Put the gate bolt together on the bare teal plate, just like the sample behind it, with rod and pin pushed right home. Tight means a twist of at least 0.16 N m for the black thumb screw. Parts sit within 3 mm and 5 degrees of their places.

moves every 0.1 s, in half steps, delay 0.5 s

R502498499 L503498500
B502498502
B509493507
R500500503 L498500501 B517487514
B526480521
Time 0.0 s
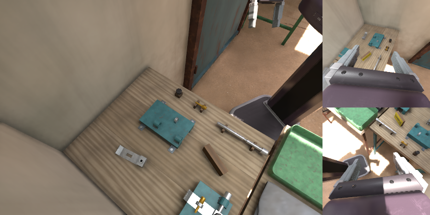C562 R593623398502573432403485481094e608514435 L596590316414550514530527592094e673502330

B534475526
B540470531
B545466536
B550464540
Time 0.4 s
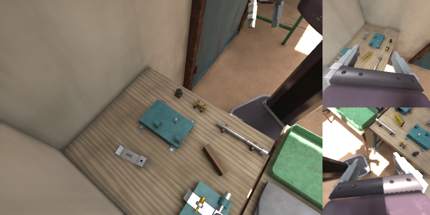C562 R590623397503573432403485479094e603514434 L594590315414549512528527592094e670502331

B553462542
B553462541
B553461541
B550463540
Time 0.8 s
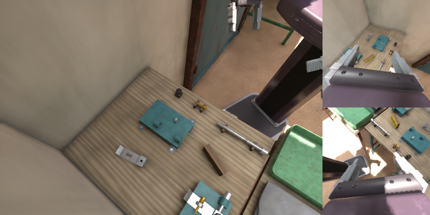C562 R567623393510573432406485470094e578514431 L580590311413550504519527594094e655502334

B546466537
B541470533
B536473529
B528478523
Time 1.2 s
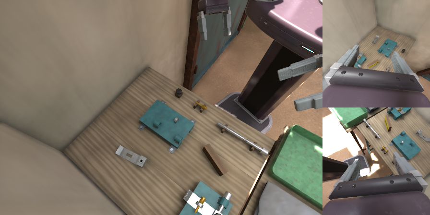C562 R539623383518573434410485458094e545514422 L561590304414550492507527596094e633502336

B520484516
B512491510
hold
hold
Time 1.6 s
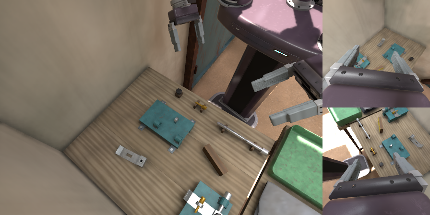C562 R517623373525573437415485449094e519514412 L548590296415550483497527596094e616502336

hold
hold
hold
hold
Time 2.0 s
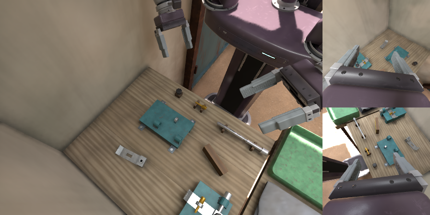C562 R510624369528573437417485446094e511514409 L544590293416550481494527596094e611502336

hold
R503498500
hold
hold
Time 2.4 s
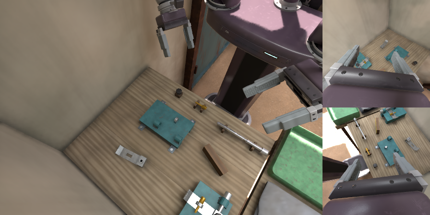C562 R511623369527573437417485446094e511514409 L545590293415550481494527596094e611502335

R493506485506506501500 L510518510500508497500
R484514467511514501500 L520538520499514493500e494512476
R479520450514520502500 L527554525501520489500
R475524441520524503500 L534568531503526488500
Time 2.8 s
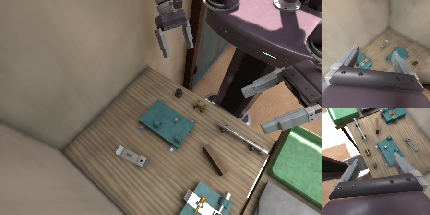C562 R511623369527573437417485446094e511514408 L544590293415550481494527596094e611502335

R471526436522526503500 L540576535502530486500
R469528433522528503500 L539580538502530486500
R467528432521530504500 L541578539502530486500
R468530429518530504496 L539574538501530484500
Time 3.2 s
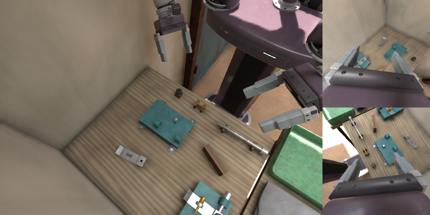C562 R508626362521578441412488453094e513515403 L548598297417554489505527596094e610504330

R467534424517530502500 L537566535502526486500
R464538421512532503495 L530554530501522489500
R463542420507534502500 L523542523500516490500
R464544417503532500492 L518530517499512493500
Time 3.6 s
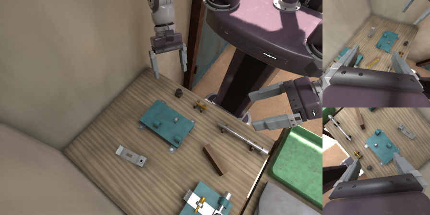C562 R501633348509587452405493470094e514517389 L556615305422562508529524593094e608512316

R464546417497530502500 L510514510
R464548417491530502491
R465548419486530501500
R465550419481530502490
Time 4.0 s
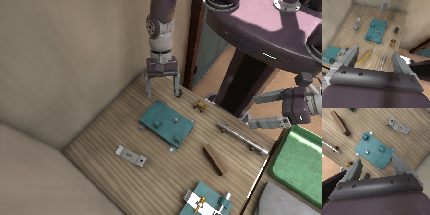C562 R494643330498592461400495492085e513525374 L563628311430568521546520587094e606519306

R464550421481528502500
R464550421480528500493
R468544429481524502500
R473538440482520503497
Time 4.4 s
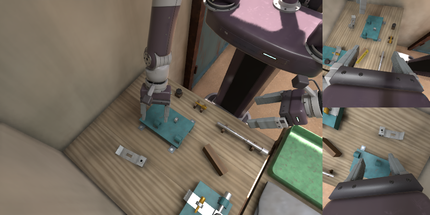C562 R486654312489590459401495515068e511540362 L564630312431569523548520585094e606521305

R480526458487516503500
R486516473490512500500
R492508486
hold
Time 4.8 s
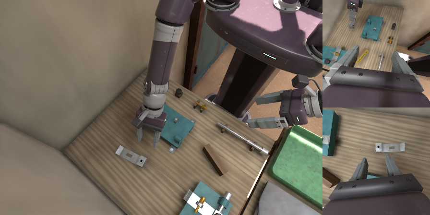C562 R479666295480585451406498535051e512559356 L564630312432569523548519585094e606521305

hold
R500498503498500501500
hold
hold
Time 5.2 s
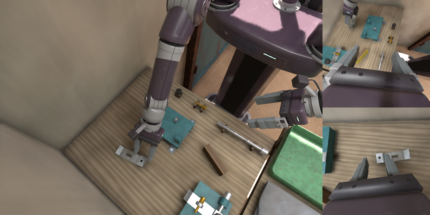C562 R476671288475581447410500543048e513569355 L564630312432569523548519585094e606521305

hold
hold
L501498504
R500496503
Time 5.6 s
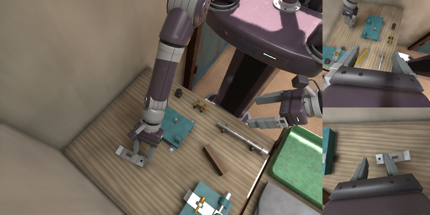C562 R476671288475581447410500543048e513570356 L564630312432569523548519585094e606521305

hold
Le502500519
Le502500519
R502498503
R498508501
R491524495
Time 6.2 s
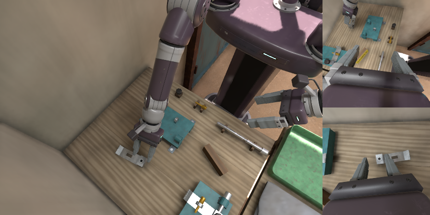C562 R476671288474581447410500543048e513570356 L564630312432569523548519585094e606521305

R487538490500502500500
R487550490499502498500 L500498503
R489550493
R493542498
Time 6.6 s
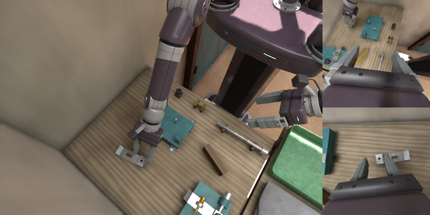C562 R475672288474581447410500543048e513570356 L564630312431569523548520585094e607521307

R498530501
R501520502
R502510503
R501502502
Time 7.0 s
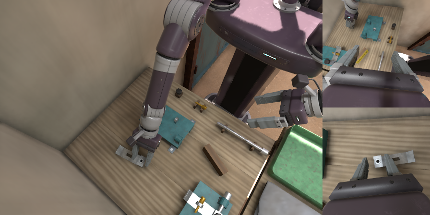C562 R473682285475581447410501544048e510581353 L564630312432569523548519585094e607521307

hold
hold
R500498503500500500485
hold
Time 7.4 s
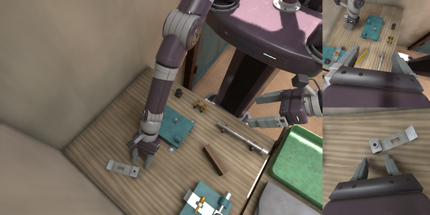C562 R472687285475581447410501544048e510586353 L564630312432569523548519585094e607521307

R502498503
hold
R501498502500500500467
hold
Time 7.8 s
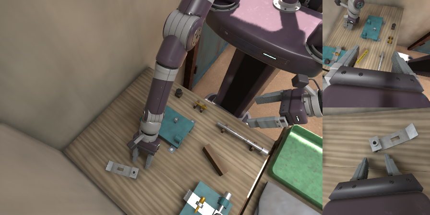C562 R472687285475581447410501544034e510586353 L564630312432569523548519585094e607521307

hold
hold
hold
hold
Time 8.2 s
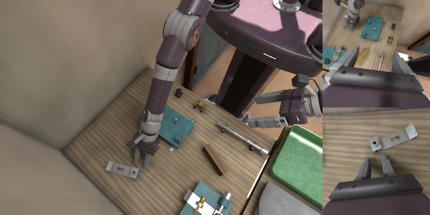C562 R472687285475581447410501544003e510586353 L564630312432569523548519585094e607521307

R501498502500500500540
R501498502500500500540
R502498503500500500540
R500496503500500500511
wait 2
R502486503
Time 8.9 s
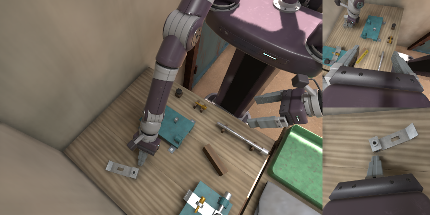C562 R472688285475581447410501544022e510586352 L564630312432569523548519585094e607521307

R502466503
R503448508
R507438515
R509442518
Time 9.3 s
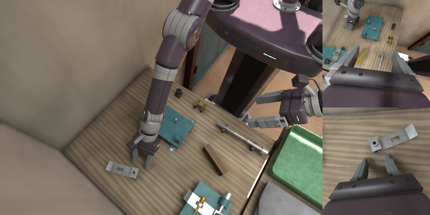C562 R472687285475581447410501544048e510586352 L564630312432569523548519585094e607521307

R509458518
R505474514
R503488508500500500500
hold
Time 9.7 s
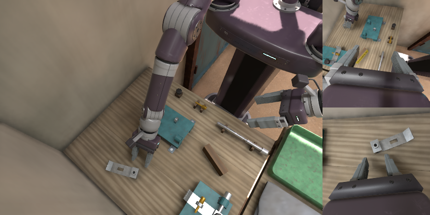C562 R473679286475581447410501544048e511576354 L564630312432569523548519585094e607521307

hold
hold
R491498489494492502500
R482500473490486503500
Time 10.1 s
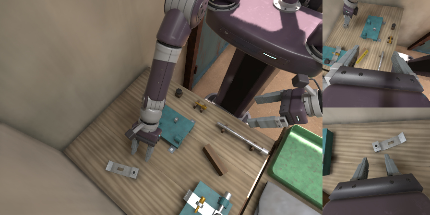C562 R474671288475581447410501544048e512569356 L564630312432569523548519585094e607521307

R476502466488482504500
R475500464486478505500
R480498470488482504500
R487498480490488503500
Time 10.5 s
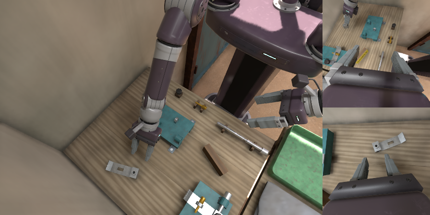C562 R473671287475580445409501542048e511570355 L564629312431569523548519585094e607521307

R493496491
R497496500498498501500
hold
hold
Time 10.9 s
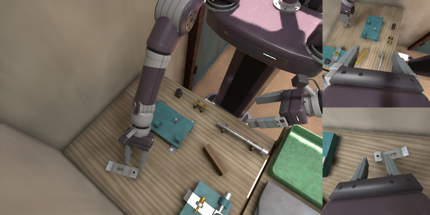C562 R468672280482574435404501529048e505575353 L564630312432569523548519585094e607521307

R499514493
R498530484499500498500
R495542481
R497548482
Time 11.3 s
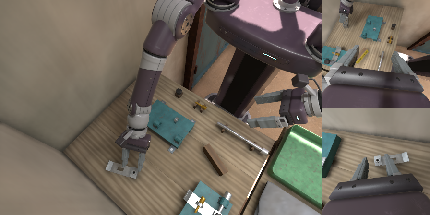C562 R467672278483572433403501526048e504577353 L564630312432569523548519585094e607521307

R498544491
R500536497
R500522500
R501516502
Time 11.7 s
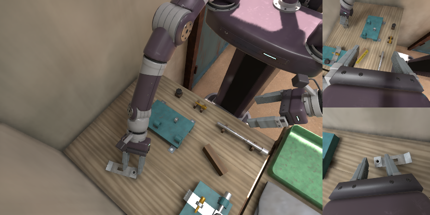C562 R467678275484572433403502525048e503585352 L564630312432569523548519585094e607521307

hold
hold
hold
R502498503500500500485
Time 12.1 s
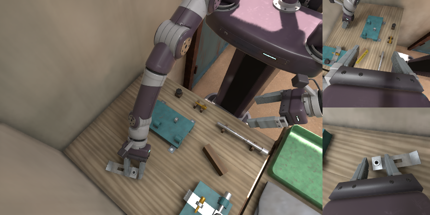C562 R466686273484572433403502525048e504595352 L564630312432569523548519585094e607521307

hold
hold
R500498503
R500498503500500500467
hold
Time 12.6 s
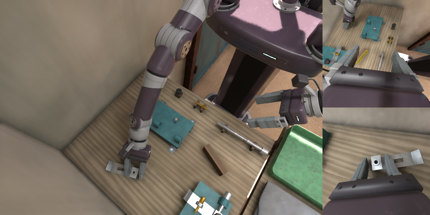C562 R466687273484572433403502526048e504596352 L564630312432569523548519585094e607521307

hold
hold
hold
hold
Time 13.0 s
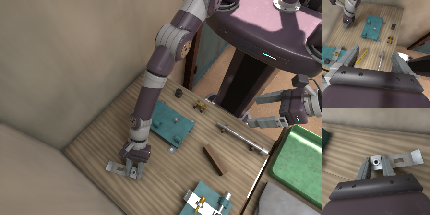C562 R466687273484572433403502526026e504596352 L564630312432569523548519585094e607521307

R502474503
R504448505
R505428506500508497500
R511424514504518495500
R516438521509524493500
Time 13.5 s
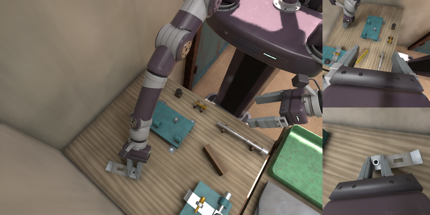C562 R466687273483572433403501526026e504596352 L564630312432569523548519585094e607521307

R520458525511530491500
R521474527511532491500
R519482528510532490500
R521484527510532490500
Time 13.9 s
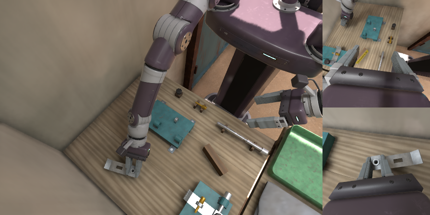C562 R467677274482573434405503530026e505581351 L564630312432569523549519585094e607521307

R521486527513534490500
R521486527513534490500
R521486527511534491500
R522488528509534493500
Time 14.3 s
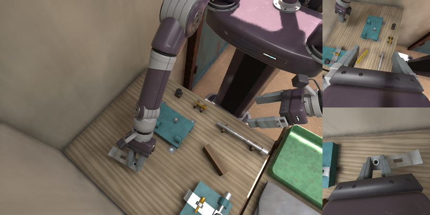C562 R470669279473580446414506551026e511570351 L564630312432569523548519585094e607521307

R520490530508536494500
R520490530508536497500e524500502 Le498500497
R522490528508536497500
R522492528506536498500
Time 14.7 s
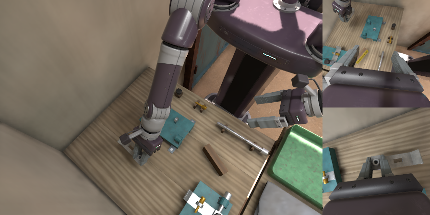C562 R475667285468586461431507572026e516566350 L564630312432569523548519585094e607521307

R522494528506536501500
R520494530507536502500
R520494530506536505500
R522498528505536506500
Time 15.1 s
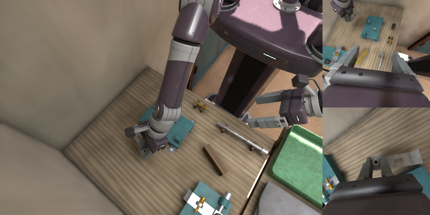C562 R479666291463590476453504588026e522564350 L564630312432569523548519585094e607521307

R522498528505536509500
R519498528504534512500
R519500528503534513500
R520502530503534513500
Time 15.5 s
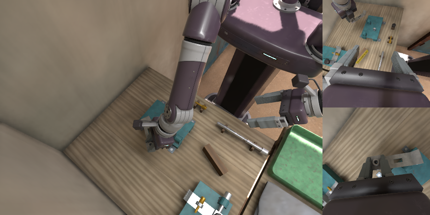C562 R484665297457590491479500598026e527565350 L564630312432569523548519585094e607521306

R519502528503534513500
R521502527503534513500
R519504528504532515500
R520504530504532515500
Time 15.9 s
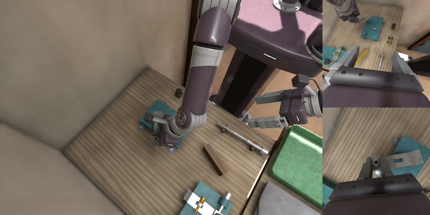C562 R488665303450586506506496600026e532568348 L564630312432569523548519585094e607521306

R519502528503532513500
R520500525503528513500
R517500522503524510500
R512500519503518508500
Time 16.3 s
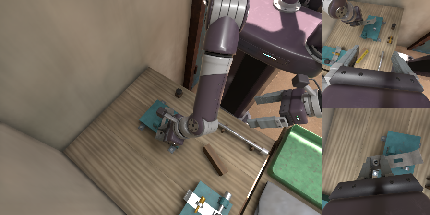C562 R493666309445581522533497594026e536573346 L564630312432569523548519585094e607521306

R508500514502514506500
hold
hold
hold
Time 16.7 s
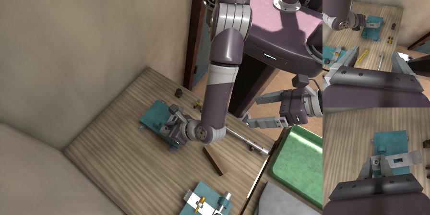C562 R497667314443574536553500585026e538578344 L564630312432569523548519585094e607521306

hold
hold
R498500504
R496504505502500499500
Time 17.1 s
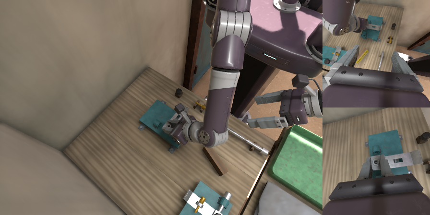C562 R498668316444572541560501580026e539580343 L564630312432569523548519585094e607521306

R496506505
R496506505502500499500
R496506505
R499506506
R501506504
R500506503
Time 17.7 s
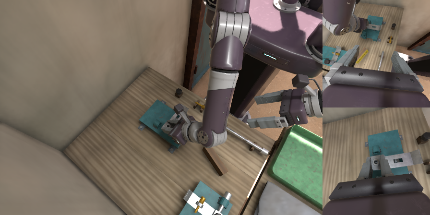C562 R498669317444572542560500580026e538581343 L564630312432569523548519585094e607521306

R500508503
R500508503
R501508502
R501506502
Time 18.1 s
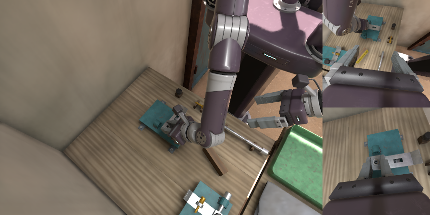C562 R497671317444572542560500580026e538583343 L564630312432569523548519585094e607521306

R500506503
R500506503
R501508502
R501508502
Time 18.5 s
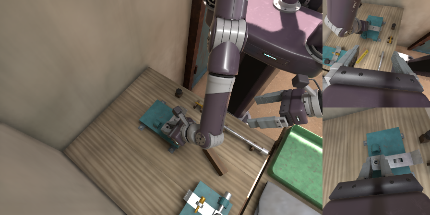C562 R497673317444572542560500580026e538586343 L564630312432569523548519585094e607521306

R501508504
R500506503
R500504503
R500504503
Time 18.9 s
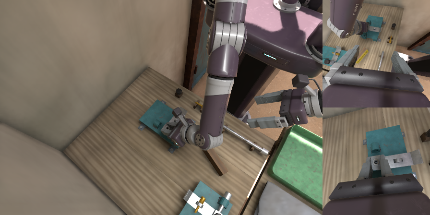C562 R497676317444572542560500580026e538588343 L564630312432569523548519585094e607521306

R501502502
R500498503
hold
hold
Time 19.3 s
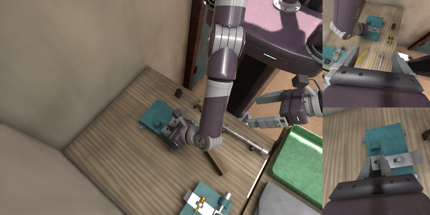C562 R497678317444572542560500580026e538590343 L564630312432569523548519585094e607521306

hold
hold
hold
R501498502500500500518
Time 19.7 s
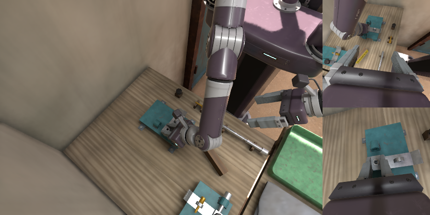C562 R497678317444572542560500580026e538590343 L564630312432569523548519585094e607521306

R501498502499500498500
hold
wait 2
R500488503
R500468503
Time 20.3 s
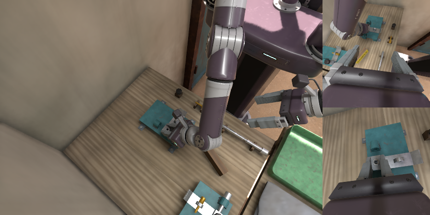C562 R497678317444572542560500580040e538590343 L564630312432569523548519585094e607521306

R504454502
R509448498
R509452495
R509464495
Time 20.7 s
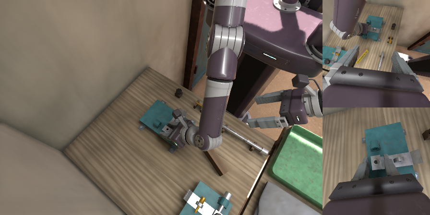C562 R497677317445572542560499580044e538589343 L564630312432569523548519585094e607521306

R506478498
hold
hold
R498496504500500500503 L498500501500502500495
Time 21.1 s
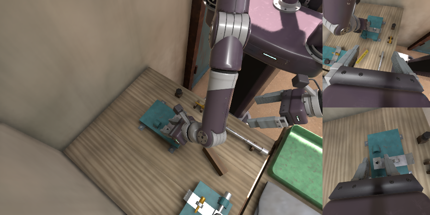C562 R498667316445572542560500580044e539579343 L564630312431569523548519585094e607521306

R485482509500496500500 L491516492500508497500
R467464516502490499500 L481536479499514493491
R452450522500484497500 L470554468500520490500
R444442526499482498506 L464564460500524487491
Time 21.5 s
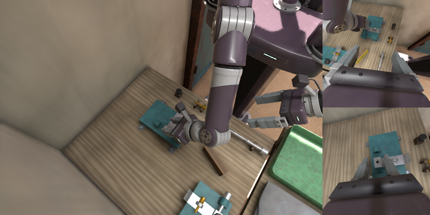C562 R499664315445572542560499580044e539578343 L564630312432569523548519585094e607521306

R439434529500480497500 L462572454499528486500
R436430532500478497503 L462572451499530486491
R434426533502478499500 L462574451501530484500
R434428533502478499504 L462572451499528486493
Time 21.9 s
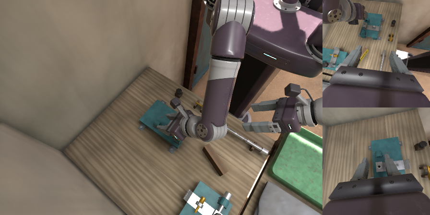C562 R493657318443573538554499584047e536569346 L560637308438572531558516580080e601527300

R433430531500478497500 L466564456499524488500
R433426531500478497503 L472556464499520488497
R434428533500480500500 L479540473498516491500
R437430533500480500503 L485528481499512496500
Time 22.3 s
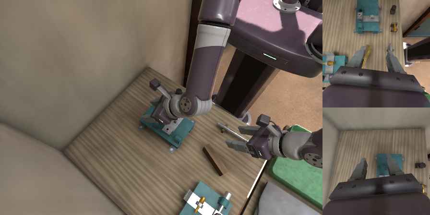C562 R478643324439574528539498592056e530552356 L552654297455577544576508564062e588543290

R439430532502478499500 L493514491
R439432529502480499503 L499502498497500500500
R448440525499484498500
R459452522499486498500
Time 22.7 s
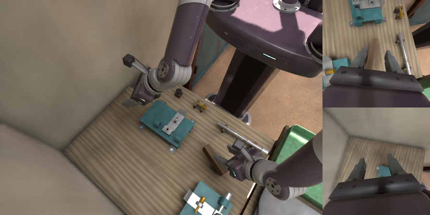C562 R463627330437576517523497597063e525538367 L545667288470580551586500550052e580558285

R466460519500488500500
R473468514500490500500
R486482508
hold
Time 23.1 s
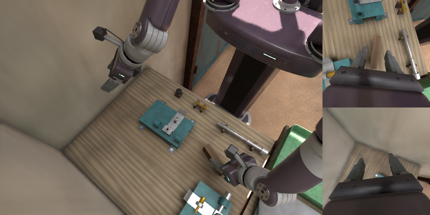C562 R450613336436577507508497600069e522528377 L544668287472581551588500548052e579561285

R501498502
hold
L500502503
L497524510
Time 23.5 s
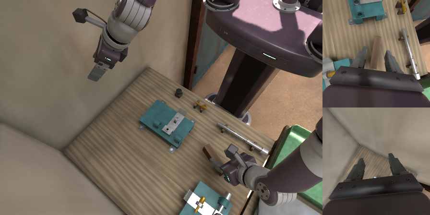C562 R444607339437577502500497600069e520525382 L544668287472581551587500549052e579561285

L495546516501502502500
L495558516
L495560514
L498550507
L501532502
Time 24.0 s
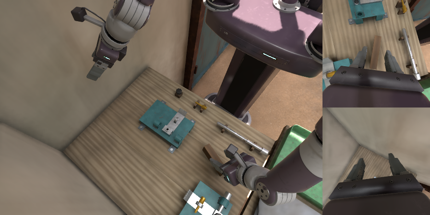C562 R444607339436577502500497600069e520525382 L544671287472581551587500549052e578563285

L501516502
hold
hold
L500496500500500500480
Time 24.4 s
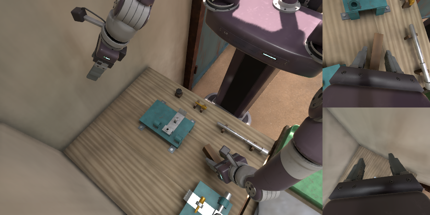C562 R444607339437577502500497600069e520525382 L543684290472580552588500548052e576574285

hold
hold
hold
L501498502500500500490
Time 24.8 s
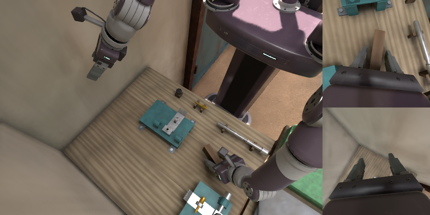C562 R444607339437577502500497600069e520525382 L543686290471581552588500548052e576577285

hold
hold
hold
L501496502498500501492
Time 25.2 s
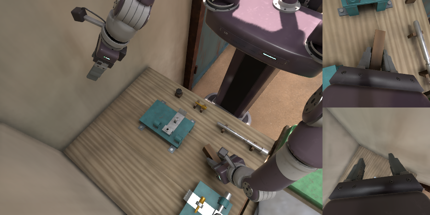C562 R444607339437577502500497600069e520525382 L543686290472580552588500548032e576577285

L501492502
L501488502
L502488503
L501490502
hold
L501496502
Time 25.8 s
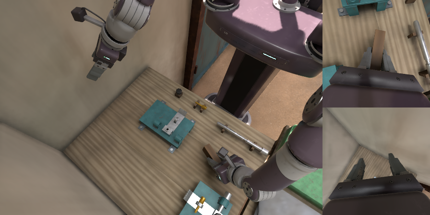C562 R444607339437577502500497600069e520525382 L543685290471581552588501548029e577576285

hold
hold
L513498513502492499500
L524498527502486499500
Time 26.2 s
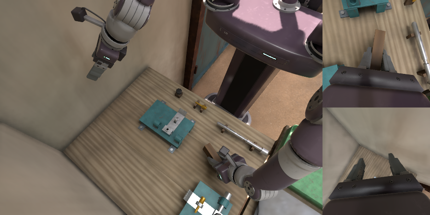C562 R444607339437577502500497600069e520525382 L543684290471581552588501548029e577574285

L527500532500486500500
L524502527500490500500
L515508516502494499500
L505512506502496499519
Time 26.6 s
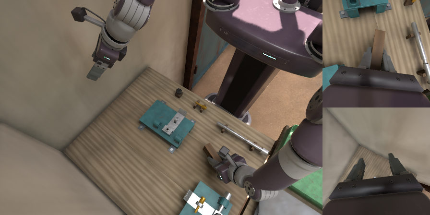C562 R444607339437577502500497600069e520525382 L544683291470581551587500550029e577573285

L502508503
hold
hold
hold
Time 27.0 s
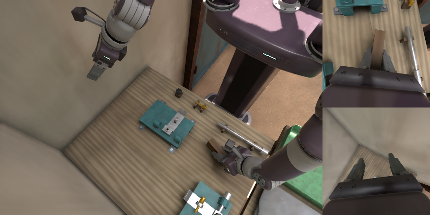C562 R444607339436577502500497600069e520525382 L548685296466580549582500557029e579572285

hold
hold
L501476502
L502450503
L511436507504498505500
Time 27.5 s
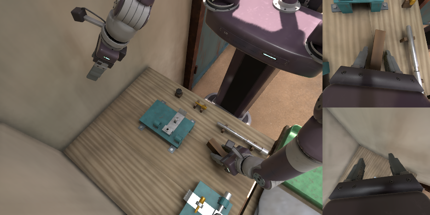C562 R444607339437577502500497600069e520525382 L549686296466580549582499558048e579573285

L525434513509494508500
L543448520515488513500
L560468525521484517496
L575482528517478512500
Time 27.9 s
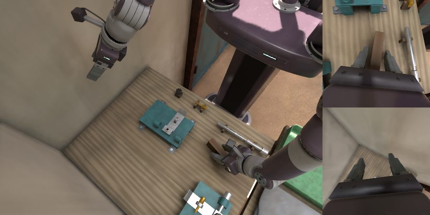C562 R444607339437577502500497600069e520525382 L549681296466580549582500558048e580568285

L584492531509476505495
L579502530499478498500
L567508524493482491497
L549508518491488489500
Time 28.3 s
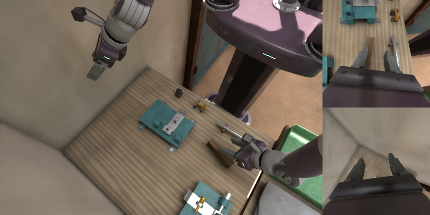C562 R444607339437577502500497600069e520525382 L557670300454571553576501565044e590561282

L534506511493492491500
L518502507
hold
hold
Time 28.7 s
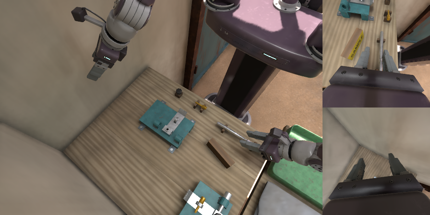C562 R445607339436577502500497600069e520525381 L574670305445571545564501577036e606559280

hold
L493514508
L485530514
L484542515500498497500
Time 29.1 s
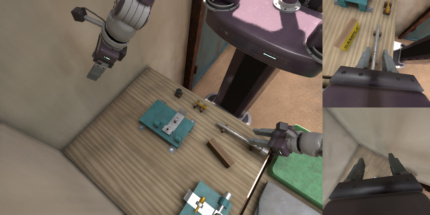C562 R444607339437577502500497600069e520525381 L578670307447574540561501579036e610558281

L484546512
L491540507
L498532504
L501524502
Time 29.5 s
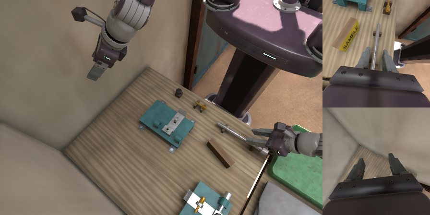C562 R444607339436577502500497600069e520525381 L577674308447574541561500579036e608562281

L501516502
L501506502
hold
hold
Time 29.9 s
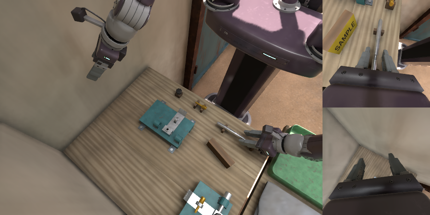C562 R444607339437577502500497600069e520525381 L574683310448575541561499579036e604571280

L500498503500500500485
hold
hold
hold
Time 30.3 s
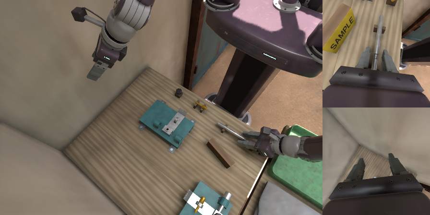C562 R444607339436577502500497600069e520525381 L574686310448575540561500579036e605573280

L501498502500500500489
hold
hold
hold
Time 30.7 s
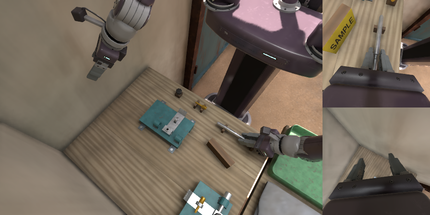C562 R444607339436577502500497600069e520525381 L574685310448575540561500579021e604573280

Re499502498 L501474502e498476494
L497448500
L483432491
L464424480
L444426467
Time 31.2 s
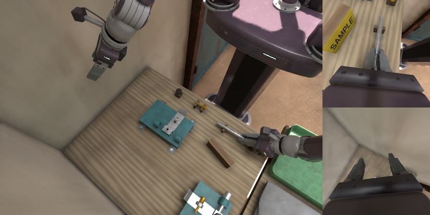C562 R444607339436577502500497600069e520525381 L574685310448575541561499579014e604573280

L430438458500502503500
L422456452
L418476447
L418502447
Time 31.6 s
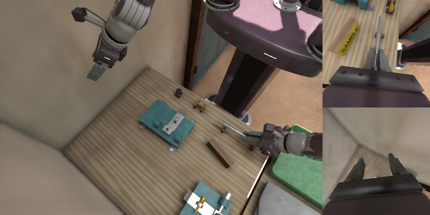C562 R444607339436577502500497600069e520525381 L571672307448575540560500580014e601559282

L421524447500498503500
L433538456
L453544468
L477542483
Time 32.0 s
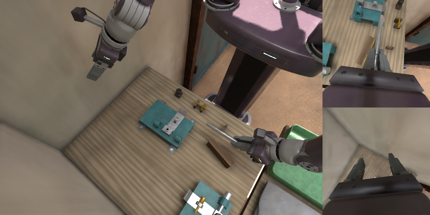C562 R444607339436577502500497600069e520525381 L554663296448575541562500579014e590551285

L494534495
L503520500498500501500
hold
hold
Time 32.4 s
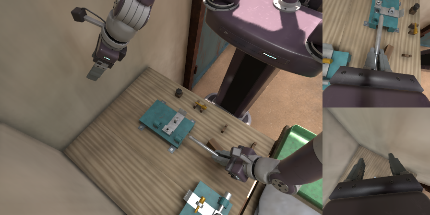C562 R444607339437577502500497600069e520525382 L539671287448575541561499579014e582562284

hold
L500500503
L498502504
L496504505
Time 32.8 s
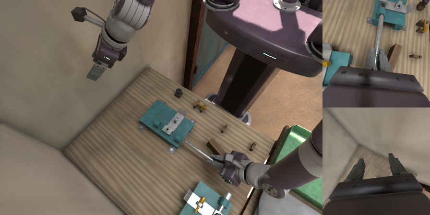C562 R444607339436577502500497600069e520525382 L538676286447575541561500579014e581568283

L496506505
L496506505
L498506507500498500500
L498506507
L496504505
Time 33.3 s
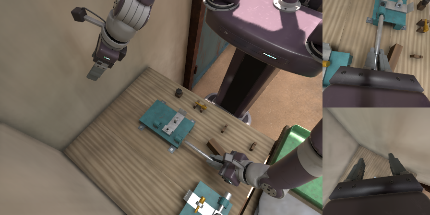C562 R444607339437577502500497600069e520525382 L537676286447575541561500579014e581568284

L494504505
L494502505
L495500506
L495498509
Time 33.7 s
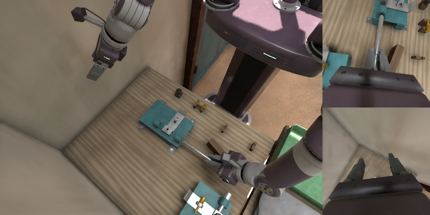C562 R444607339437577502500497600069e520525382 L536679287447575540561500579014e580570284

L492498509
L492496509
L493496508
L495496506
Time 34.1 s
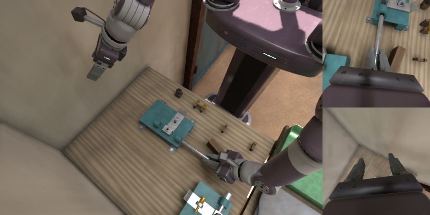C562 R444607339437577502500497600069e520525382 L535680288447575540561500580014e579572285

L496496505
L498496504
hold
hold
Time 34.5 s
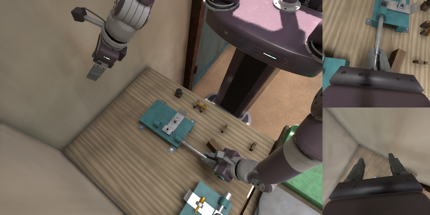C562 R444607339437577502500497600069e520525382 L533680290447575540561500580014e577571286

L489496511
L474496522
L468496527
L466496529
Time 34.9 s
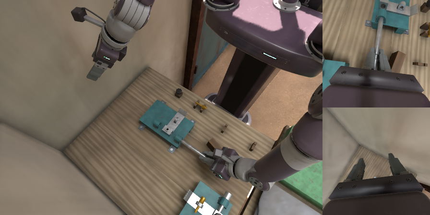C562 R444607339437577502500497600069e520525382 L532680290447575540561500580014e576571286

L468496530
L469496529
L470496526
L470496526
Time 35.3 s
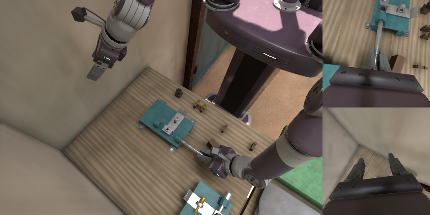C562 R444607339436577502500497600069e520525382 L528680293447575540561500579014e573571289

L471496525
L478496520
L489496511
L498498504500502500524
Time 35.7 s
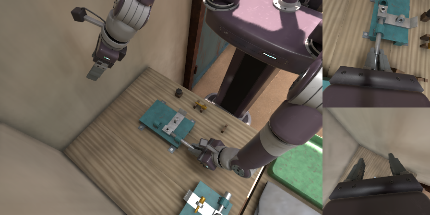C562 R444607339437577502500497600069e520525382 L520680299447575540561500580014e567571294

hold
L503498500500500500500
hold
L504498499
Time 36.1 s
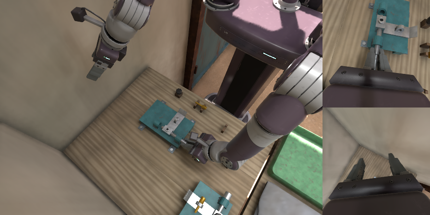C562 R444607339437577502500497600069e520525382 L514680304447575540561500580014e564572297

L518500491
L534502479501500502500
L549502465
L559504455501500502500
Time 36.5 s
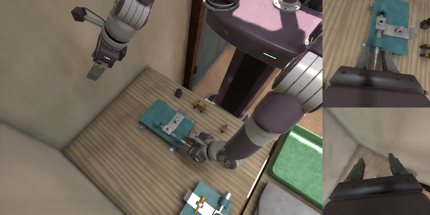C562 R444607339437577502500497600069e520525382 L514680304447575540561500579038e563572297

L557504456
L549502465501500502500
L539502475
L527502482
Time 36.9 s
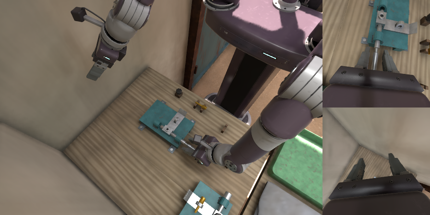C562 R444607339437577502500497600069e520525382 L521681299447574541561500579038e568572293

L514500492
hold
hold
hold
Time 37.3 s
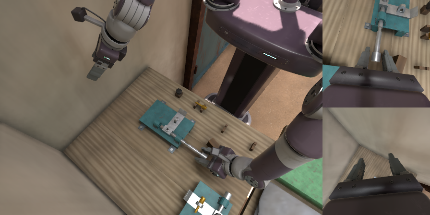C562 R444607339437577502500497600069e520525382 L532682291446573541561500579038e577574286

L497498502
L495496504500500500483
hold
hold
hold
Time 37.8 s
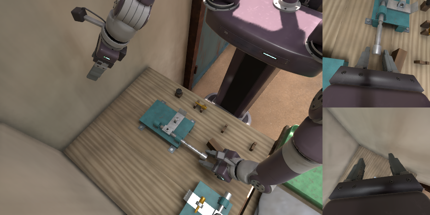C562 R444607339437577502500497600069e520525382 L533682290446573541561500579038e578574285

hold
L496496505499500498496
L490494510498500497500
L484494515
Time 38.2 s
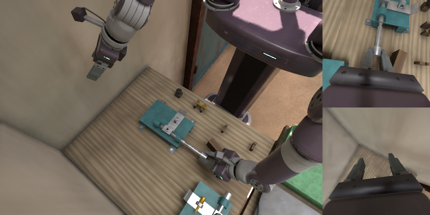C562 R444607339437577502500497600069e520525382 L533682290446573541561500579023e578574285

L479496519
L473496524
L467496526
L465496530
L463496531
L465496530
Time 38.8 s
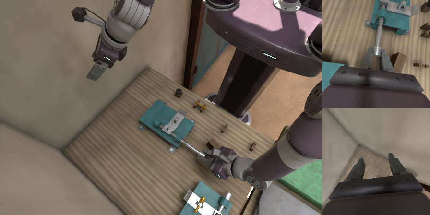C562 R444607339437577502500497600069e520525382 L530681292447575540561500579023e574572288

L468496527
L474496522
L482496516
L489496511
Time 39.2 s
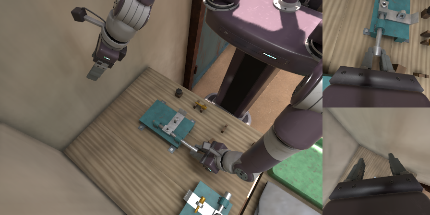C562 R444607339437577502500497600069e520525382 L522681298447575540561500579024e568572293

L491496507
L494498505
hold
L498498504
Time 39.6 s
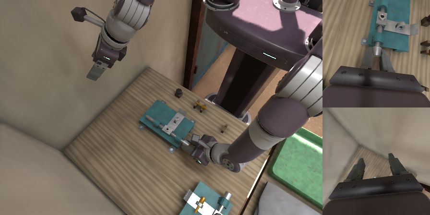C562 R444607339437577502500497600069e520525382 L516681303448575540561500579024e564573297

L498498504501500502500
hold
L501498502
hold
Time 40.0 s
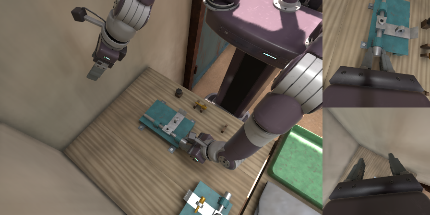C562 R444607339436577502500497600069e520525382 L514681304447575540561500579023e563573298

L501498502500500500500
hold
hold
hold
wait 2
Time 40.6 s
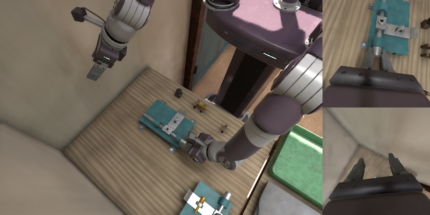C562 R444607339437577502500497600069e520525382 L514681304447575541561500579023e564573297

L501498502501500502515
L501498502500500500500
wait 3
L503488500
L504470499
L509456495
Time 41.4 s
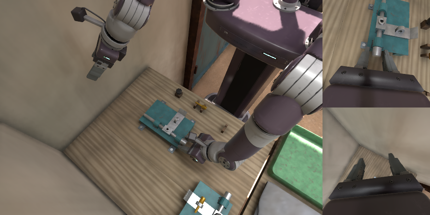C562 R444607339437577502500497600069e520525382 L514681304447575541561500579038e564573297

L518452491
L519458488
L515468491
L509480495
hold
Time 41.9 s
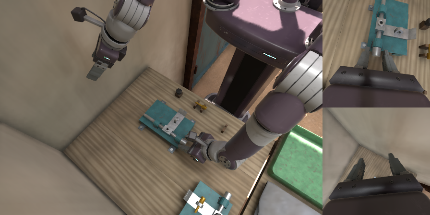C562 R444607339437577502500497600069e520525382 L515677304447575541561500579038e565568297

hold
L502496503
L513488520
L525476539497500500500
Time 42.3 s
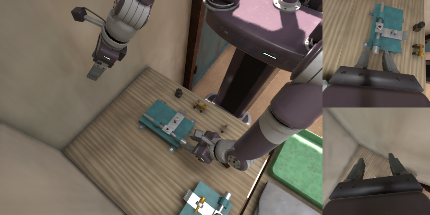C562 R444607339437577502500497600069e520525382 L518669301447575541561500579038e567561296

L537464557
L545460571499500498497
L551468582499500496497
L553482588499500496497
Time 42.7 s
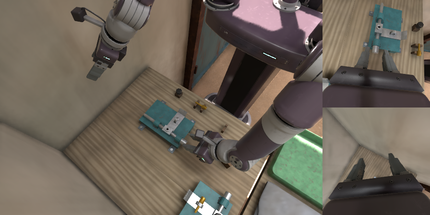C562 R444607339437577502500497600069e520525382 L518668302447575541561500579038e568559297

L554504590498502497500
L553522585498502497497
L548530574
L541530562500500497500
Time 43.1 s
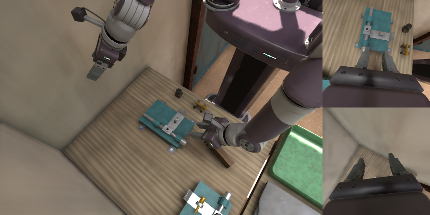C562 R444607339437577502500497600069e520525382 L527661315448576539560501580035e569548304

L530524545
L522516531
L512508516500502500500
hold
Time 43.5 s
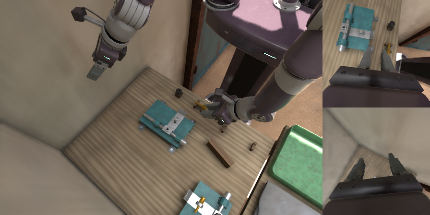C562 R444607339437577502500497600069e520525381 L538663334450578537561501579029e568549313

hold
L501498502
L500500503
L495514506
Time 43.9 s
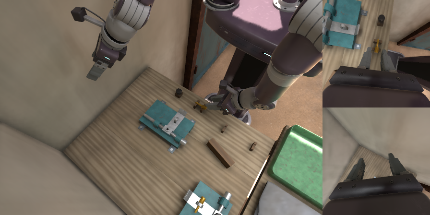C562 R444607339437577502500497600069e520525381 L544668342451579537561500579029e567553317

L489532511499498498500
L487544513500498497500
L489548511
L493544508
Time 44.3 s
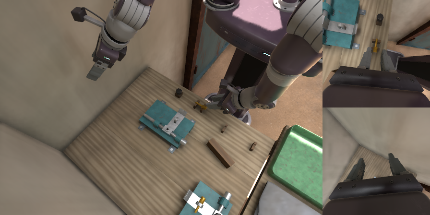C562 R444607339437577502500497600069e520525381 L544668343451579538561500579029e567554317

L500534503
L503524500
L503516500
hold
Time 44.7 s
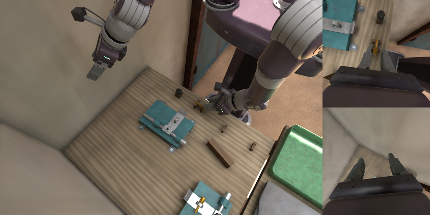C562 R444607339437577502500497600069e520525381 L541677345452579537561499579029e562563319

L501500502
L501500502500500500493
hold
hold
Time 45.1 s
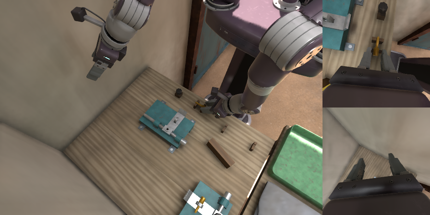C562 R444607339437577502500497600069e520525382 L540684345452579537561499580029e561569319

hold
L503498500500500500478
hold
hold
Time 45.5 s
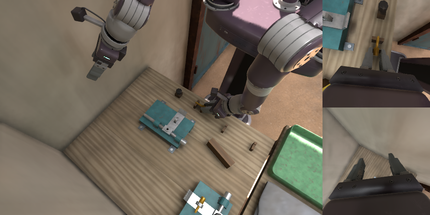C562 R444607339437577502500497600069e520525381 L540684345452579537561499580022e561569319

hold
hold
hold
hold
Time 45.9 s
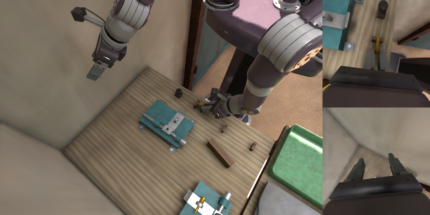C562 R444607339437577502500497600069e520525381 L540684345452579537561499580015e561569319

hold
L502498499
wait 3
L503472500
L500444497
Re499502498 L489428483e507428492
L477420467
L464426447
L453442430
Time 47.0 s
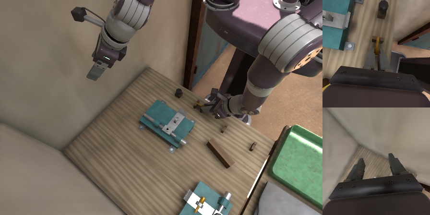C562 R444607339437577502500497600069e520525381 L541681345452579537561499580015e562567319

L447478422498500501500
L446512420
L453538433
L466550450
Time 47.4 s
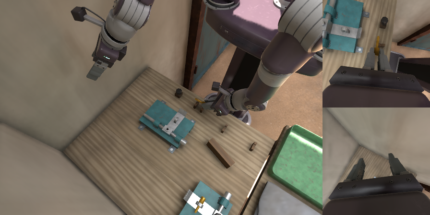C562 R444607339437577502500497600069e520525381 L536665338452579537561499580014e565550316

L484548472
L497538492
L501520502498500501500
L502506503
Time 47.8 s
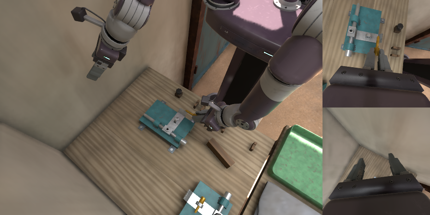C562 R444607339437577502500497600069e520525382 L524667321452579538561499579014e564553308

hold
hold
hold
L500502503
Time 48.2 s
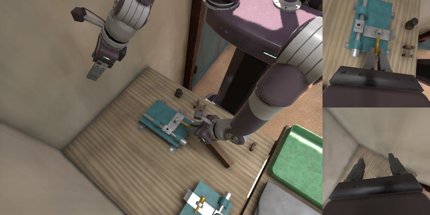C562 R444607339436577502500497600069e520525382 L522675318452579537561500579014e562561305

L496504505
L495506506
L496506505
L496506505
L496506505
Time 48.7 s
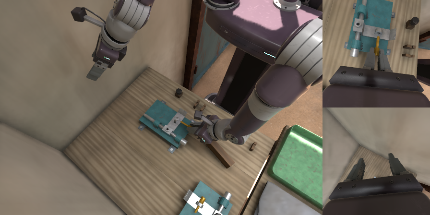C562 R444607339437577502500497600069e520525382 L522676318452579537561500579014e562562305

L495506506500502500500
L495504506
L493500508
L493498508
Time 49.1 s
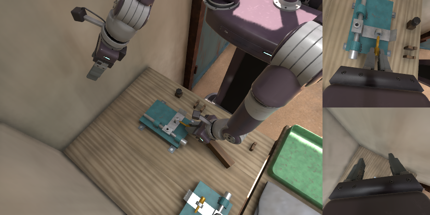C562 R444607339437577502500497600069e520525382 L520677319452579537561500579014e561564306

L493498508
L493498508
L492498506
L492498506
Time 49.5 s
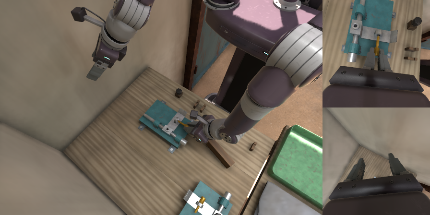C562 R444607339437577502500497600069e520525382 L519679320452579538562500579014e560565307

L492498509
L493498508
L493498508
L493498508
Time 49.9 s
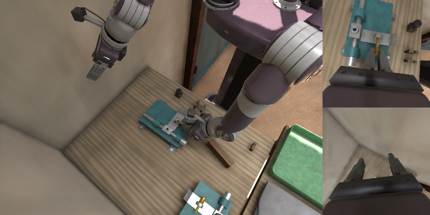C562 R444607339437577502500497600069e520525382 L517679322452579538562500579014e559565309

L493498508
L493498508
L493498508
L493500508
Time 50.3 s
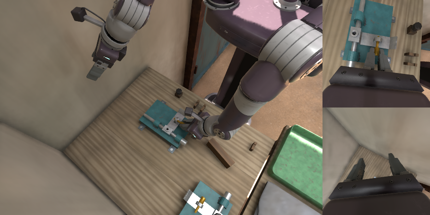C562 R444607339437577502500497600069e520525382 L515679323452579538562500579014e557565310

L493500508
L495500506
L496500505
hold
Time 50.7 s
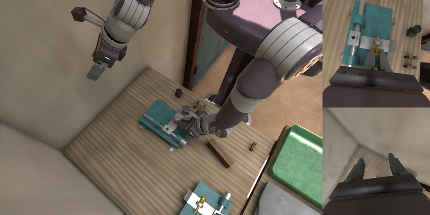C562 R444607339437577502500497600069e520525382 L513679325452579538562500579014e556566312

hold
hold
L500498503
hold
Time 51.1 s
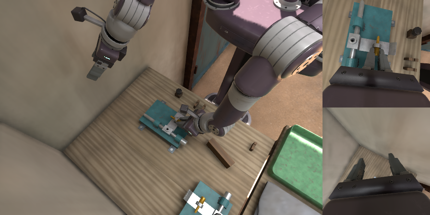C562 R444607339436577502500497600069e520525382 L512679326452579537562500579014e556566313

hold
hold
L501498502
hold
hold
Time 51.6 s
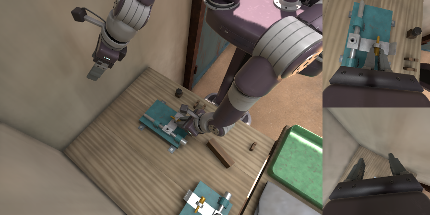C562 R444607339437577502500497600069e520525382 L512679326452579538562500579014e556566313

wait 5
L501498502500500500514
hold
hold
hold
R503498500 L503498500
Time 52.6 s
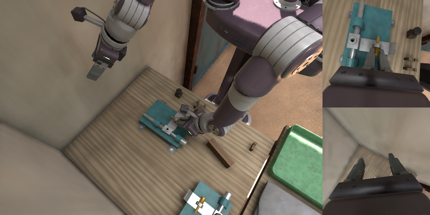C562 R444607339437577502500497600069e520525382 L512679326452579538562500579014e556566313

L506484498
L509468495
L514460492
L519460488
L519466488
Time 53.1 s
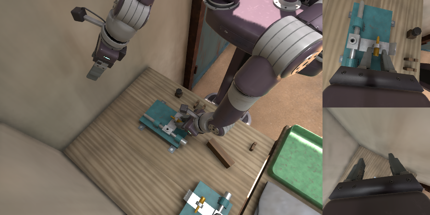C562 R444607339437577502500497600069e520525382 L512679326452579538562500579028e556566313

L514476492
L508486497
hold
hold
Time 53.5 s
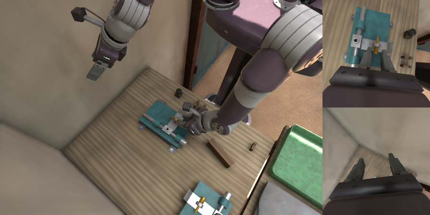C562 R444607339437577502500497600069e520525382 L514671324452579537562500579028e558558312

L503500500
L503498500
L500494510497506500500
L500488523493514498500
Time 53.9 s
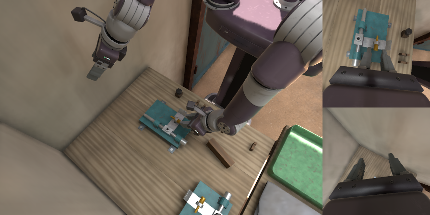C562 R444607339437577502500497600069e520525382 L516668322452579538562500579028e560555311

L500482533488520497500
L499476538484526495500
L500476543482530493500
L499476544482532493500
L499478544484530495500
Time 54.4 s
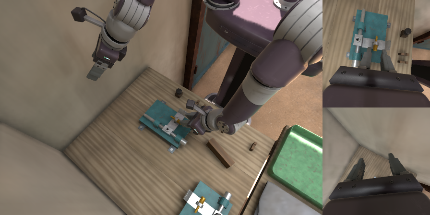C562 R444607339437577502500497600069e520525382 L516667324455581538566501576028e559553313

L499480544484530495500
L501484544482532493500
L500488543482530493504
L499494544484530495500
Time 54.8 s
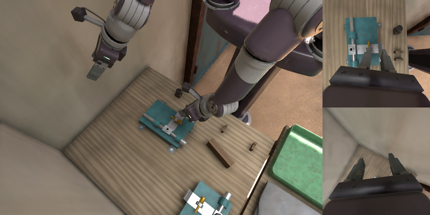C562 R444607339437577502500497600069e520525382 L515662333467587535581507559028e557546322

L500498543484530495500
L499502541482530493500
L499508541482530493506
L497512542482532496500
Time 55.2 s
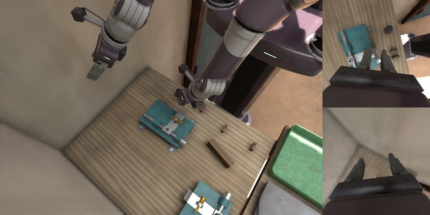C562 R444607339437577502500497600069e520525381 L515658343478593530592510537033e554540332

L499516541482532496504
L500518543484530495500
L499518541482530493500
L499516534484526495500
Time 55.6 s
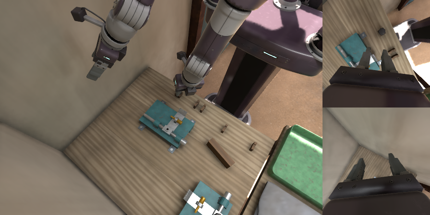C562 R444607339437577502500497600069e520525381 L514659352489597520599509513038e550540343

L499514528488522497503
L500512523490518497500
L501506517493514498500
L502502509
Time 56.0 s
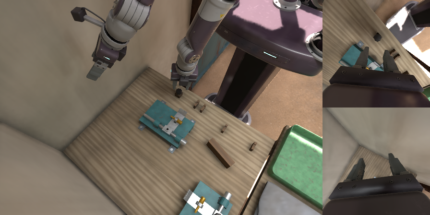C562 R444607339437577502500497600069e520525381 L513664361497600508599504488042e547544354

hold
hold
hold
hold
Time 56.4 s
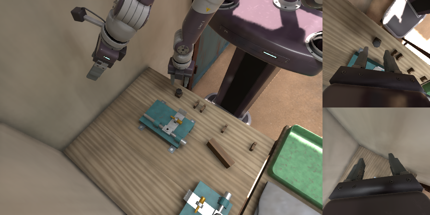C562 R444607339437577502500497600069e520525381 L513666367500600501597500474045e546547361

L504518499
L503538498498500501500
L502550496498498501500
L505552496498498501500
L505548496
L503538500
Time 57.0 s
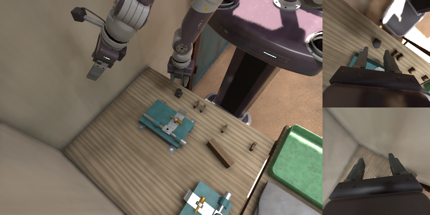C562 R444607339437577502500497600069e520525381 L512667367500600501596500473045e545549361

L503524500
L503516500
hold
hold
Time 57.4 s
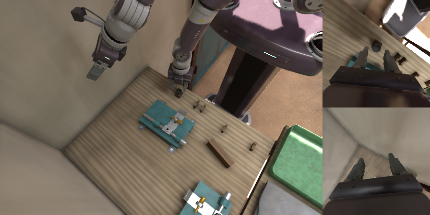C562 R444607339437577502500497600069e520525381 L513678366500600499597500474045e542559362

L503498500500500500489
L503498500
hold
hold
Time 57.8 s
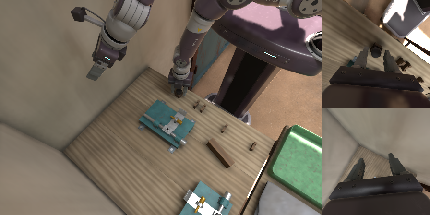C562 R444607339437577502500498600069e520525381 L513684366500600499597500474045e542563362

L502498499500500500465
hold
hold
hold
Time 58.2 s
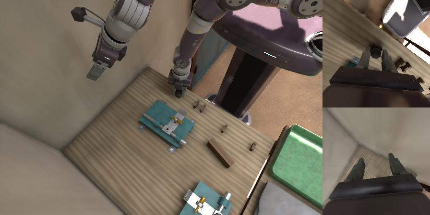C562 R444607339437577502500497600069e520525381 L513684366500600499597500474034e542563362

hold
hold
L503472500
L502446496
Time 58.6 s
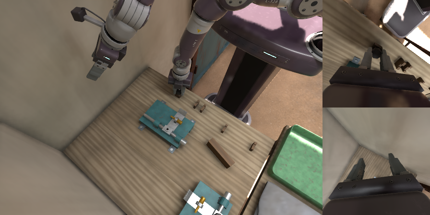C562 R444607339437577502500497600069e520525381 L513684366500600499597500474026e541563362

L497432477500494500500
L490428455500488500500
L482430431500482500500
L478442416500478500500
L477454404499476498500
L474468401499474498500
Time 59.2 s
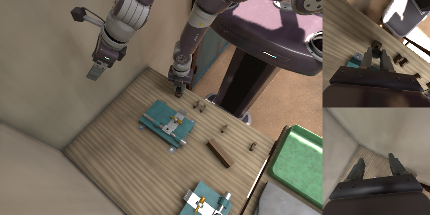C562 R444607339437577502500498600069e520525381 L512675364499600499597501476026e543554360

L472488398500472500500
L474508401498474501500
L477520409498478501500
L481524423498480501500
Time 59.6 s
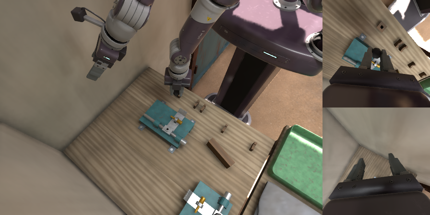C562 R444607339437577502500497600069e520525381 L508662347500600500600500491026e546545348

L487520444498484501500
L491514462498490501500
L497506480
hold
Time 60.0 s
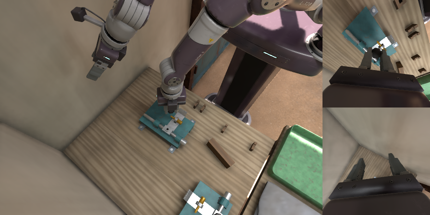C562 R444607339437577502500498600069e520525382 L501662325500600500599500510026e545551334

hold
hold
L502500499
L503504498
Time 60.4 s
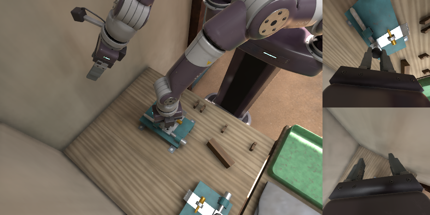C562 R444607339437577502500498600069e520525382 L499666316500600500598500519026e545557329

L503508498500498497500
L503508498
L503508500
L503510500
L503508500
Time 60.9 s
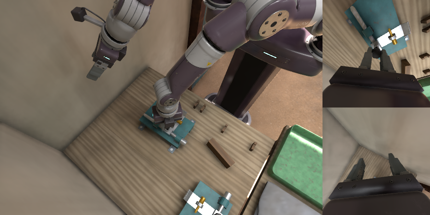C562 R444607339437577502500497600069e520525382 L499666316500600500598500519026e544557329

L503508500
L503508500
L503508500
L503506500
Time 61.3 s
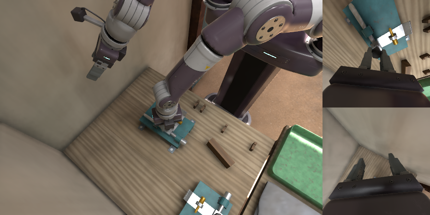C562 R444607339437577502500497600069e520525382 L499668316501600500598499519026e544560329

L503498500
hold
hold
hold
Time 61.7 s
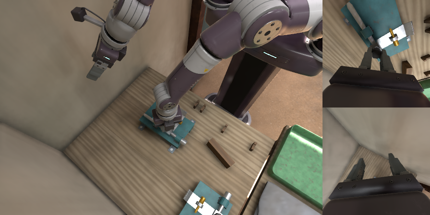C562 R444607339437577502500497600069e520525382 L499671316501600500598499519026e544561328

hold
hold
L503498500500504500500
L503500500499518498500
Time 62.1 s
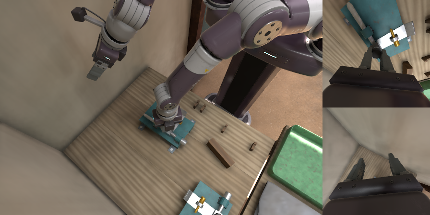C562 R444607339437577502500497600069e520525382 L499671316501600500598500519026e544561328

L503502500500536497500
L503506500500564497500
L503506500499588498500
L503506500499600498500
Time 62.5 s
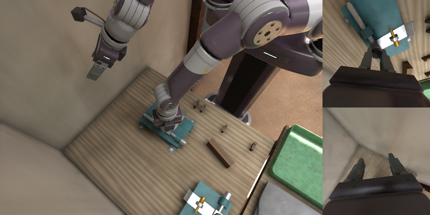C562 R444607339437577502500497600069e520525382 L499671316500600500598500518026e544561328

L503506500500602497500
L504504499499602498500
L504504499499602498500
L504504499499600498500
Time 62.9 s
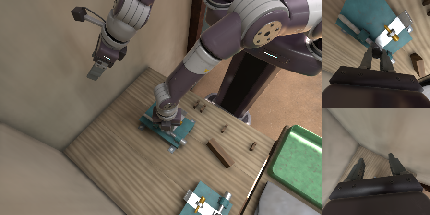C562 R444607339437577502500498600069e520525381 L499671316500600499596500473026e544561329

L504502499497600500500
L504502499496602498500
L504502499496604498500
L504502499496604501500
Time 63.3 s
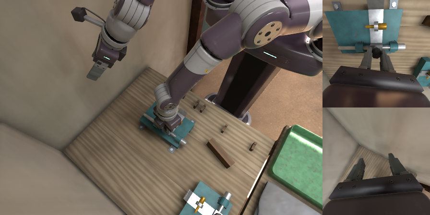C562 R444607339437577502500497600069e520525381 L499671316500600500549500413026e544561328

L503502498496602501500
L503502498496600501500
L502502499497602502500
L502502499497602502500
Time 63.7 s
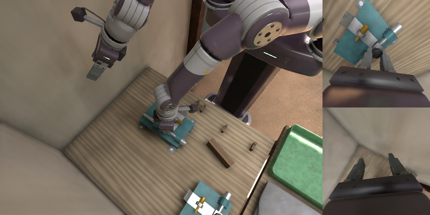C562 R444607339437577502500498600069e520525382 L499671316500600501475501403026e544562328

L502502499497602502500
L502500499498602501500
L502500499500602503500
L500500497500602503500
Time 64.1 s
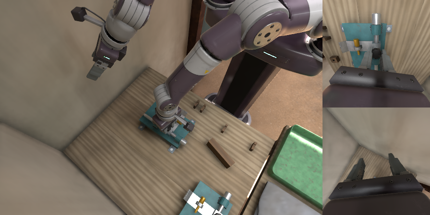C562 R444607339437577502500498600069e520525382 L499671316501600501414501449026e544562328

L500502497500602503500
L502502499498600501500
L500502500498594501500
L500500500501560502500
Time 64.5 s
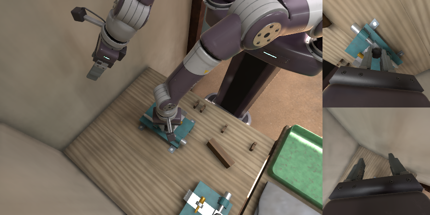C562 R444607339437577502500497600069e520525381 L499671316501600501403501523026e544562328

hold
hold
hold
L500500500501484502512
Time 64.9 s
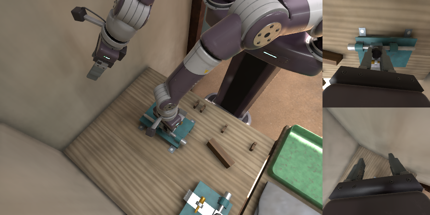C562 R444607339437577502500497600069e520525381 L499671316501600500445501583026e544562329

L500500500501462502500
L503500500500432500500
L503498500498408501500
L503498500498400501500
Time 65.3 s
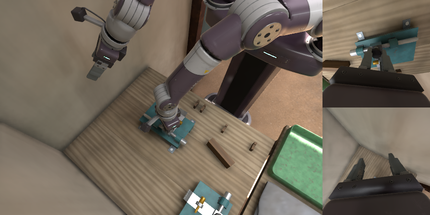C562 R444607339437577502500497600069e520525381 L499671316501600500453501588026e544562328

L503498500500398500500
L503498500500396500500
L503498500500396500500
L503498500498396501500
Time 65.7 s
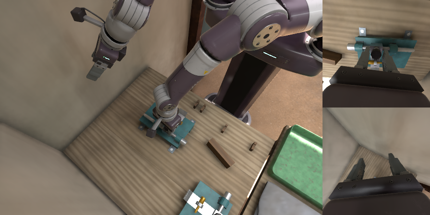C562 R444607339437577502500497600069e520525382 L499671315501600500417501556038e544562328

L503498500498396501500
L503498500500396500500
L503498500500396500500
L503498500500396500500
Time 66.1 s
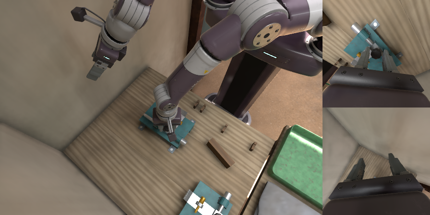C562 R444607339437577502500497600069e520525382 L499671316501600500402501480038e544562329

L503496500500396500500
L503498500500396500500
L503498500500396500500
L503498500500396500500
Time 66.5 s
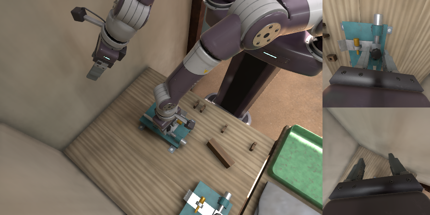C562 R444607339437577502500497600069e520525382 L499671316502600499446500416038e544562329

L503498500498396501500
L503498500500398500500
L503498500500398500500
L503498500500396500500
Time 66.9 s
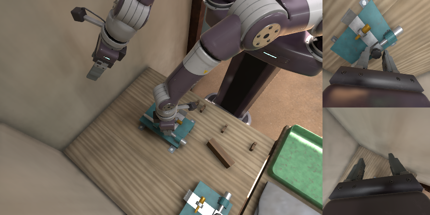C562 R444607339437577502500497600069e520525382 L499671316502600500523500403038e544563329

L501498502500396500500
L501498502498396501500
L503498500498394501500
L503498500500396500500
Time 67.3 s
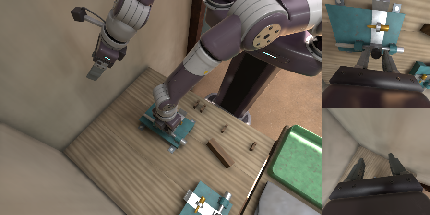C562 R444607339437577502500497600069e520525382 L499671316502600500586498448038e544563328

L503498500500396500500
L503498500500398500500
L503498500500402500500
L503498500498424501500
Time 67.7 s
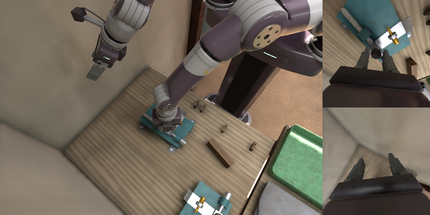C562 R444607339437577502500497600069e520525382 L499671316502600501597498526038e544563328

L503498500498452501500
L501498502500476500500
hold
hold
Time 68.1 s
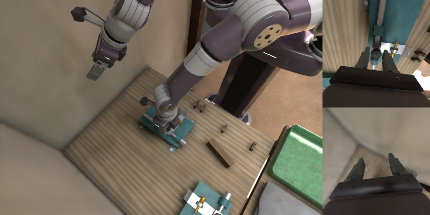C562 R444607339437577502500497600069e520525382 L499671316501600501550498587038e544563328

L503498500500502500485
hold
hold
hold
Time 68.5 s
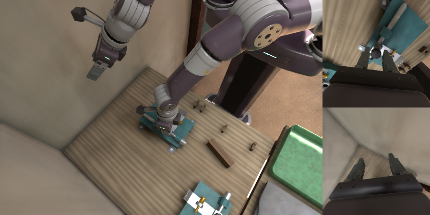C562 R444607339437577502500497600069e520525382 L499671316501600501529499596038e544563328

L503498500500502500496
L503498500500512500500
L503498500500530500500
L503498500500564500500
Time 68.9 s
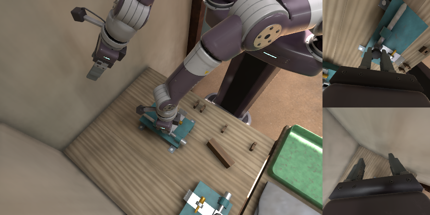C562 R444607339437577502500497600069e520525382 L499671316501600501529499596027e544563328

L503498500500594500500
L503498500500604500500
L504498499500608500500
L503498498502606499500
L502498499502608499500
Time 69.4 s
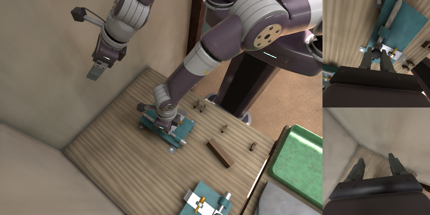C562 R444607339437577502500497600069e520525382 L499671316501600501554498584026e544563328

L502498499501606502500
L502498499501608502500
L502498499500608500500
L502498499500608500500
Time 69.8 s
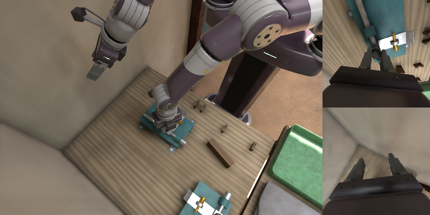C562 R444607339437577502500498600069e520525382 L499671316502600501598498519027e544563329

Re499504498 L502498499500606500500e494498499
L502498499500608500500
L502498499500608500500
L502498499501606502500
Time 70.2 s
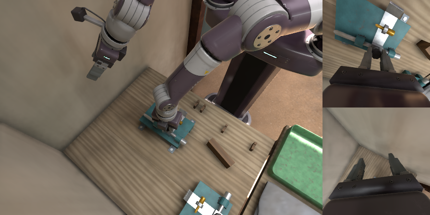C562 R444607339437577502500497600069e520525382 L499671316502600500580498441027e544563329

L500498500501606502500
L500498500500606500500
L501498502500608500500
L501498502500608500500
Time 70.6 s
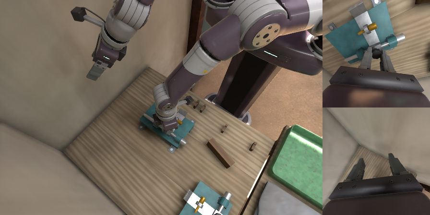C562 R444607339437577502500497600069e520525382 L499671316502600499511499401027e544563329

L501498502502608499500
L501498502502608499500
L503498500502606499500
L503498500502608499500
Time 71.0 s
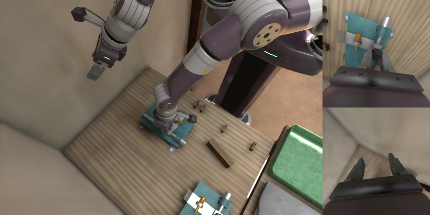C562 R444607339437577502500497600069e520525382 L499671315501600499434500425026e544562329

L503498500500608500500
L503498500500608500500
L503498500500606500500
L503498500500600500500
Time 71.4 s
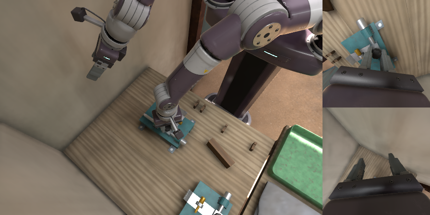C562 R444607339437577502500497600069e520525382 L499671316501600499400501497027e544562329

L503498500500564500500
hold
hold
hold
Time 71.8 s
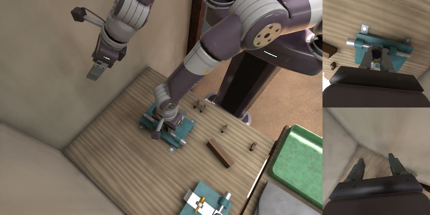C562 R444607339437577502500497600069e520525382 L499671316500600500430500571026e544562329

hold
hold
L504498499
hold
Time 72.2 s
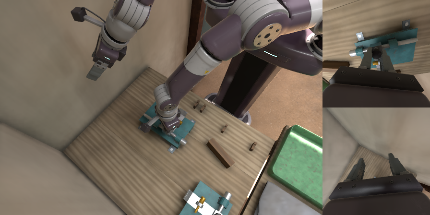C562 R444607339437577502500497600069e520525382 L499671316500600500452500588026e544562328

hold
L504498499500484500511
L504498499500462500500
L503498500500434500500
L501498502500410500500
L501498502500400500500
L503498500500396500500
L503498500500396500500
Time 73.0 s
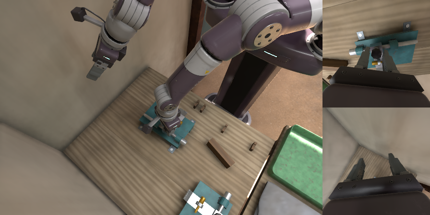C562 R444607339437577502500497600069e520525382 L499671315500600500440500580037e544562328

L503498500501396502500
L503498500501396502500
L503498500502396499500
L503498500502396499500
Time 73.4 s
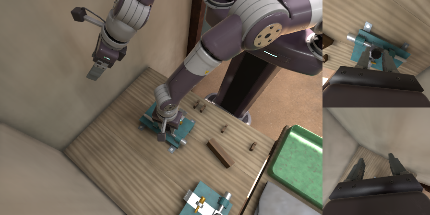C562 R444607339437577502500497600069e520525382 L499671316501600500402500519037e544562328

L503498500500396500500
L503498500500396500500
L503498500500398500500
L503498500500396500500
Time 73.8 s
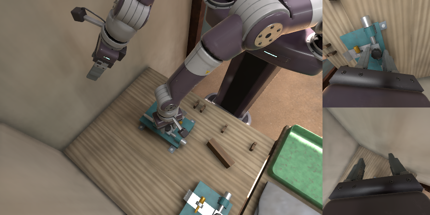C562 R444607339437577502500497600069e520525382 L499671316500600501418501443037e544562328

L503498500501396502500
L503498500501396502500
L503498500500396500500
L501498502500396500500
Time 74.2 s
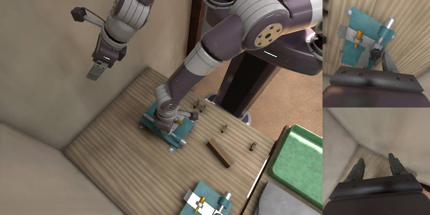C562 R444607339437577502500497600069e520525382 L499671315500600500484500401037e544562328

L503498500500396500500
L503496500501398502500
L503496500501396502500
L503498500500396500500
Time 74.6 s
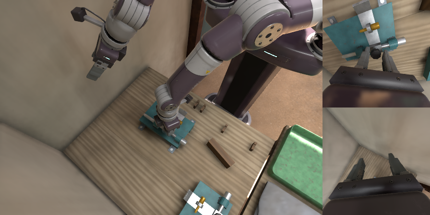C562 R444607339437577502500497600069e520525382 L499671316500600500559500419037e545562329

L503500500500396500500
L503500500500398500500
L503498500500396500500
L503498500501396502500
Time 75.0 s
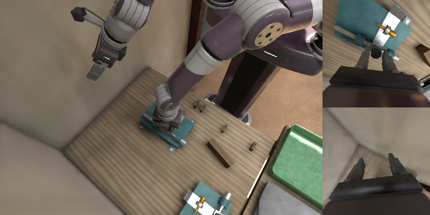C562 R444607339437577502500497600069e520525382 L499671316500600500599500486037e545562329

L503498500501400502500
L503498500500424500500
L503498500500452500500
L503498500500478500500
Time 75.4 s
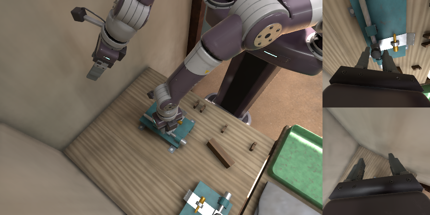C562 R444607339437577502500497600069e520525382 L499671316501600500579499562037e545563329

L503498500500494500500
hold
L503498500500500500485
hold
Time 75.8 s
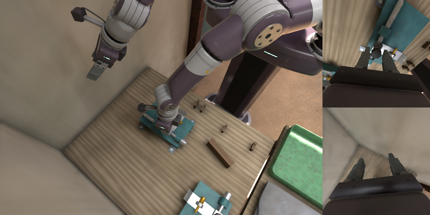C562 R444607339437577502500497600069e520525382 L499671316501600500531499595037e545563329

hold
hold
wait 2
L503498500498502501500
L503498500498514501500
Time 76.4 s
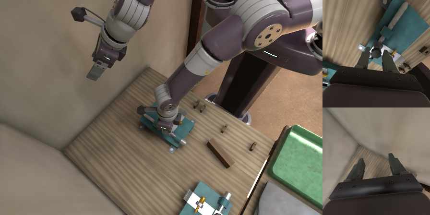C562 R444607339437577502500497600069e520525382 L499671316501600500528499596037e545563329

L503498500500532500500
L503498500500562500500
L503498500500592500500
L503498500500606500500
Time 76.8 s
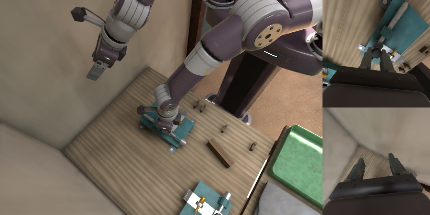C562 R444607339437577502500497600069e520525382 L499671316501600500529500596026e545562329

L503498500500606500500
L503498500500606500500
L504498502500608500500
L504498502500608500500
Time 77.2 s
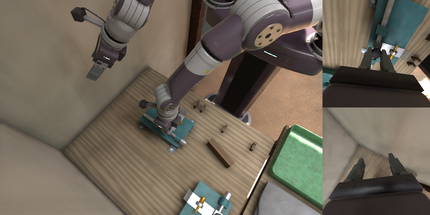C562 R444607339437577502500497600069e520525382 L499671316501600500569499573026e545563329

L504498502500608500500
L504498502500606500500
L504498502500608500500
L506498501500608500500
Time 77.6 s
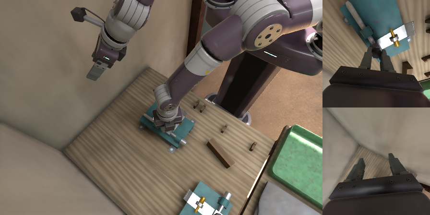C562 R444607339437577502500497600069e521525382 L499671315501600500600499499026e545563329

L506498501500608500500
L506498501500608500500
L506498501499606498500
L504498499499606498500
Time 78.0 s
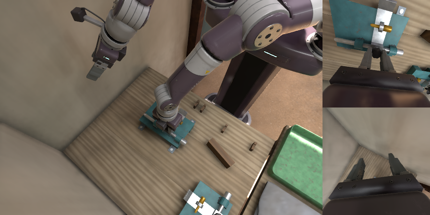C562 R444607339437577502500497600069e521525382 L499671316500600500567500426026e545563329

L504498499500606500500
L504498499498608501500
L504498499498608501500
L503498500500608500500
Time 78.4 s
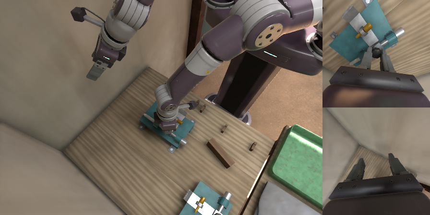C562 R444607339437577502500497600069e521525382 L499671316500600501491501400026e545563329

L502498499498608501500
L503498498498606501500
L502498499498608501500
L502498499498608501500
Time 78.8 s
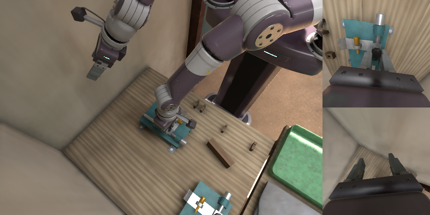C562 R444607339437577502500498600069e520525382 L499671316500600501421501439026e545563328

L502498499498608501500
L502498499498606501500
L500498500498600501500
L500498500500560500500
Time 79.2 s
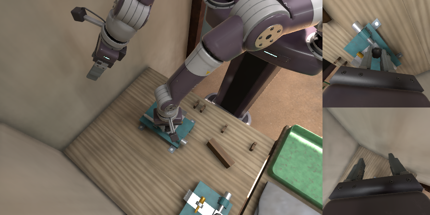C562 R444607339437577502500498600069e520525382 L499671316501600501401501517026e545563328

L502498499500520500500
hold
hold
L502498499501482502511
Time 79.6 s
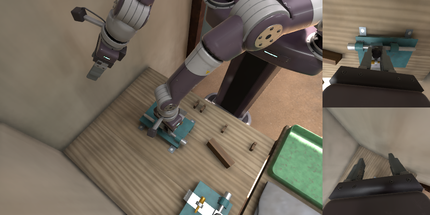C562 R444607339437577502500497600069e520525382 L499672316501600500445500583026e545563329

L502498499500462500500
L503500500498434501500
L503498500498408501500
L503498500500396500500
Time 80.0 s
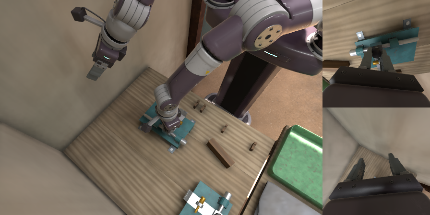C562 R444607339437577502500498600069e520525382 L499672316501600500452500588026e545563329

L503498500500396500500
L503498500500396500500
L503498500500396500500
L503498500499396498500
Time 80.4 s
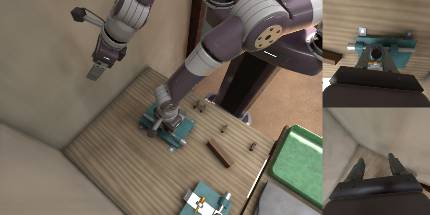C562 R444607339437577502500497600069e520525382 L499672315501600500417500556037e545563329

L501498502499394498500
L503498500500396500500
L503498500500398500500
L503498500500396500500
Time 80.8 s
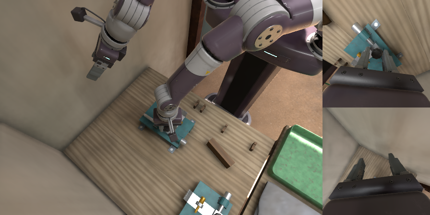C562 R444607339437577502500497600069e520525382 L499672315501600500402501479037e545563329

L503498500498396501500
L503498500498396501500
L503498500500396500500
L503498500500398500500
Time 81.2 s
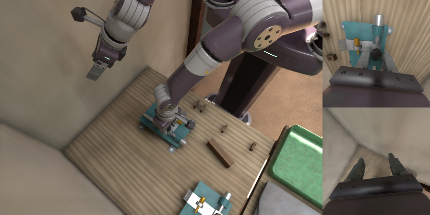C562 R444607339437577502500497600069e520525382 L499672316502600500447501415037e545564329

L503498500500398500500
L502498499500396500500
L502498499500396500500
L501498502500394500500
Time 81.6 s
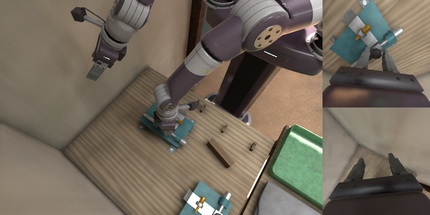C562 R444607339437577502500497600069e520525382 L499672316502600500525500403037e545564329

L501498502500396500500
L501498502498396501500
L503498500498398501500
L503498500500396500500
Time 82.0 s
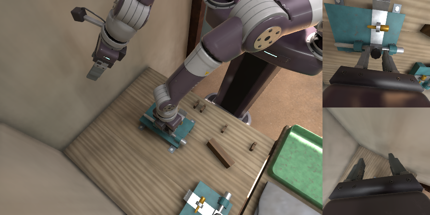C562 R444607339437577502500497600069e520525382 L499672315502600501586498450037e545564329

L502498499500396500500
L502498499498398501500
L503498500498400501500
L501498502500424500500
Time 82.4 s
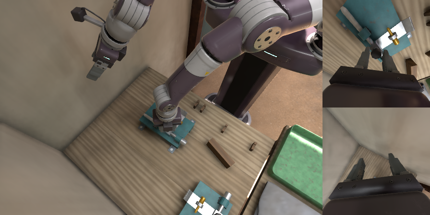C562 R444607339437577502500497600069e520525382 L499672316502600501596498527037e545564329

L501498502500452500500
L503498500500476500500
hold
hold
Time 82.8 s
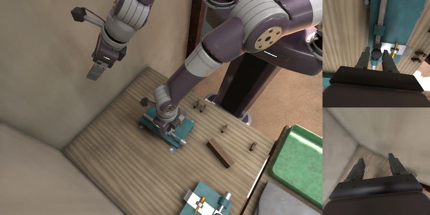C562 R444607339437577502500497600069e520525382 L499672315501600501549499587037e545564328

L503498500500500500485
hold
hold
hold
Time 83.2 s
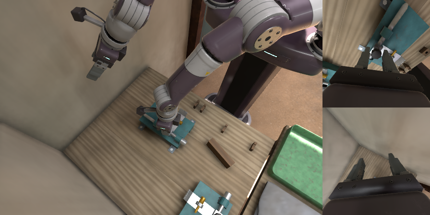C562 R444607339437577502500497600069e520525382 L499672316501600501528499596037e545564328

L503498500498502501500
L503498500498514501500
L503498500500532500500
L503498500500562500500
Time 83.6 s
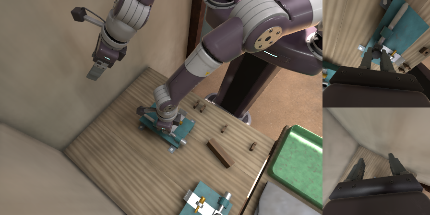C562 R444607339437577502500497600069e520525382 L499672316501600501528499596026e545564328

L503498500500592500500
L503498500502604499500
L503498500502606499500
L503498500501608502500
L503498500503608500500
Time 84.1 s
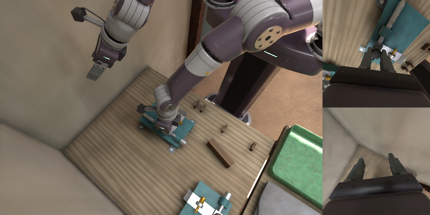C562 R444607339437577502500497600069e520525382 L499672316501600501545499589026e545564329

L503498500502606499500
L503498500500608500500
L503498500500608500500
L503498500500606500500
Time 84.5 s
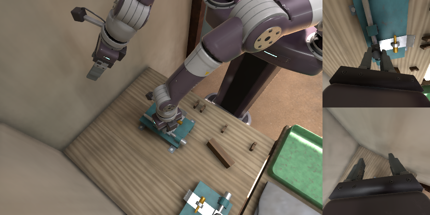C562 R444607339437577502500497600069e520525382 L499672316502600500595498530026e545564329

L503498500500608500500
L503498500500608500500
L503498500500608500500
L503498500500606500500
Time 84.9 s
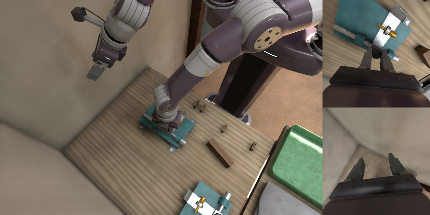C562 R444607339437577502500497600069e520525382 L499672316502600501587499450026e545564329

L503498500500606500500
L502498499502608499500
L502498499502608499500
L502498499501608502500
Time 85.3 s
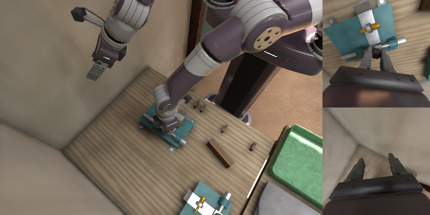C562 R444607339437577502500497600069e520525382 L499672316502600500522499402026e545564329

L503498500501608502500
L503498500500608500500
L502498499500608500500
L502498499500610500500
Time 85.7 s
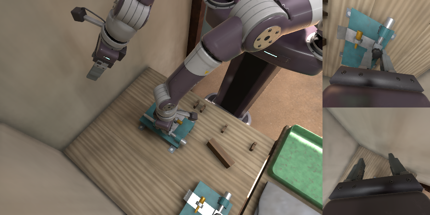C562 R444607339437577502500497600069e520525382 L499672316502600500444501417026e545564329

L503498500500608500500
L503498500500608500500
L503498500500608500500
L503498500500600500500
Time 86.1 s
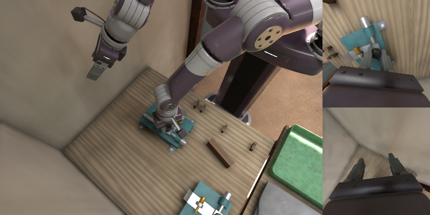C562 R444607339437577502500497600069e520525382 L499672316501600500401501485026e545564329

L503498500500562500500
L503498500500522500500
hold
hold
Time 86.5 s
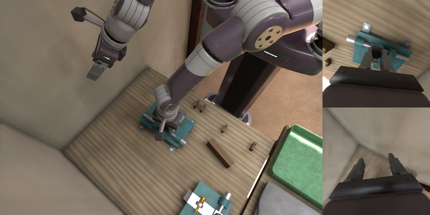C562 R444607339437577502500497600069e520525382 L499672316501600500422500563026e545564329

L503498500500484500511
L503498500500462500500
L503498500500432500500
L503498500500408500500
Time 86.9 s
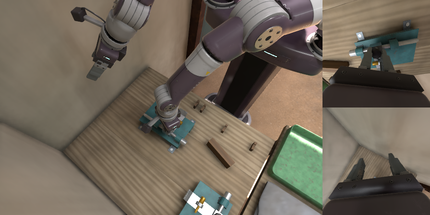C562 R444607339437577502500497600069e520525382 L499672316501600500452500587026e545564329

L503498500500398500500
L503498500500396500500
L503498500500396500500
L503498500500396500500
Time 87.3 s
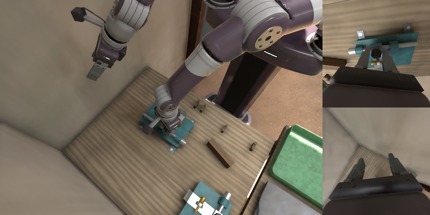C562 R444607339437577502500497600069e520525382 L499672316501600500434500575037e545564329

L502498499500396500500
L502498499500396500500
L503498500500396500500
L504498502500396500500
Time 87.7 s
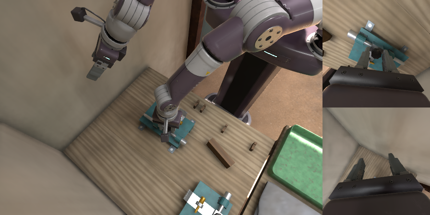C562 R444607339437577502500497600069e520525382 L499672316501600500400501508037e546564329

L503498500500396500500
L503498500500398500500
L503498500501396502500
L501498502501396502500
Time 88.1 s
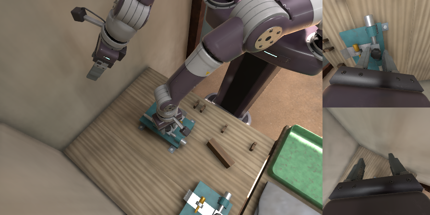C562 R444607339437577502500497600069e520525382 L499672315501600500425501434037e545564329

L503498500500396500500
L503498500500396500500
L503498500500396500500
L503498500500396500500
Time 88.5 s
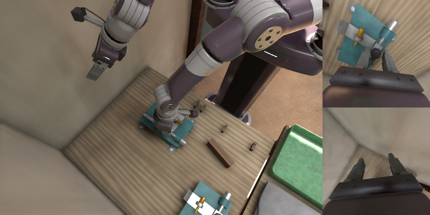C562 R444607339437577502500497600069e520525382 L499672315501600500495500400037e546564329

L503498500501396502500
L503498500501396502500
L503498500500398500500
L500498500500398500500
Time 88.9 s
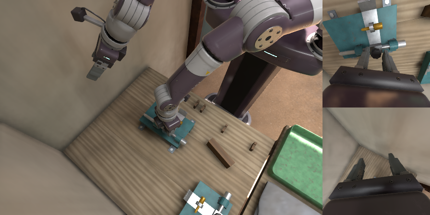C562 R444607339437577502500497600069e520525382 L499672315501600500568499427037e546564329

L500498500500396500500
L503498500500396500500
L503498500500396500500
L503498500500402500500
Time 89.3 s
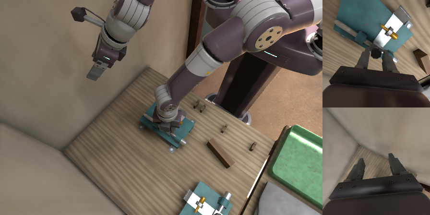C562 R444607339437577502500497600069e520525382 L499672315501600500600499498037e546564329

L503498500498424501500
L503498500498452501500
L503498500500476500500
hold
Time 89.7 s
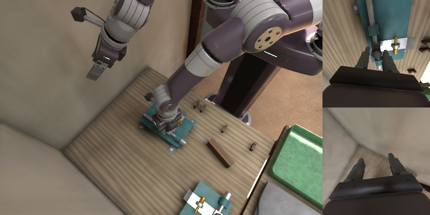C562 R444607339437577502500497600069e520525382 L499672315501600500571499570037e546565329

hold
L501498502501502502483
hold
hold
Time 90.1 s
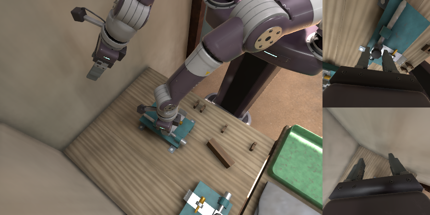C562 R444607339437577502500497600069e520525382 L499672315501600500528500596037e546564329

L503498500
L503498500500500500493
L503498500500500500504
hold
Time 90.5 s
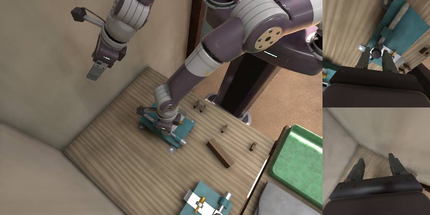C562 R444607339437577502500497600069e520525382 L499672316501600501528499596026e546564329

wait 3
L503498500500512500500
L503498500500532500500
L503498500500564500500
L503498500498592501500
Re499504498 L503498500498604501500e495496496
L503498500500606500500
L503498500500606500500
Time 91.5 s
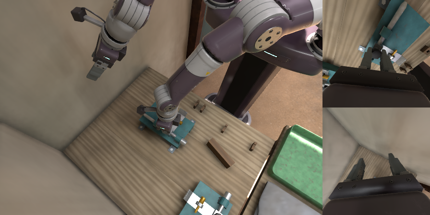C562 R444607339437577502500497600069e520525382 L499672316501600501538499592026e546564329

L502498499500606500500
L502498499501604502500
L502498499501604502500
L503500500498606501500
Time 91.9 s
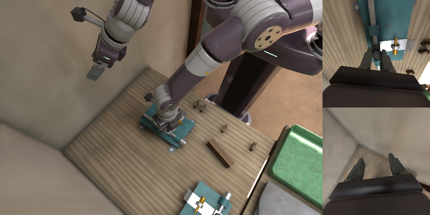C562 R444607339437577502500497600069e521525382 L499672316501600500591499541026e545564329

L503500500498608501500
L503500500500606500500
L503500500501606502500
L503500500501606502500
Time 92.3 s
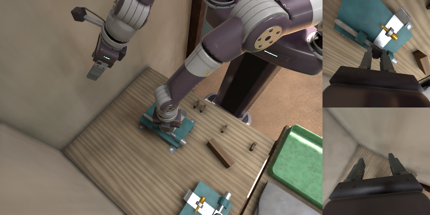C562 R444607339437577502500497600069e521525382 L499672316501600501592500462026e545564328

L503500500500606500500
L503500500500608500500
L503500500500602500500
L503500500500578500500
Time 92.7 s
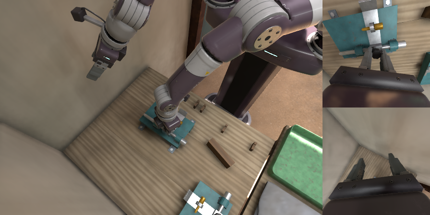C562 R444607339437577502500497600069e521525382 L499672316501600501535500406026e545564329

L503498500500552500500
L503498500500544500500
L503498500500542500500
L503498500500542500500
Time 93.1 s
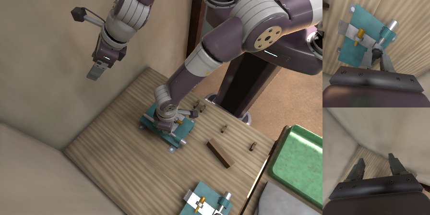C562 R444607339437577502500497600069e521525382 L499672316501600500456501410026e545564329

L503498500500542500500
L503498500500542500500
L503498500500542500500
L503498500500542500500
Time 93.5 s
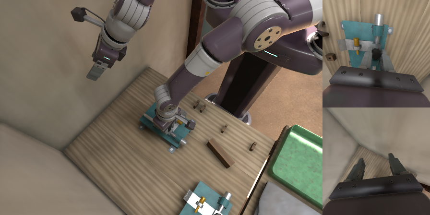C562 R444607339437577502500497600069e521525382 L499672316501600500426501432026e545564329

L503498500500542500500
L503498500500542500500
L503498500500542500500
L504498499500532500500
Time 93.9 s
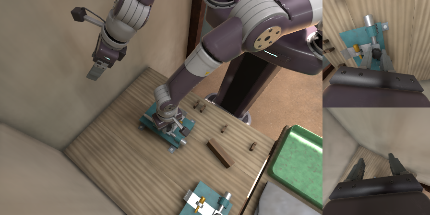C562 R444607339437577502500497600069e521525382 L499672316501600500409501459026e545564329

L504498499500520500500
L504498499500516500500
L504498499500516500500
L503498500500514500500
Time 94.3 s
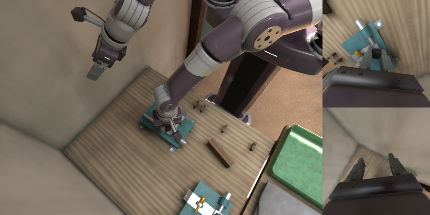C562 R444607339437577502500497600069e521525382 L499672316501600500401501490026e545564329

L504498502500514500500
L506498501500516500500
L506498501500516500500
L503498500500494500500
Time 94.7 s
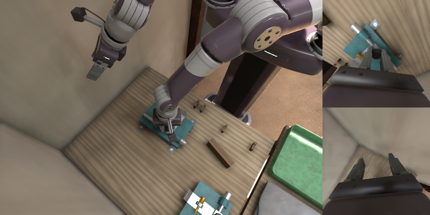C562 R444607339437577502500497600069e521525382 L499672315501600500400501503026e545564329

hold
hold
hold
hold
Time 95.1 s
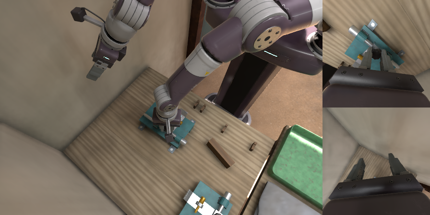C562 R444607339437577502500497600069e521525382 L499672315501600500401500513026e545564329

L501498502500498500520
hold
hold
hold
L503484500
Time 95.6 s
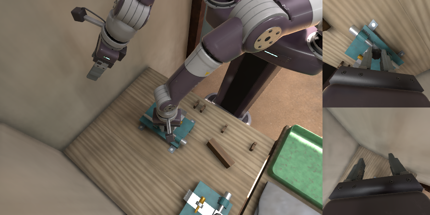C562 R444607339437577502500497600069e521525382 L499672315501600500400501509026e545564329

L503460500
L510438503500500500508
L523424507
L533418510500500500511
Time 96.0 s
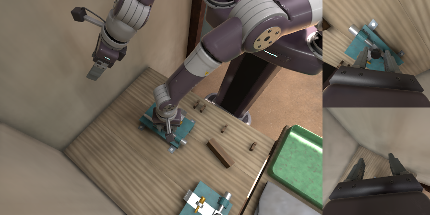C562 R444607339437577502500497600069e521525382 L499672316501600500400501508046e545564329

L539422511
L537434509502500499505
L529452505
L518472504
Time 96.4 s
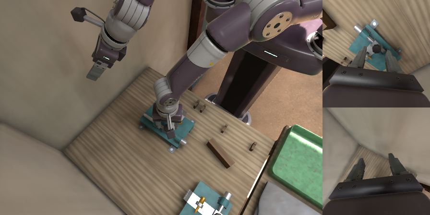C562 R444607339437577502500497600069e521525382 L501660316501600500400501508054e548553330

L510486503
hold
hold
hold
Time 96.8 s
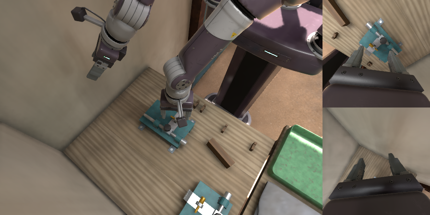C562 R444607339437577502500497600069e521525382 L508646318500600500400500508070e554538331

hold
hold
hold
hold
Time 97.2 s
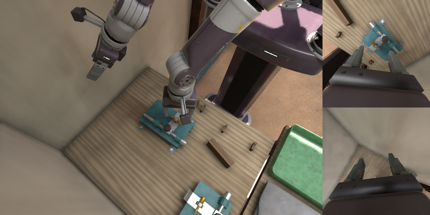C562 R444607339437577502500497600069e521525382 L508644318501600501400501508070e555537331

hold
hold
hold
hold
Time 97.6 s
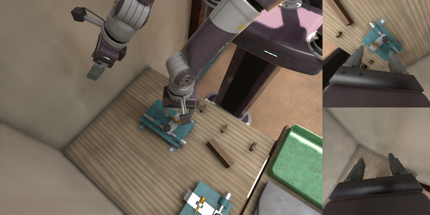C562 R444607339437577502500497600069e521525382 L509644318501600501400501508070e555537332

hold
hold
hold
hold
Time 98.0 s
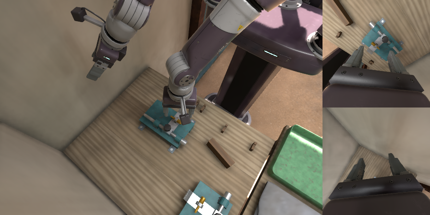C562 R444607339437577502500497600069e521525382 L508644318501600501400501508070e555537332

done
